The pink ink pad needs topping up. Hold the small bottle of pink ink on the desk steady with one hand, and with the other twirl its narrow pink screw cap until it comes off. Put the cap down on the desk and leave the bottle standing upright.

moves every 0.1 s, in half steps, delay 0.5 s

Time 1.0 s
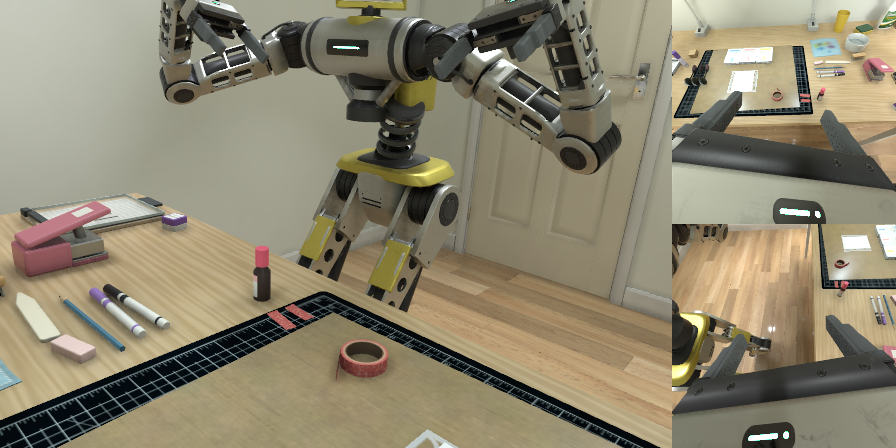C518 R458506507564561453448489415110e406524580 L544503424442552437439524576110e610535479

hold
R500506500 L500506500
R500518500e500518500 L500518500e500518500
R500534500e500534498 L500534500e500534498
R500546500e500544500 L500544500e500544500
R500552500e501548504 L500550500e499550506
R500548500e501546504 L500548500e499546504
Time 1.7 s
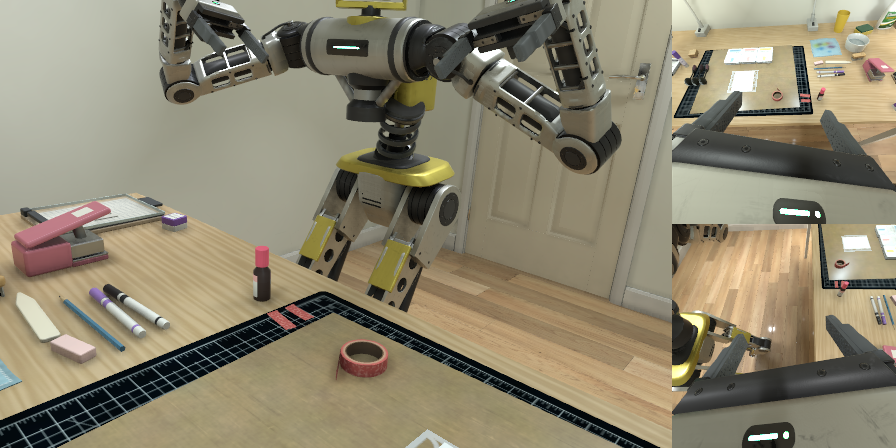C518 R458506507564561453448489415110e406524580 L544503424442552437439524576110e610535479

R500542500e500542500 L500542500e500542500
R500540500e500540500 L500540500e500542500
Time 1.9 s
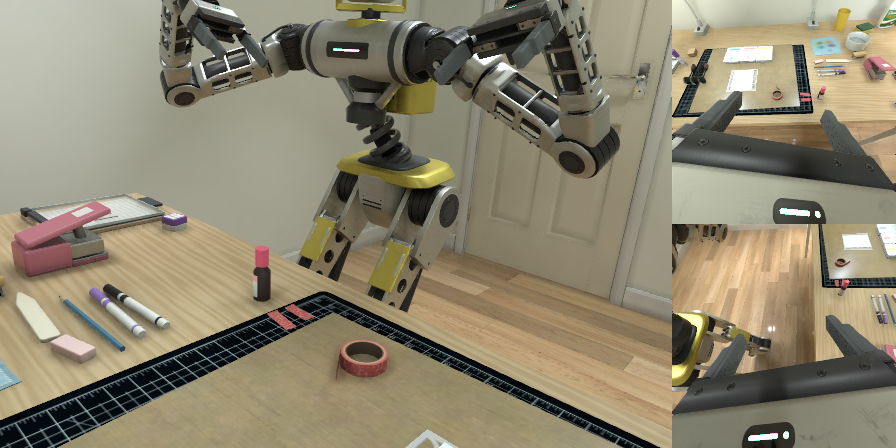C518 R458510507564561453448489415110e406529580 L544507424442552437439524576110e610539479

R500534500e500536498 L500536500e500536498
R500522500e498526492 L500522500e502524491
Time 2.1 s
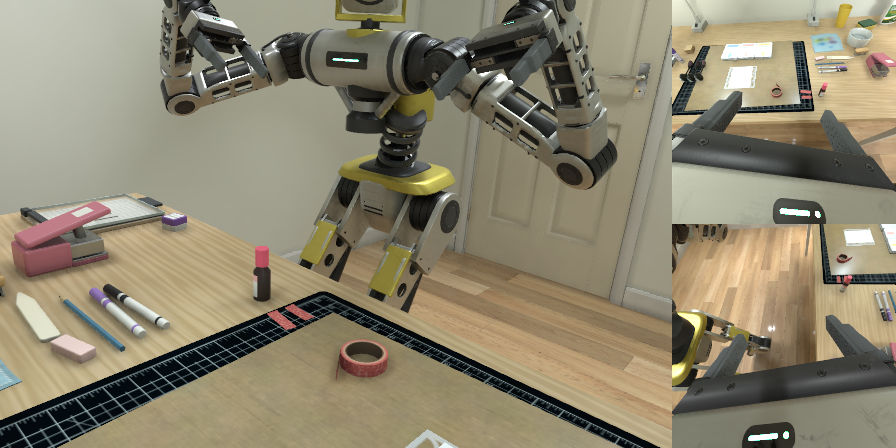C518 R458514507564561453448489415110e406531580 L544511424442552437439524576110e610541479

hold
hold
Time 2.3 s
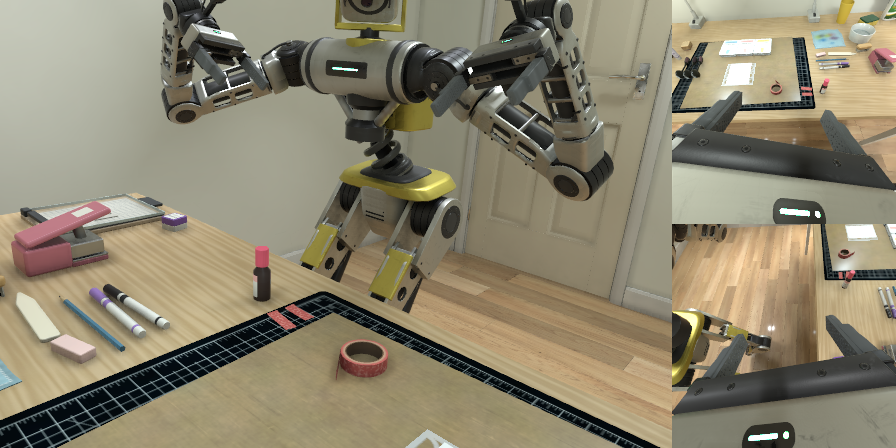C518 R458520507564561453448489415110e407536581 L544516424442552437439524576110e610547480

hold
R500502500
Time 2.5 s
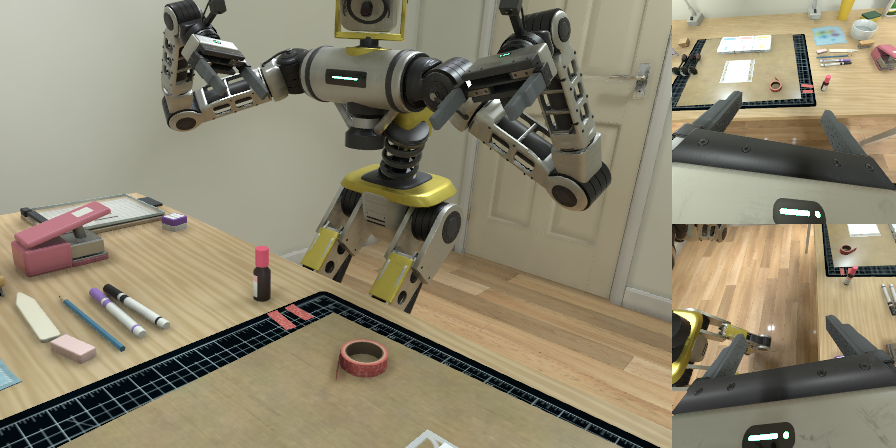C518 R458524507564561453448489415110e407541581 L544521424442552437439524576110e610552480

hold
R501502498500500500460 L502506500500500500460
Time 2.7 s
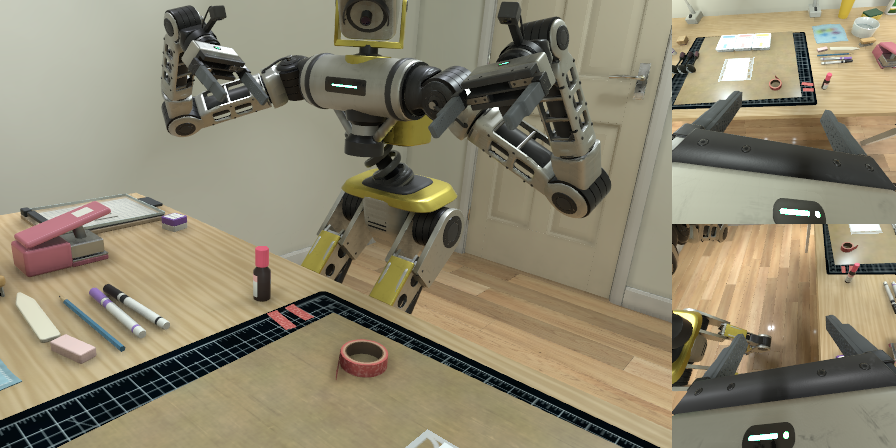C518 R458526507564561453448489415110e406544580 L544523424442552437439524576110e610555479

R502506489500502498460 L503518497500500500460
R503510477497506497460 L504538491500500500460
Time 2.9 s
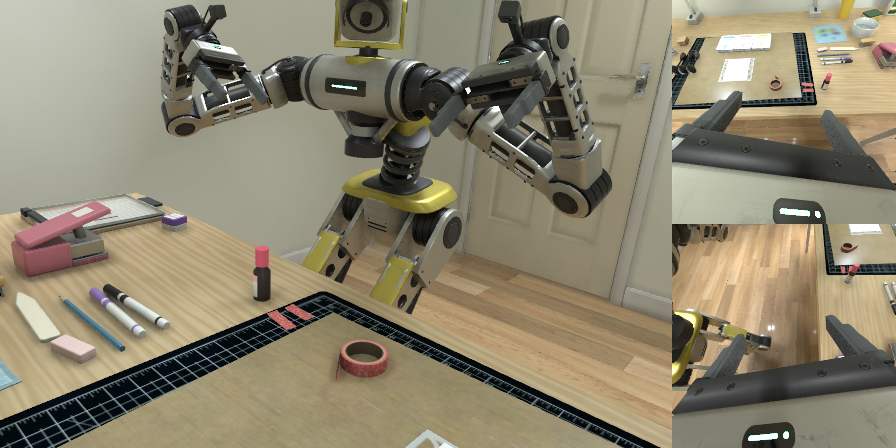C518 R458526507564561453448489415110e406544580 L544522424442552437439524576110e610554479

R506516464497510497489 L504562485500500500479
R509522451497512495500 L493578481
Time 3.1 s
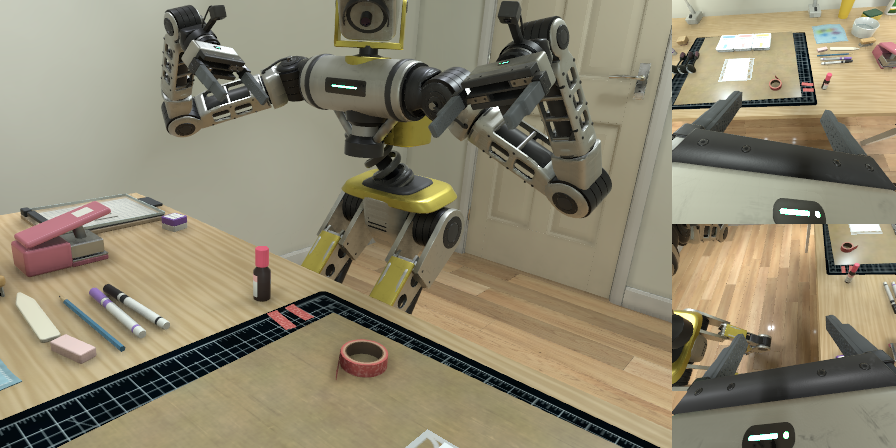C518 R458526507564561453448489415110e406544580 L544523424442552437439524576110e610554479

R512528439494514493500 L474582478
R511530434494514493500 L453576474
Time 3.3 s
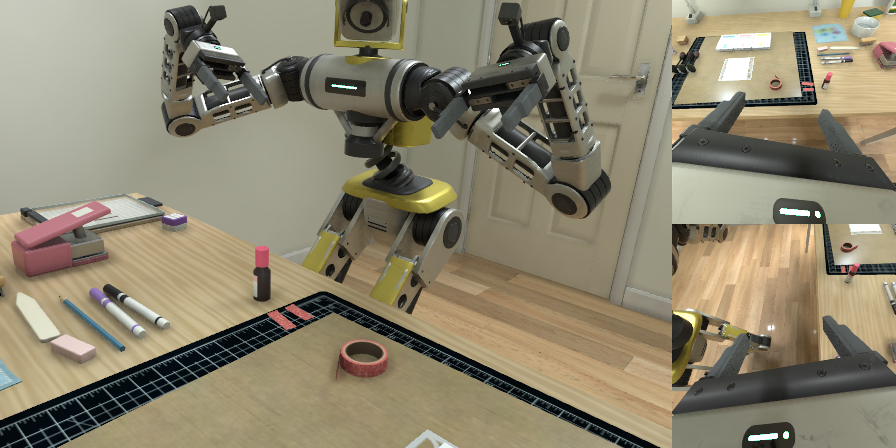C518 R458526507564561453448489415087e406544580 L545524424442552437439524576087e610555479

R512532431496514493500 L436562474
R512532431496516493500 L420546476
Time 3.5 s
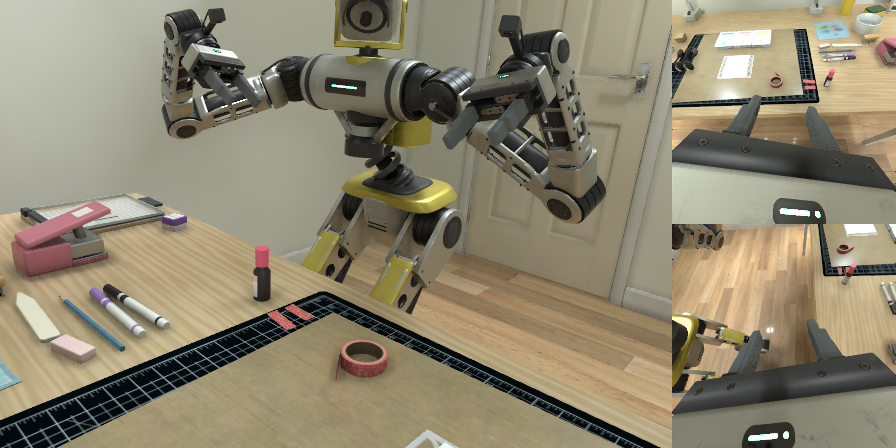C518 R458527504563559450446488417061e407545579 L545529422442552437439524576051e610558482

R512532431494516493500 L410530479
R512532431494514493500 L407518481
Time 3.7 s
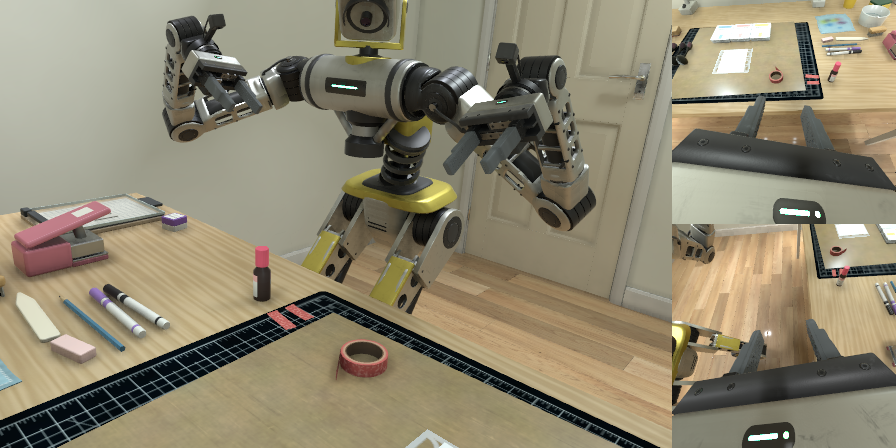C518 R460530497562557447441489420061e408547577 L544538420442552437439524576051e609563487

R513532433494514493500 L405512482
R511532436495516495500 L406506484502500500500
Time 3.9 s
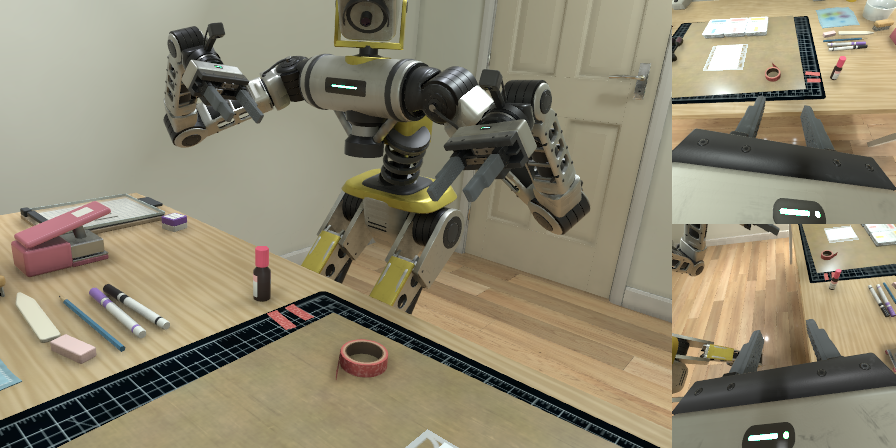C518 R461533490561555442437489423061e410550575 L538546417442552437439524576051e608566489

R510530440497514495500 L412502486505500495500
R509528444496512493500 L421502488510500491500e430480431
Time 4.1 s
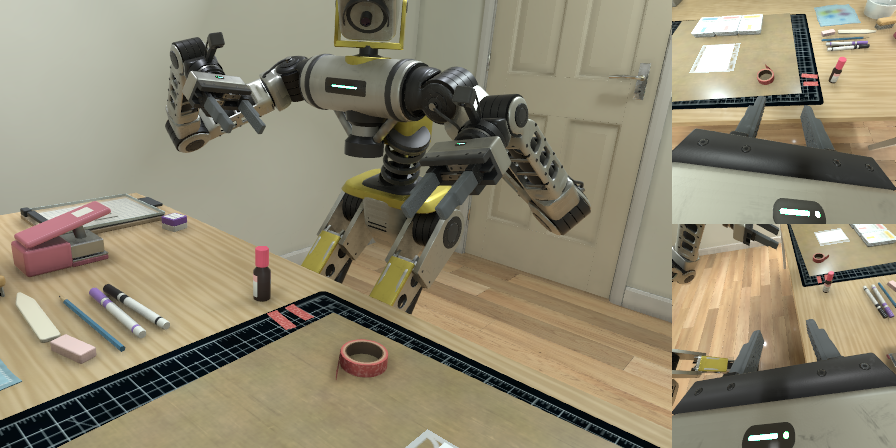C518 R463537482559552438432490427061e412552571 L528551414442552437439524576051e607565486

R510526446495512495500 L427500489516500488500e403504441
R510526448495512495500 L428500493519500483500e388504447
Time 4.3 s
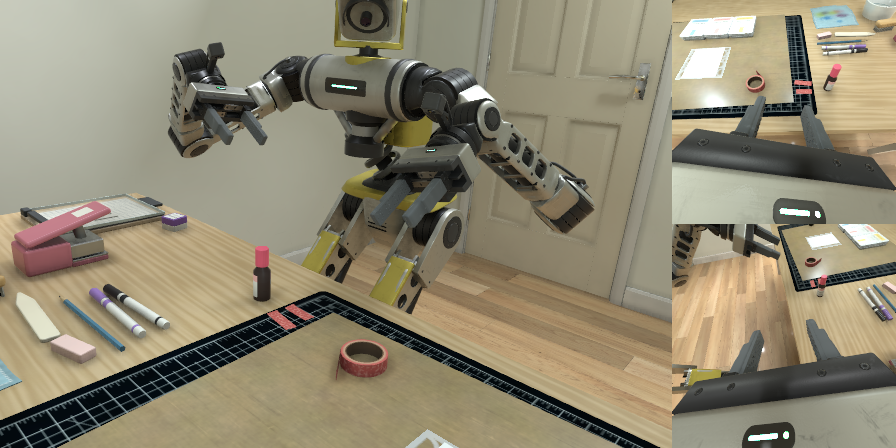C518 R464541475557549434428490431061e415555568 L518552412442552437439524576051e604562479

R510526446497512495500 L429502495521500478500
R510530440496514493500 L431502496525500475500
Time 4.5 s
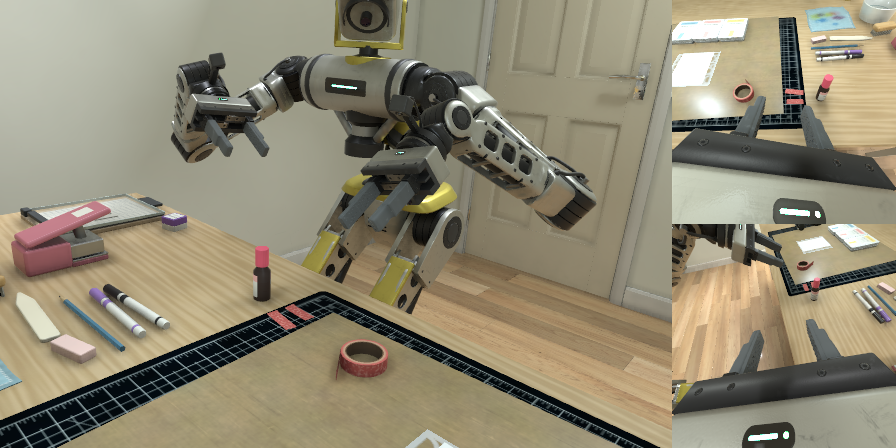C518 R466544468554547430424491435061e417557565 L507553411443553438440523576051e600558470

R511534436494516493500 L438504499527500475500
R514534437494516493500 L451508500527500475500
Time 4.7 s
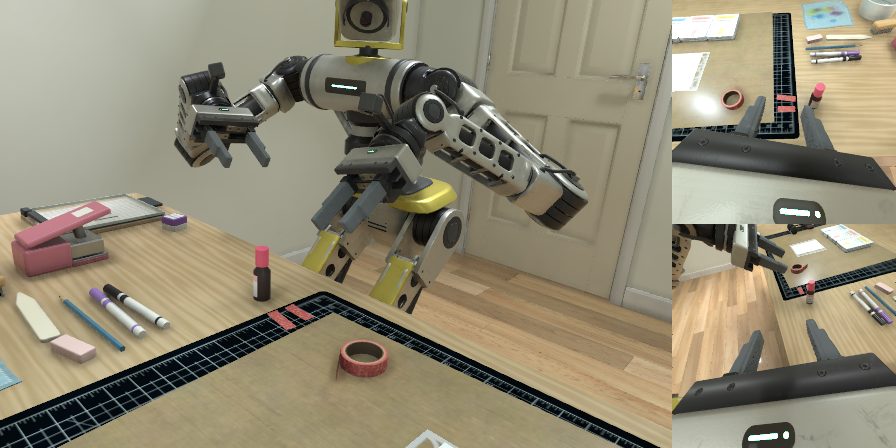C518 R467547461552545427422492439061e420559562 L499554409445559440440522577051e593555462

R514534437494514493500 L467510502527500475500
R514534437494514493500 L485512506529500474500e449454484
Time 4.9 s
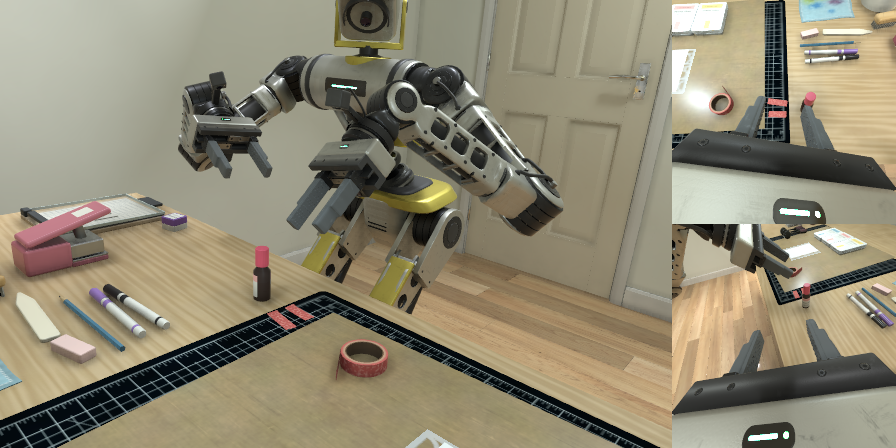C518 R468550456550542424419492442061e423560559 L491554408450567445442521579051e581556456

R513534441497516495500 L496512507529500474500e467444483
R510530448497516495500 L503506505527500475500e471440484
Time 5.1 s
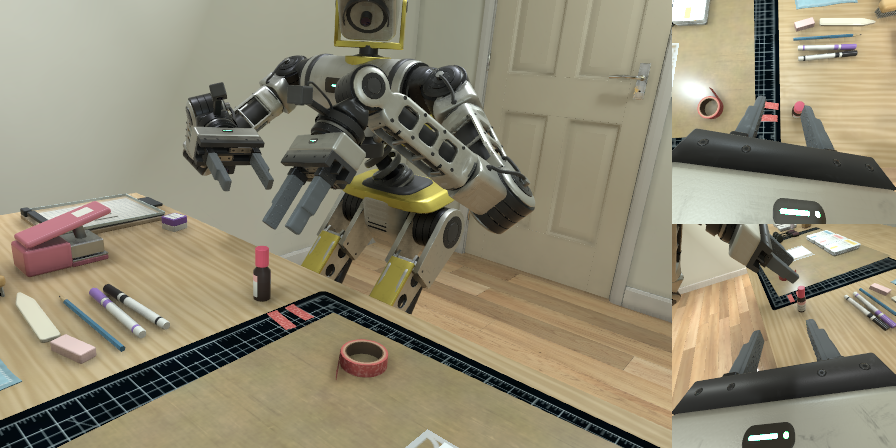C518 R469555447546539420415494448061e429563554 L482555408459579455444517581051e561553450

R508524457494514493500 L506504507527500475500e470444489
R507520468494512493500 L508502506527500475500e468446493
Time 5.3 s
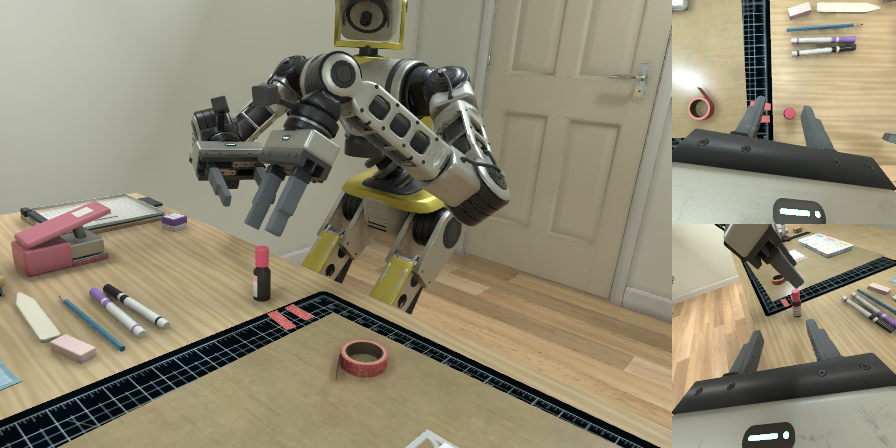C518 R471558441543537418413495452061e431564553 L478556408465585461445515583051e556551449

R505514476497510495500 L508500506525500477500e462450497
R503510485500508498500 L505498505520500481500e470462503
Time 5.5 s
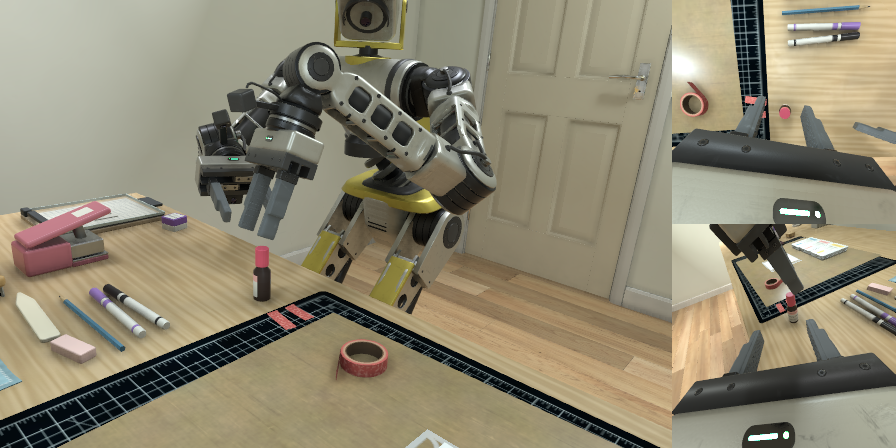C518 R472561434540535415410496457061e436565549 L477557409474592472447511584051e550546447

R502506491500504498500 L503500503514500488500
L500500502505500495500
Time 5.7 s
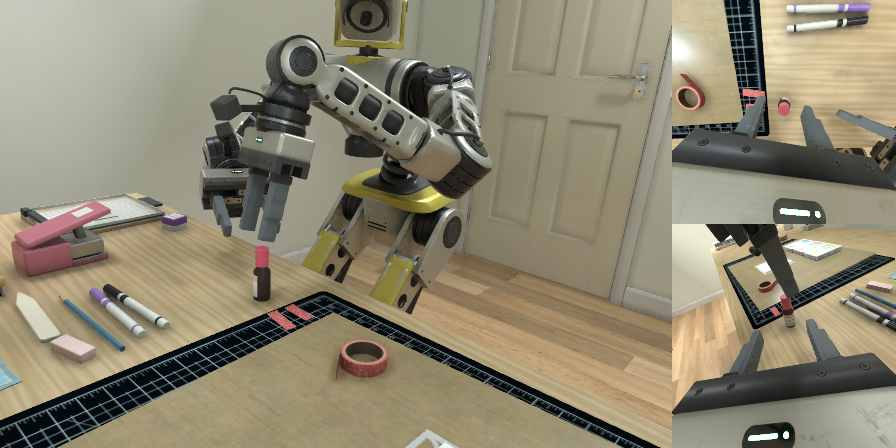C518 R474565428535532412407498463061e442566545 L478558410485598484448506585051e545536445

hold
hold
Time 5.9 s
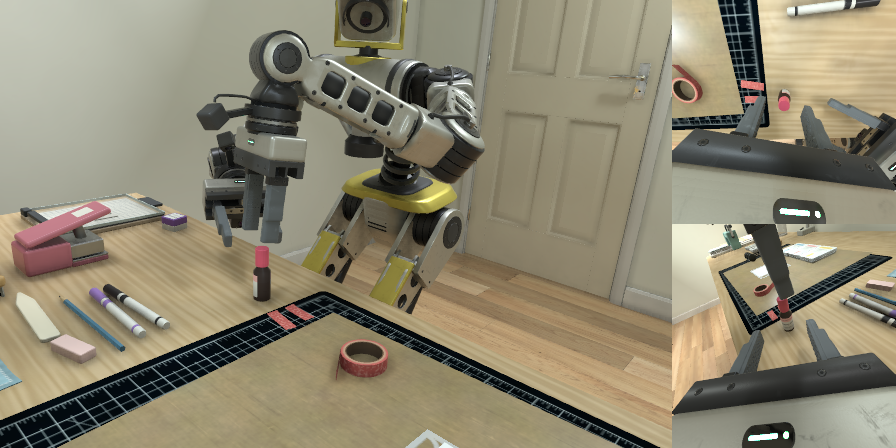C518 R474567426532530410406499466061e444567544 L478558410492599492448503586051e543533444

hold
R505506486500500500486 L502500500500540500482e517472494
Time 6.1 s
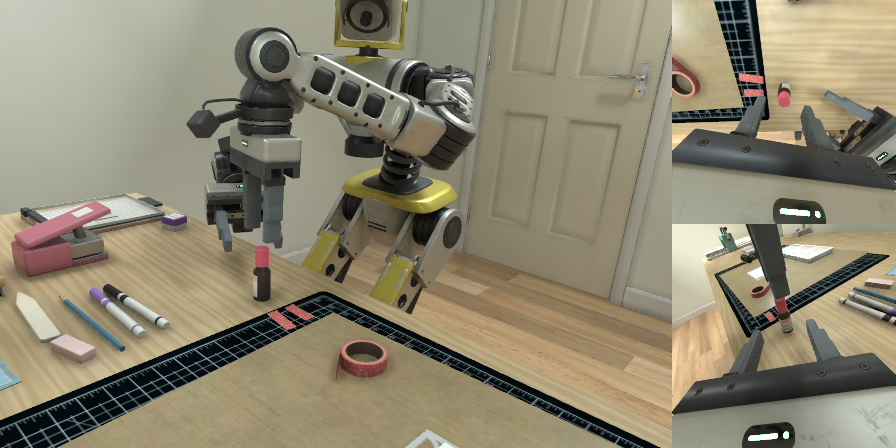C518 R475567424531530410405500468061e446567543 L479558411499600499448500586051e539529445

R508512473 L502500500500580500500
R512516464 L502500500500592502500
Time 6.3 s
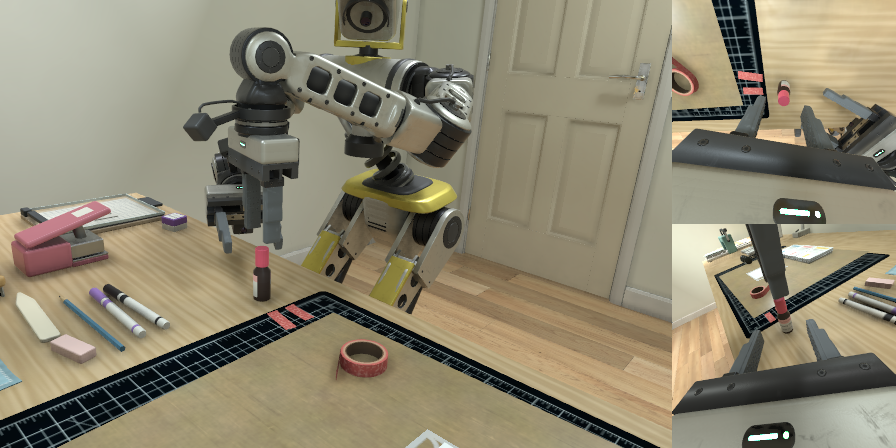C518 R475568424531529409405500468061e447567543 L479558411500600500448500586051e538528445

R513518460 L498502500500592500500
R513516462 L500500500500594500500
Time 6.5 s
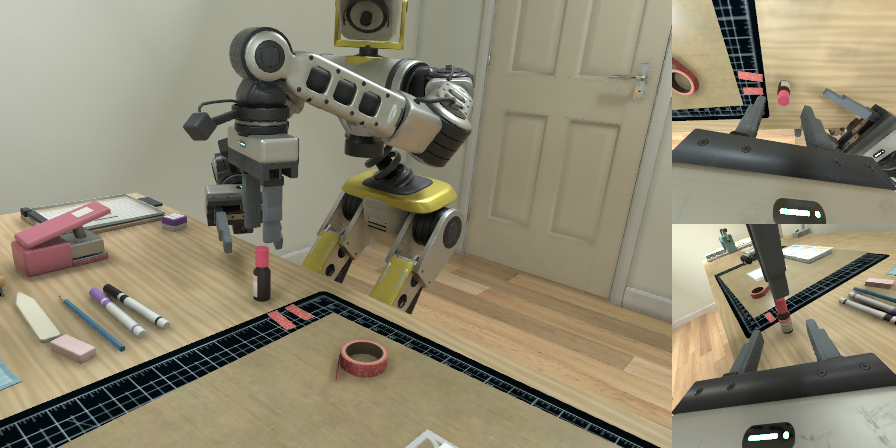C518 R475568424531529409405500468061e447567543 L479558411500600500448500586051e537528445

R512516464 L500500502502594500500
R511514469 L500500500500594500500
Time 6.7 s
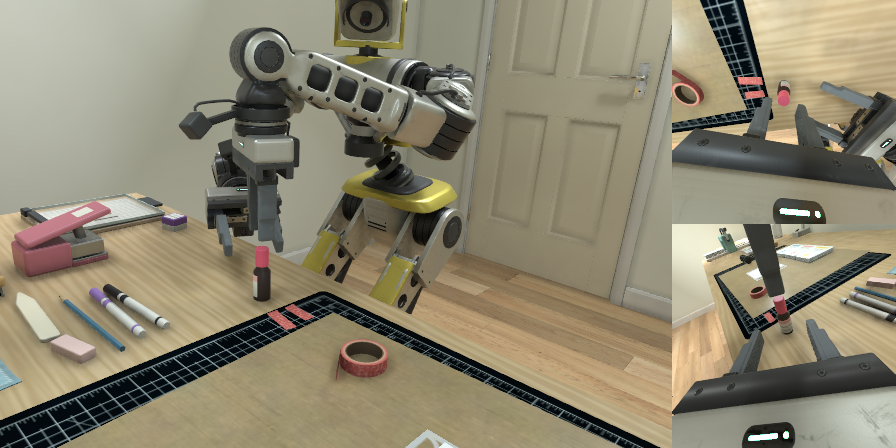C518 R475569422531529409405501468048e447567542 L479558411501600500468501595033e539525444

R508510475 L500500500500594500500
R504506485 L500500502500594500500
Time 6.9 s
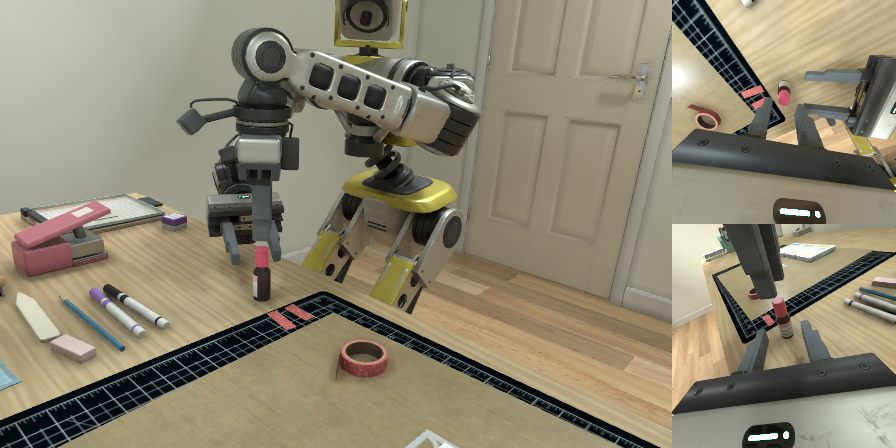C518 R477571418531529409405501468047e449564539 L479558411500600500502500600033e540524444

R502502491 L500500500500586500500
R501500496 L500500500500554500500
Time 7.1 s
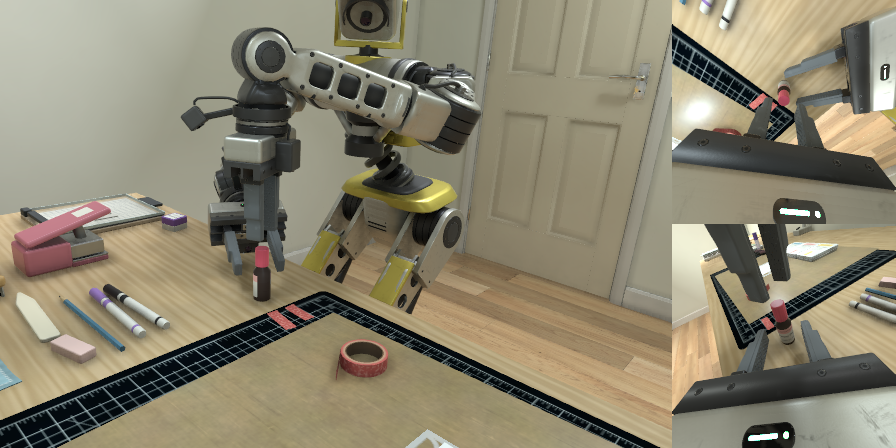C518 R478572414531529409405500468047e452561536 L479558411500600500538500593033e540523444

hold
L500500500
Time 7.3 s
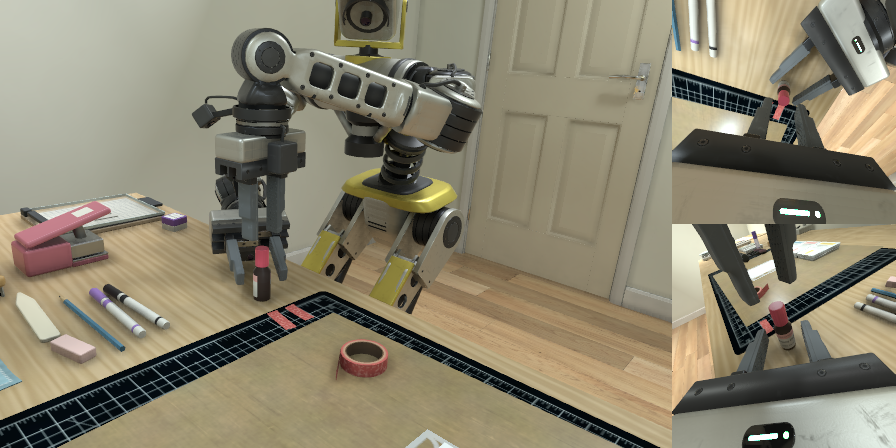C518 R480574410531529409405500468047e455558532 L479558411500600500568500573033e541522444

hold
R500500500500500500460 L500500500502508500500
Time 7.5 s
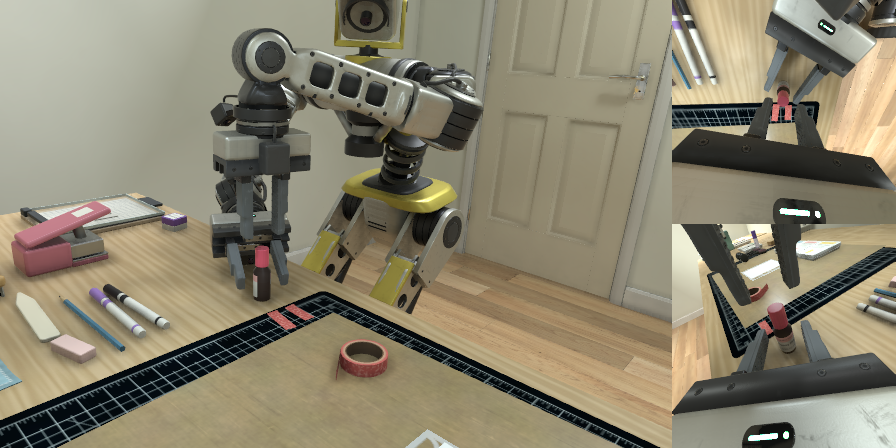C518 R480574409531529409405501468047e457556531 L479558411500600499589500545033e541522444

R500502500500500500460 L500500500502546500500
R500502500500500500461 L500500500500586500500
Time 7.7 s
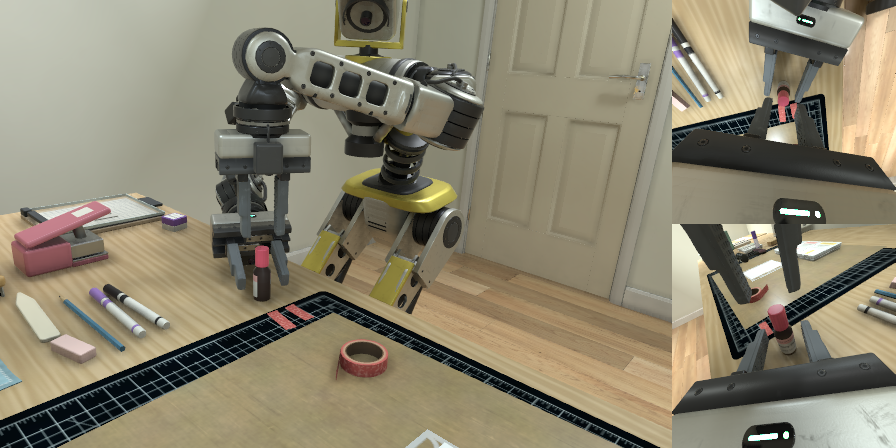C518 R480574408531529409405500468047e458555530 L479558411500600499595500531033e541522444

L500500500500604500500
L500502500500600500500
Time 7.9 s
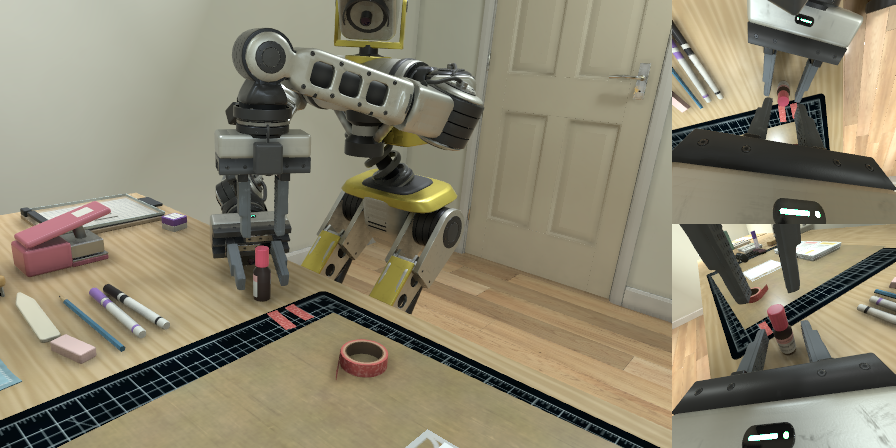C518 R480574408531529409405500468047e458555530 L479558411500600499595500531033e541522444

L500516502500564500500
L500530502500526500500
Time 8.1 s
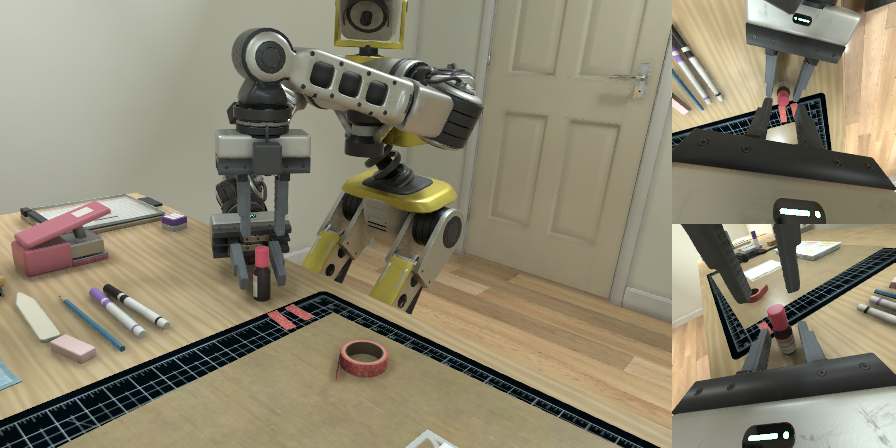C518 R480574408531529409405500468024e458555530 L479558411500600500597500524033e541521444

L499536502500508500500
L499532502500504500500
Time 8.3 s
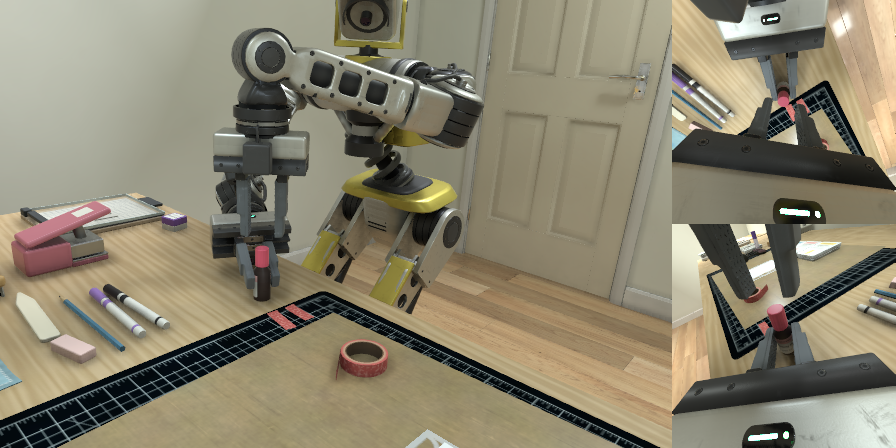C518 R480574408531529409405500468022e458555530 L479558411500600500599500487033e541521444

L500522500500504500500
L500514500
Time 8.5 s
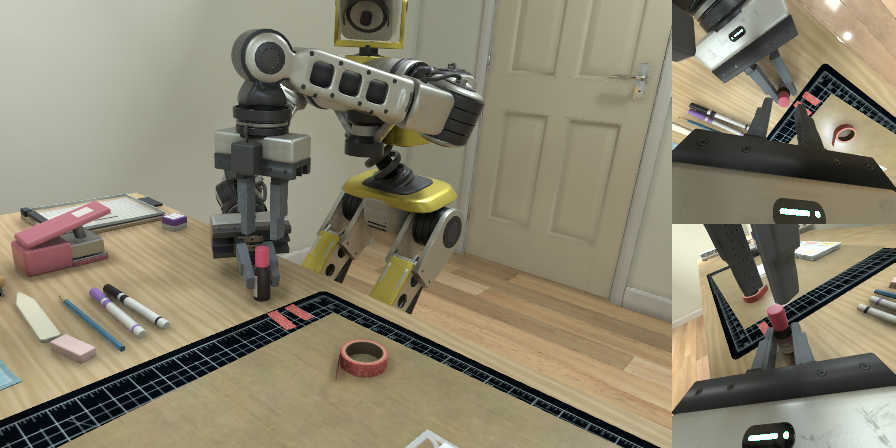C518 R480574408531529409405500468022e458555530 L479559411500600500589500454033e541521444

L500506500500502500500
L500502500
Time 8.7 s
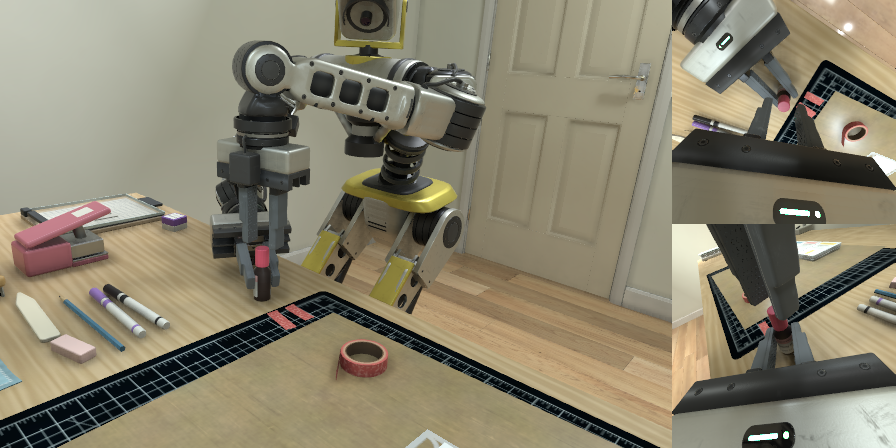C518 R480574408531529409405500468022e458555530 L479562411500600500586500449033e542522443

hold
hold
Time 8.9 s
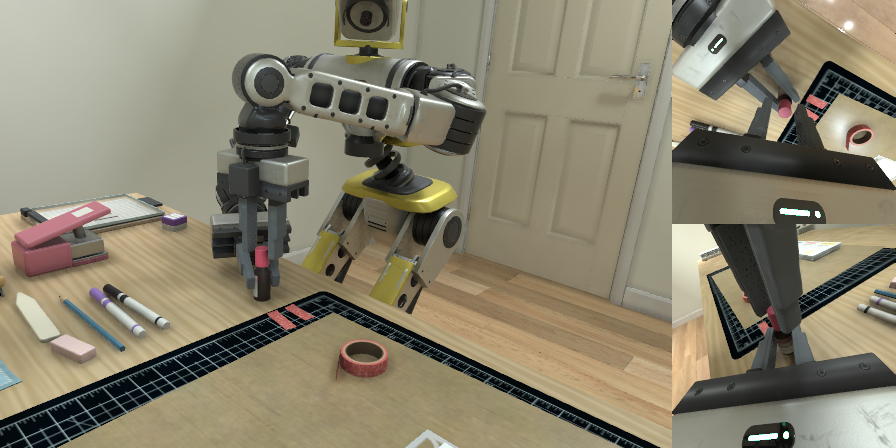C518 R480574408531529409405500468022e458555530 L479566412500600500585500447033e542524443

L501500496
L500500492
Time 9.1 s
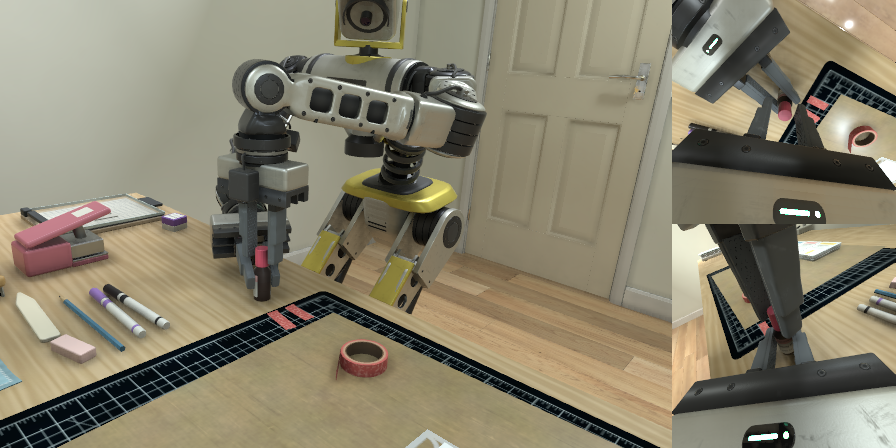C518 R480574408531529409405500468022e458555530 L479567412500600500584500446033e543524443

hold
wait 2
L500500500500500500468
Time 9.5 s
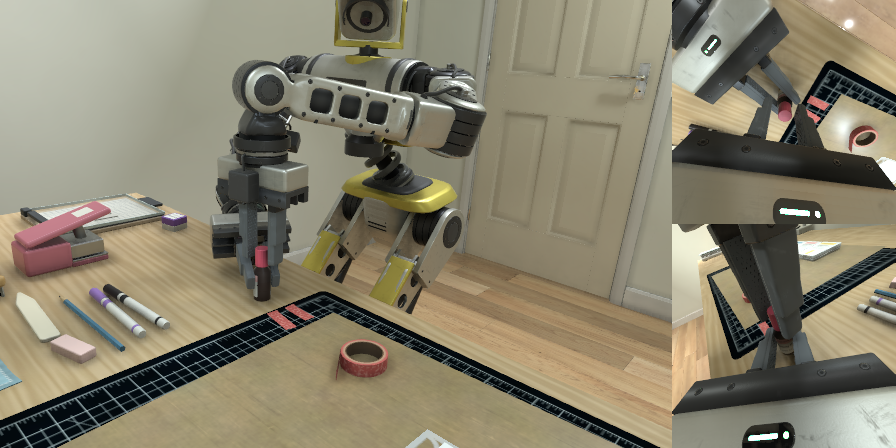C518 R480574408531529409405500468022e458555530 L479567412500600500584500446033e543524443

hold
hold
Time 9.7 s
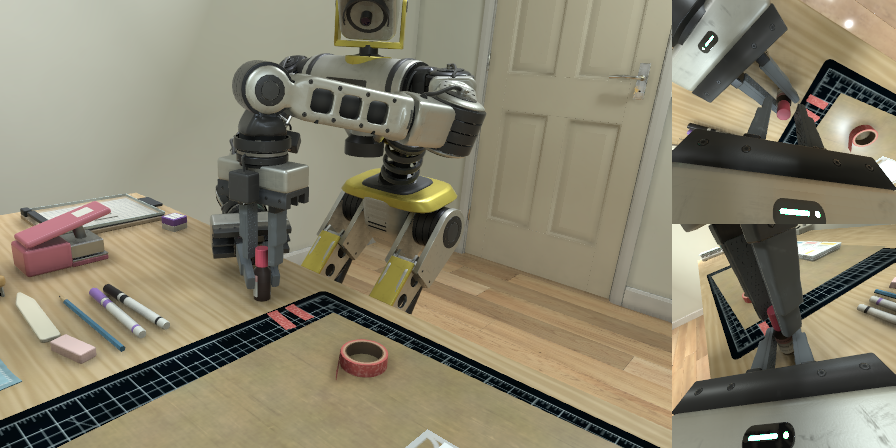C518 R480574408531529409405500468022e458555530 L479567411500600500584500446033e542524444

hold
L500500498500490500500
L500500498500474500500
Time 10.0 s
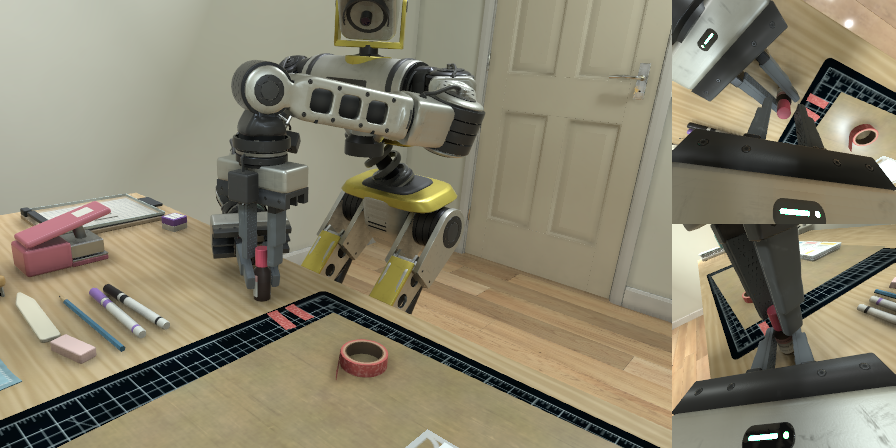C518 R480574408531529409405500468022e458555530 L479567411500600500584500446033e542524444

L500500498500448500500
L500500498498418500500
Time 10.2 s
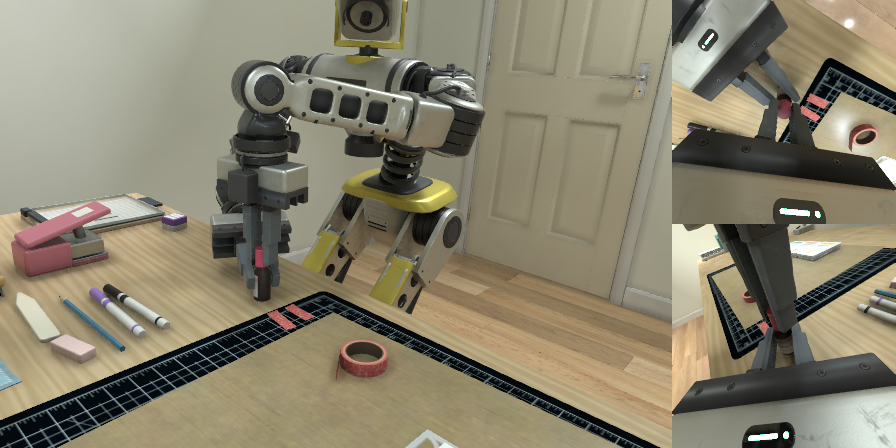C518 R480574408531529409405500468022e458555530 L479567411500600500584500446017e542524444

L500500498498400500500
L500500498500394500500
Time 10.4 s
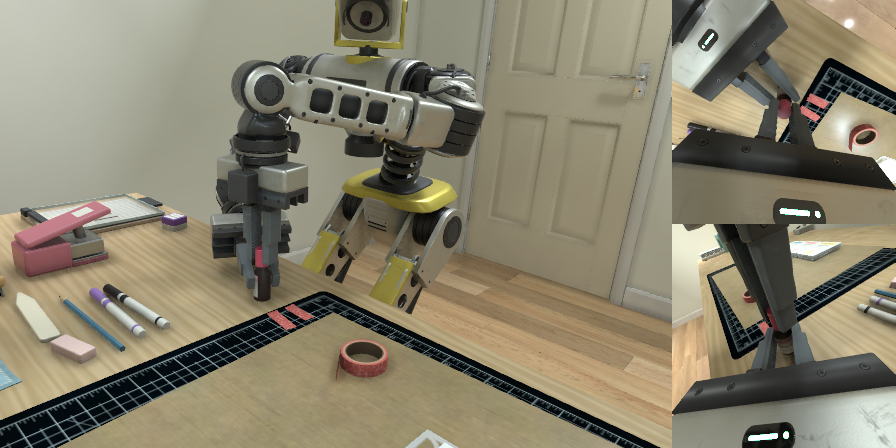C518 R480574408531529409405500468022e458555530 L479567411500600500584500446017e542524444

L500500498500394500500
L500500500498394500500
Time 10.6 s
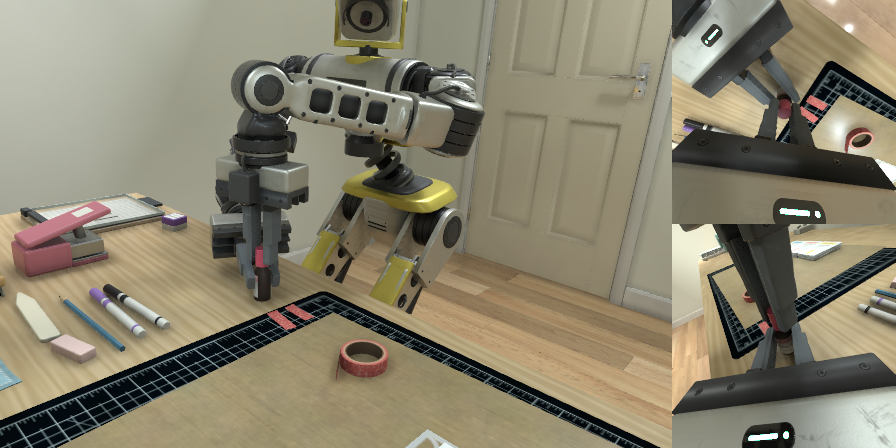C518 R480574409531529410405500468022e458555530 L479567411500600500588500453017e542524444

L500500500498394500500
L500500500500394500500
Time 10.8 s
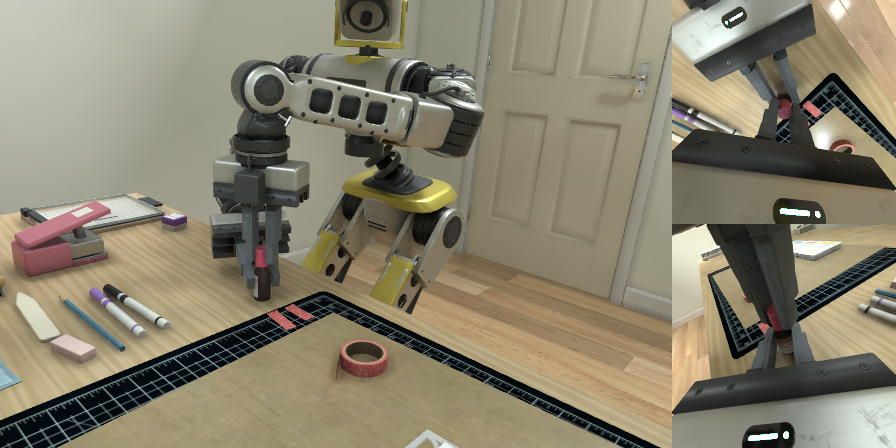C518 R480574409531529409405501468022e458555530 L479567411500600500600500491017e542525444

L500500498500394500500
L500500498498394500500
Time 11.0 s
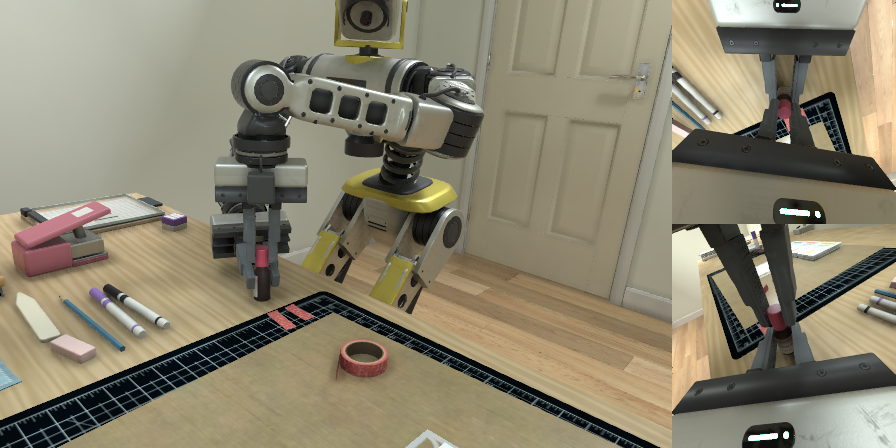C518 R480574408531529409405501468022e458555530 L479567411500600501595499531017e541525444

R500500500500500502500 L500500498498394500500
L500500498500396500500
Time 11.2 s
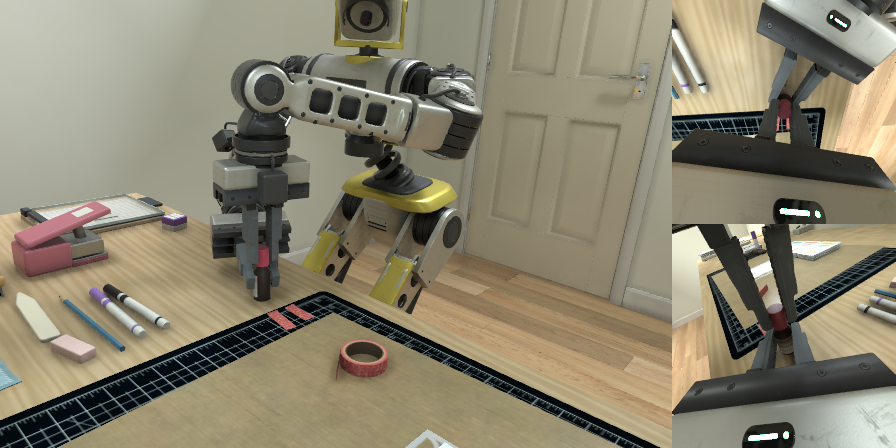C518 R480574408531529409405501468022e458555530 L479567411500600500581500558017e542525444

L500500498500396500500
L500500498498394499500
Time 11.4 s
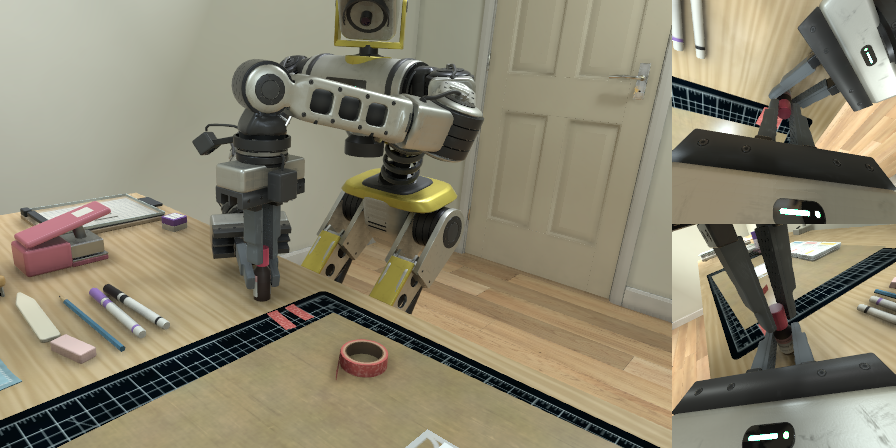C518 R480574408531529409405501468022e458555530 L479567411500600500552500586017e542526444

L500500498498394499500
L500500498500394500500
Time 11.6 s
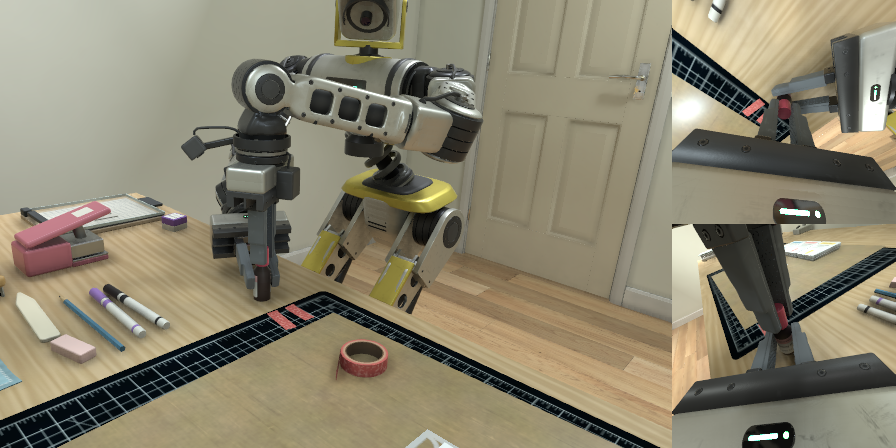C518 R480574408531529409405501468022e458555530 L479567411500600500503500600017e542527444

L500500498500394500500
L500500498498394499500
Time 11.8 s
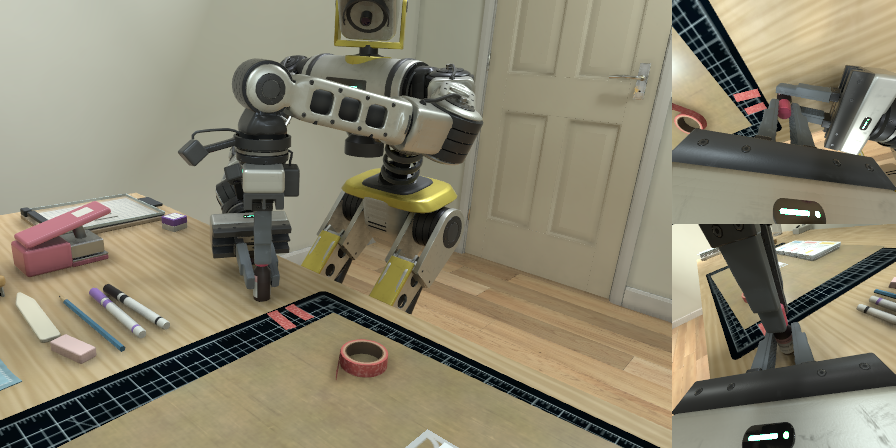C518 R480574408530529409405500468022e458555530 L479566411500600501465499593017e541527444

L500500498498394499500e495512503
L500500498500394500500
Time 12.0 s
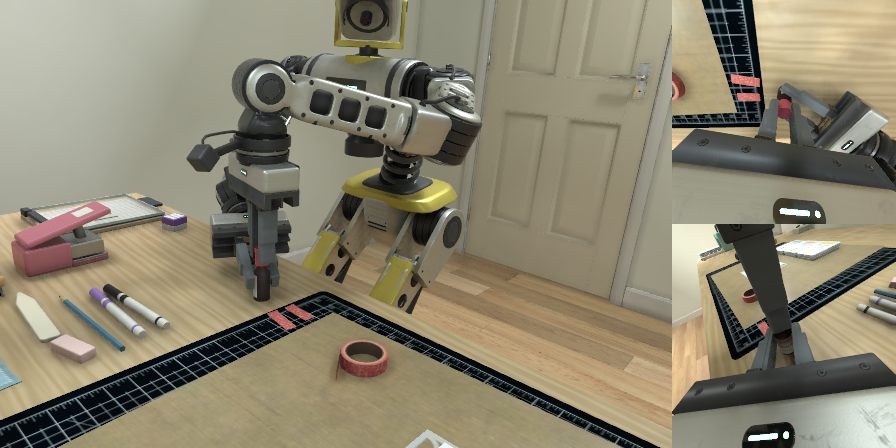C518 R480574408530529409405500468022e458555530 L479566411500600500430500572017e541528444

L500500498500396500500
L501498498500396500500
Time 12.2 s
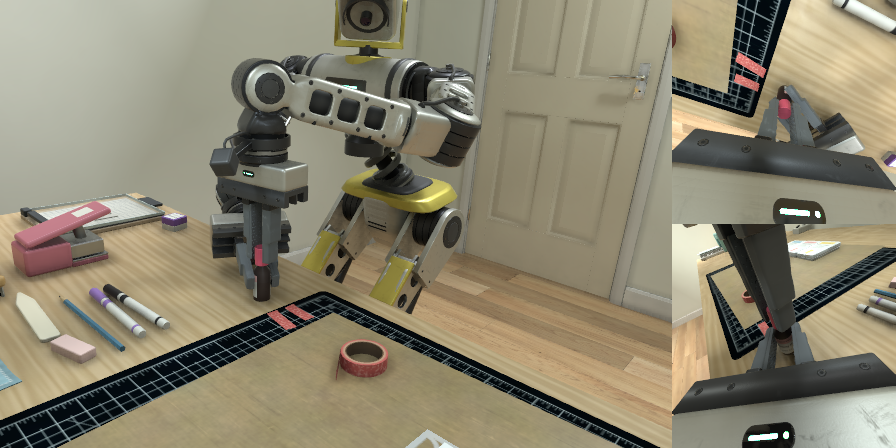C518 R480574408530530409405500468022e458555530 L479566411500600501408499539017e541528444

L501498498500394500500e501494498
L500500498500394498500
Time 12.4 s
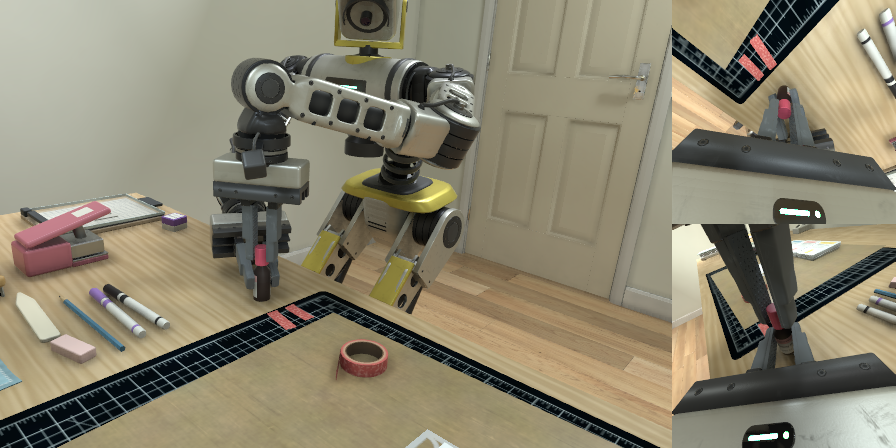C518 R480574408530530409405500468022e458555530 L479566411500600500400500509017e541528444

L500498498500394498500
L500498500498394500500
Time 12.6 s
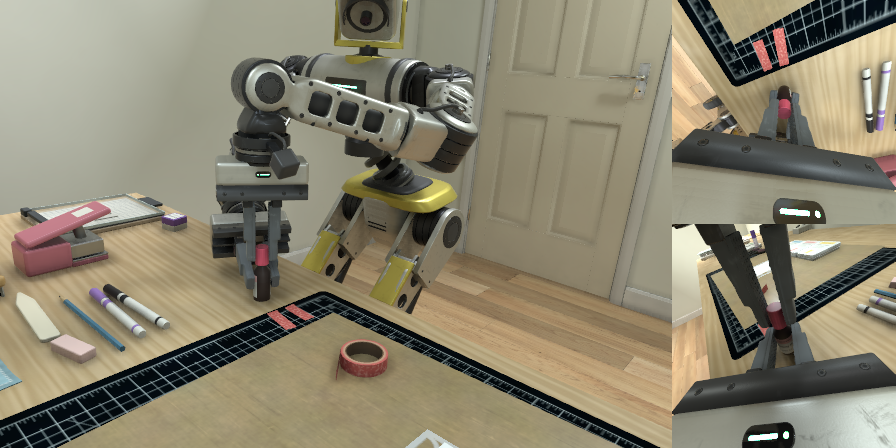C518 R480574408530529409405500468022e458555530 L479566411500600500405500469017e540530445

L500498500498418500500
L502494500500462500500
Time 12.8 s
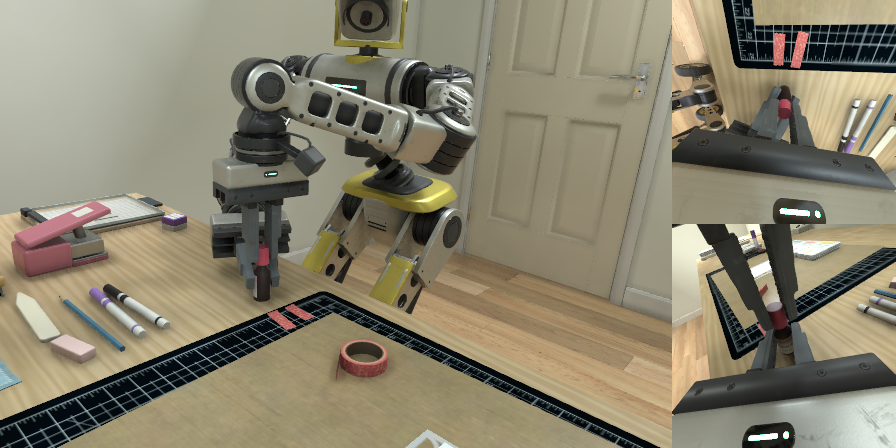C518 R480574408530530409405500468022e458555530 L479566411500600500424500435017e540531445

L500492500
hold
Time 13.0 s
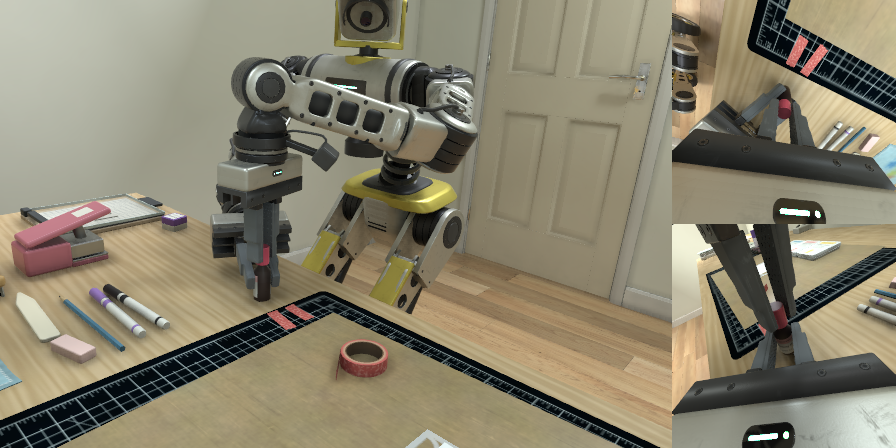C518 R480574408530530409405500468022e458555530 L479566411500600500456500410017e540530445

hold
hold
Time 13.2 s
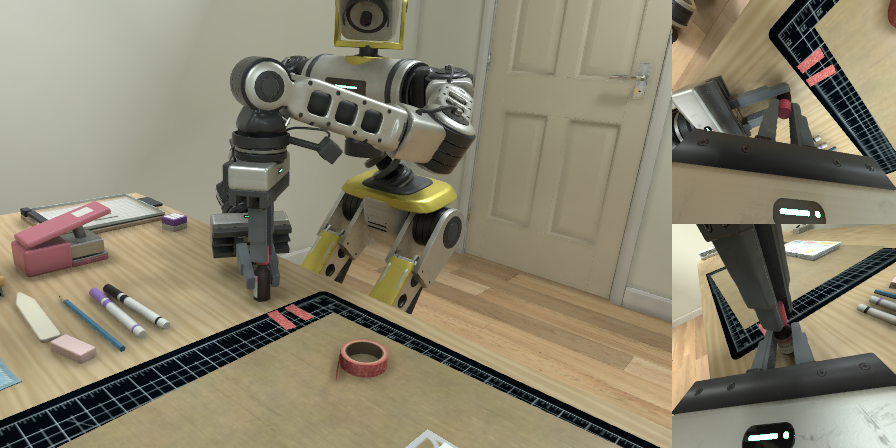C518 R480574408530529409405500468022e458555530 L479566411500600500496500400017e540531445

L500484500
L505468503
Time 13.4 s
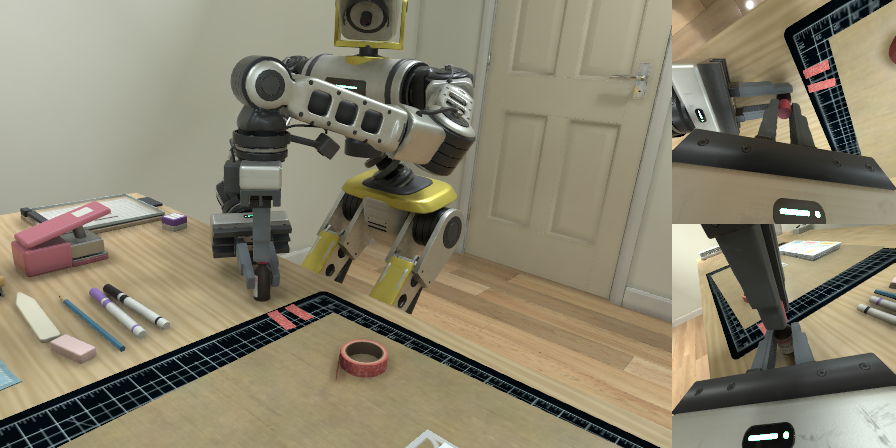C518 R480574408530529409405500468022e458555530 L479565411500600500512500401017e539531445

L523470519500506500500
L543484535500514500500e563498489
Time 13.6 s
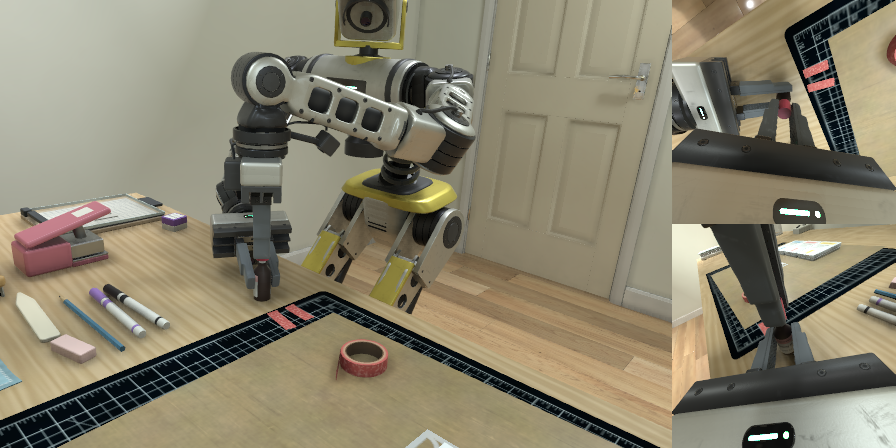C518 R480574408530529409405500468022e458555530 L479565411500600500512500401017e539530445

L554504543500520500500e582494488
L554520545502524500500e581492493
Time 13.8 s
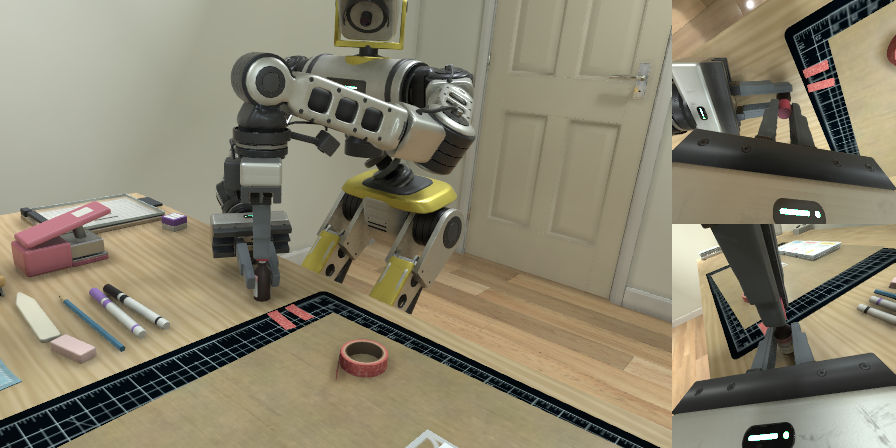C518 R480574408530529409405500468022e458555530 L479563411500600500512500401017e539530445

L544540539504524499500e567500498
L534554529502524500500e550514502
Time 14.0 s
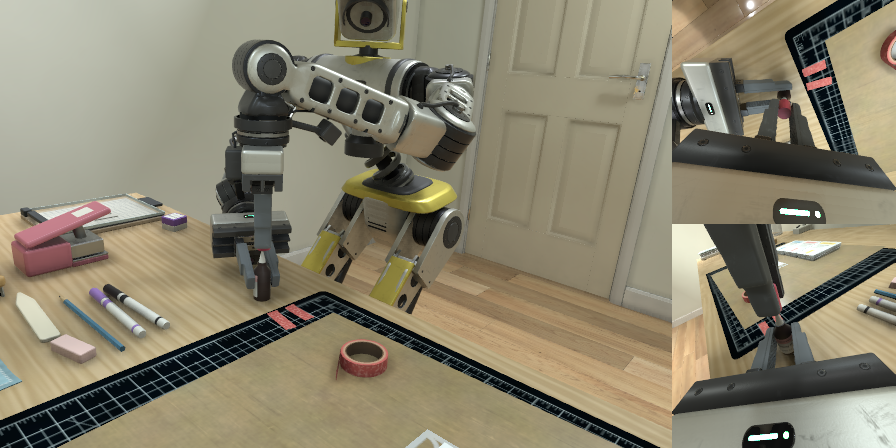C518 R480574408530529409405500468022e458555530 L480560412500600500512500401017e539529445

L521564518502524500500e532522505
L510564508500524500500e517520504
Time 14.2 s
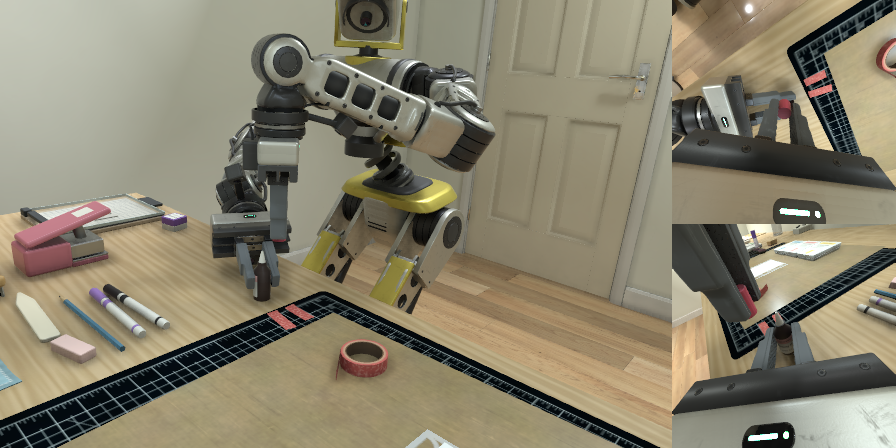C518 R480574408530529409405500468022e458555530 L485559416500600499505499400017e546529443

L502550501500520500500
L500532500500516500500
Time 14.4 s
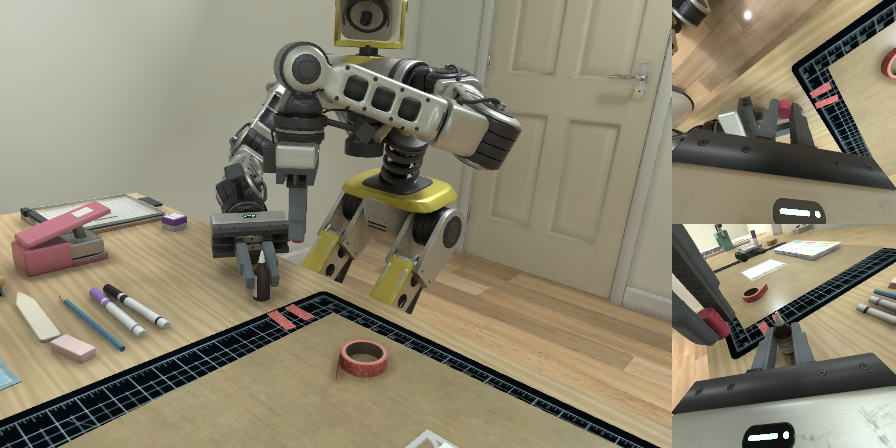C518 R480574408530529409405500468022e458555530 L492564421500600499494499400017e558528443

L500518500
L500510500500502500500
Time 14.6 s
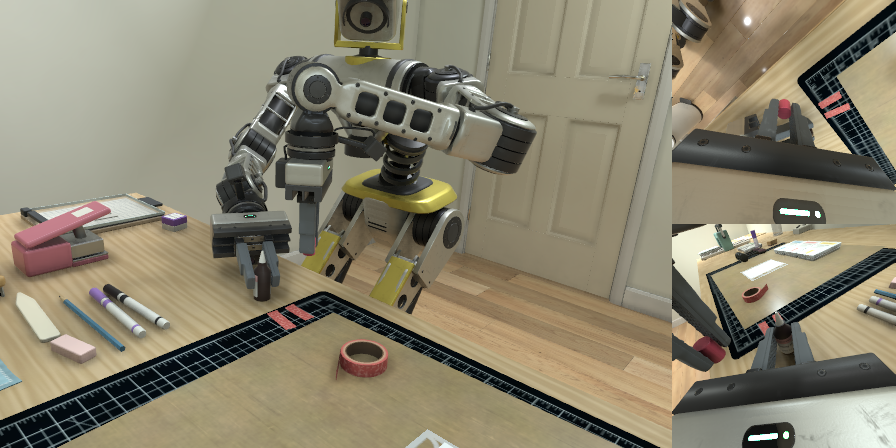C518 R480574408530529409405500468022e458556530 L494569423500600500487500401017e561529443

L500504500
L500502500
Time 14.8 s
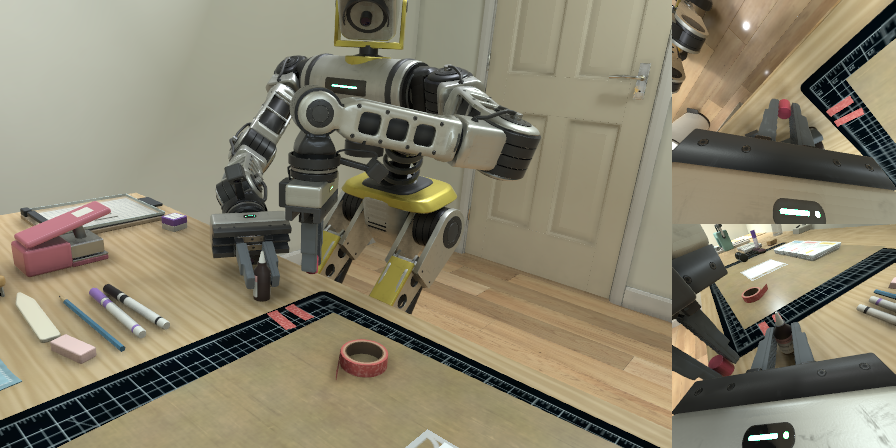C518 R480574408530529409405500468022e458555530 L495577424500600500477500403017e563533443

hold
hold
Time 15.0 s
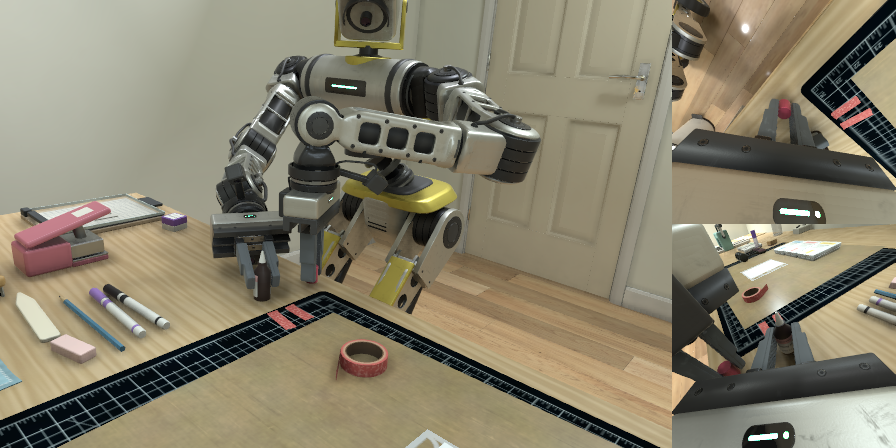C518 R480574408530529409405500468022e458555530 L495578424500600500473500404017e563533444

R500500500500500500524 L500500500500500500519
hold
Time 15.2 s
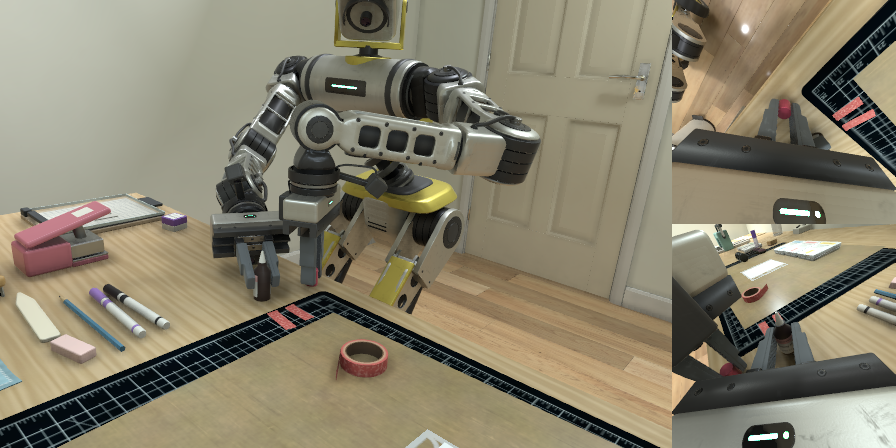C518 R480574408530529409405500468022e458555530 L495579424500600500473500404017e563533444

hold
hold
R498498507 L500492500
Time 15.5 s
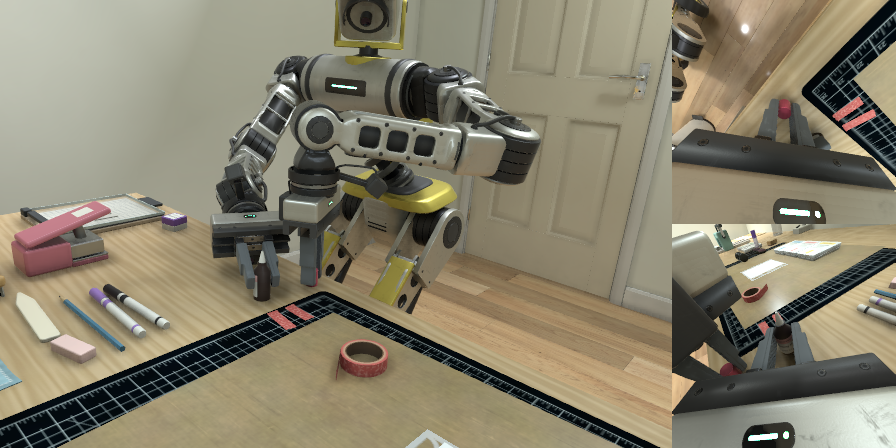C518 R480574408530529409405500468022e458555530 L495579424500600500473500404017e564533444

R493492520 L500478500
R489486538504500501500 L500458502495500503500
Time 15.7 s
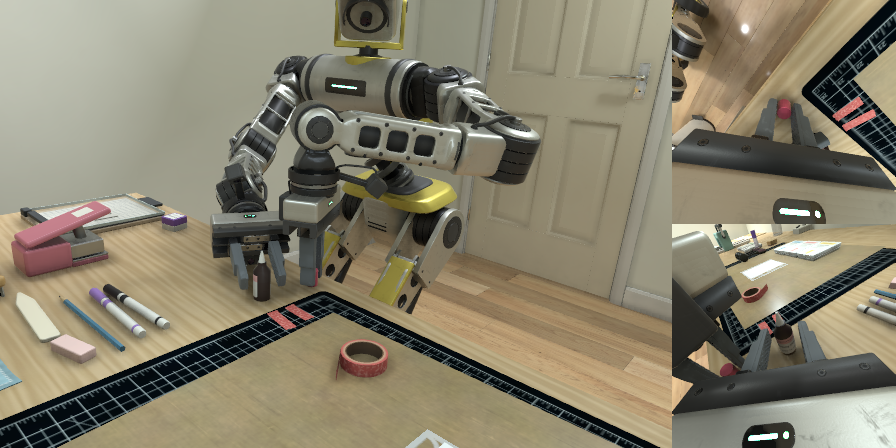C518 R480574408530529409405500468046e458555530 L495579424500600500473500404035e564534444

R486478551515500504500 L503440503486500510500
R483472558524500506500 L506430507477500516500
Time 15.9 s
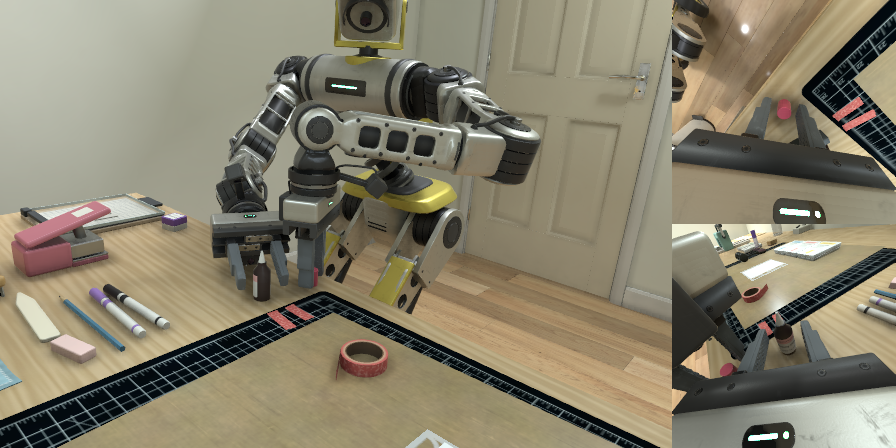C518 R480574408530529409405500468046e458555530 L495579424500600500473500404036e564534444

R479466559527500510500 L511430512472500519500
R481462556530500511500 L517436519470500520500
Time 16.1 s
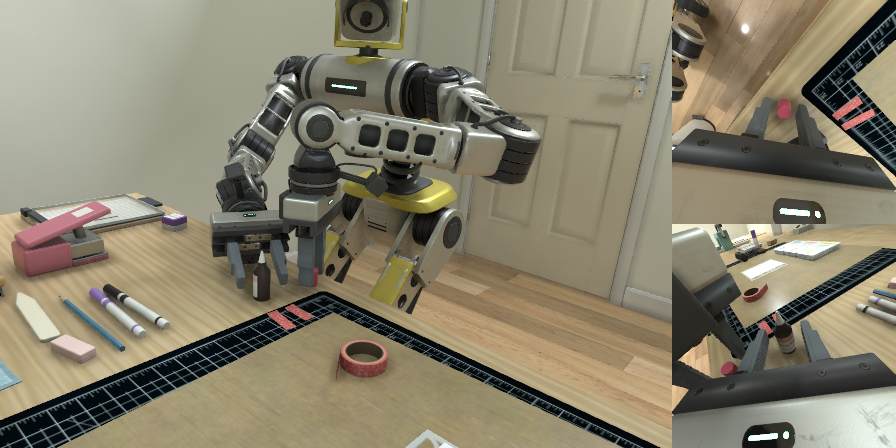C518 R480574410530530409405500468046e457556531 L495578424500600500473500404036e564533444

R484458551531500509500 L520444524472500519500
R487464540531498509500 L518458522474500519500
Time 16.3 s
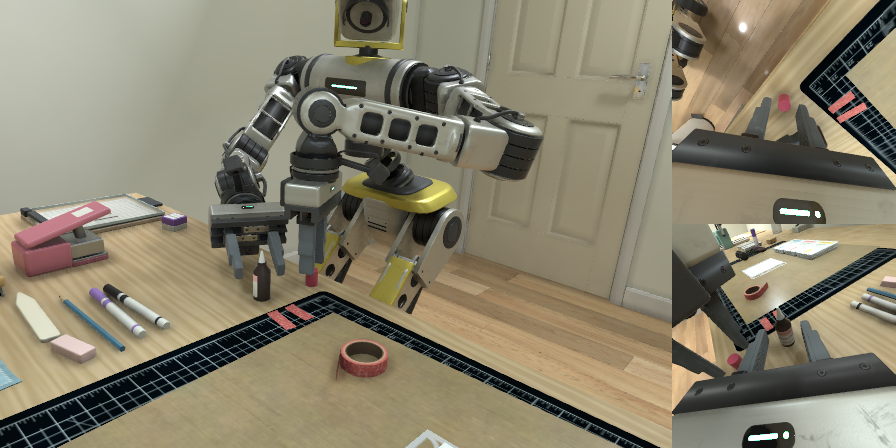C518 R478572414530533410405500468046e453559534 L495573424498600497473496404036e564532443

R492474527527498508500 L514472517477500516500
R497486515520500505500 L509486510484500510500
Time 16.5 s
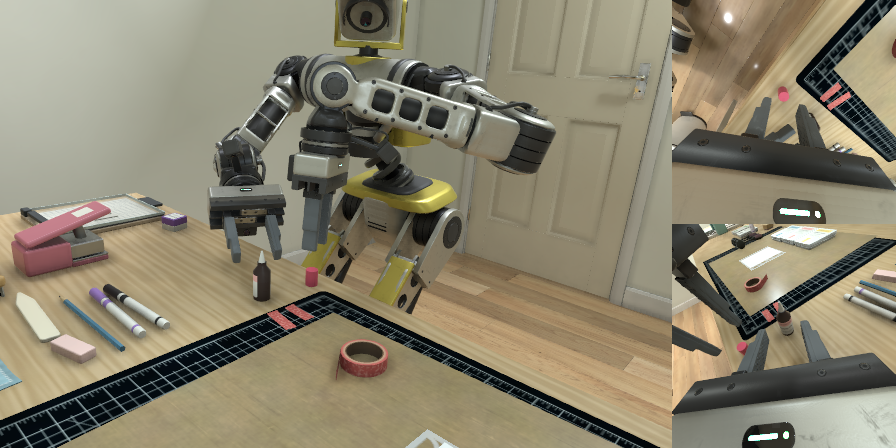C518 R476569421529542414405500469046e448561537 L496565425491599487474485405036e568529444

R499494506 L503496503493500504500
hold
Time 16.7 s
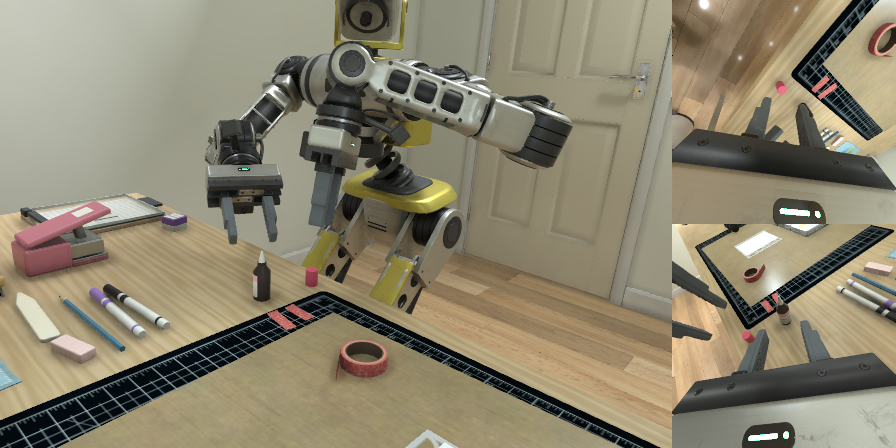C518 R473563429526555421405500469046e441557538 L499556428482594472476469408036e577526445

hold
hold
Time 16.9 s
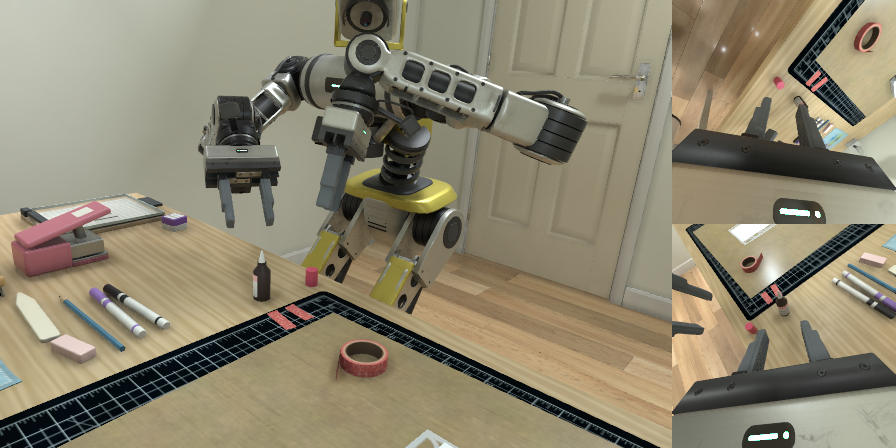C518 R472560432524564427405500468046e440552536 L500553430476590464478458412036e582526447

hold
hold
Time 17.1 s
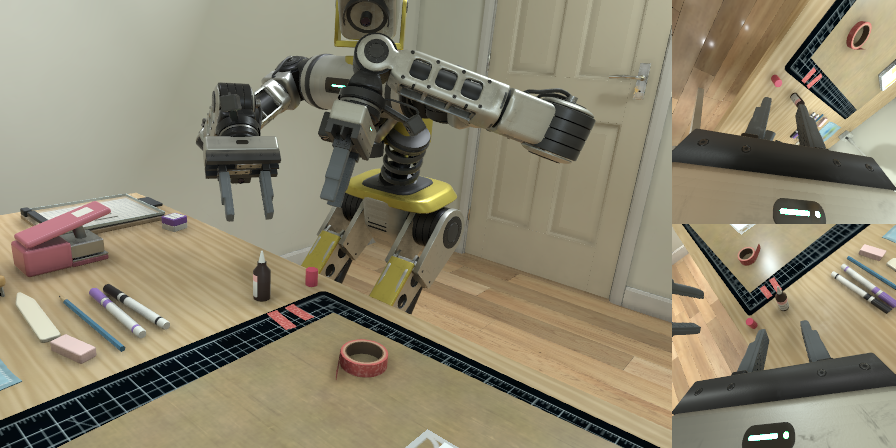C518 R472560433523567429405500469046e440551535 L501552431475588461479455413036e583525447

hold
hold
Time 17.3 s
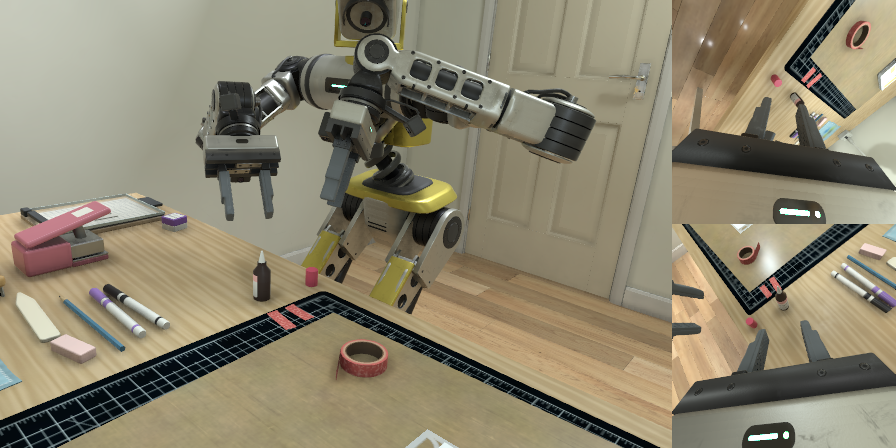C518 R472560433523567429405500469046e440550535 L501552431474588461479455413036e583525447

hold
hold
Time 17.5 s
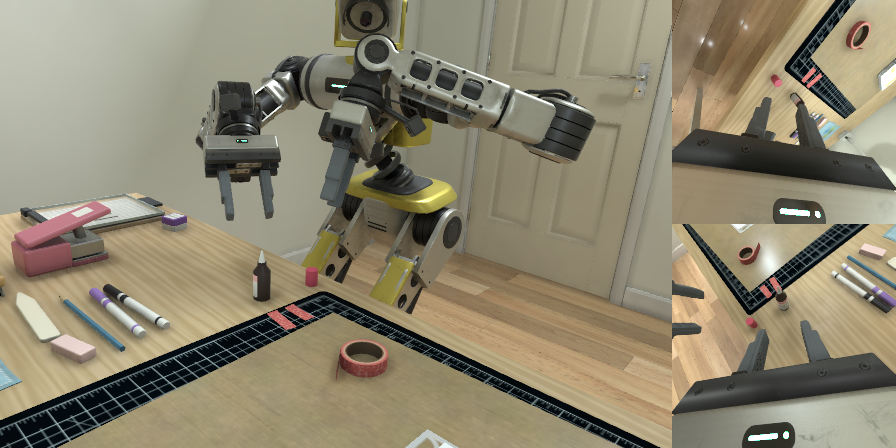C518 R472560433523567429405500469046e440550535 L501552431475588461479455413036e583525447

hold
hold
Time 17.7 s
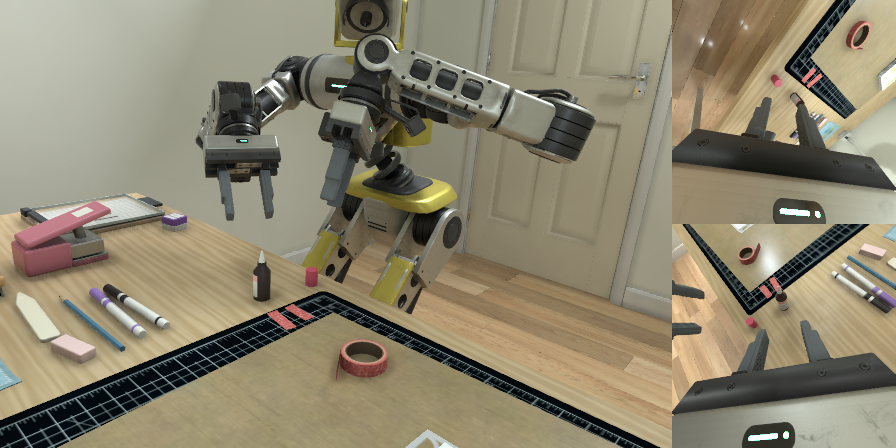C518 R472560433523567429405500469046e440550535 L501552431475588461479455413036e583525447

hold
hold
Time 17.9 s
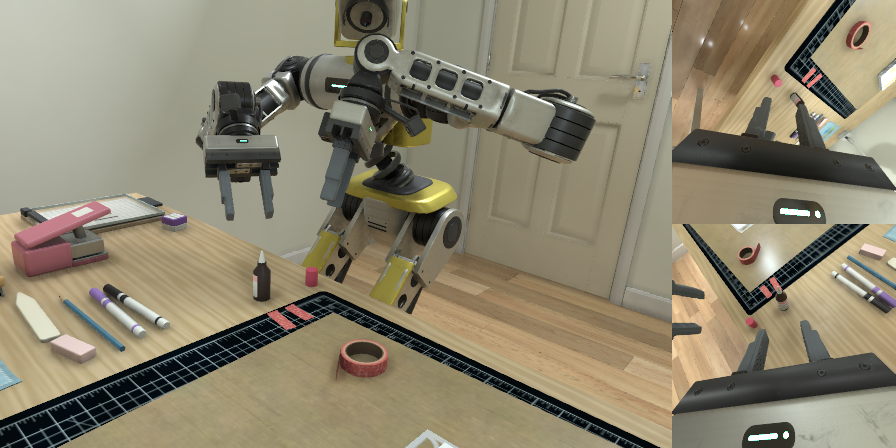C518 R472560433523567429405500469046e440550535 L501552431475588461479455413036e583525447

done
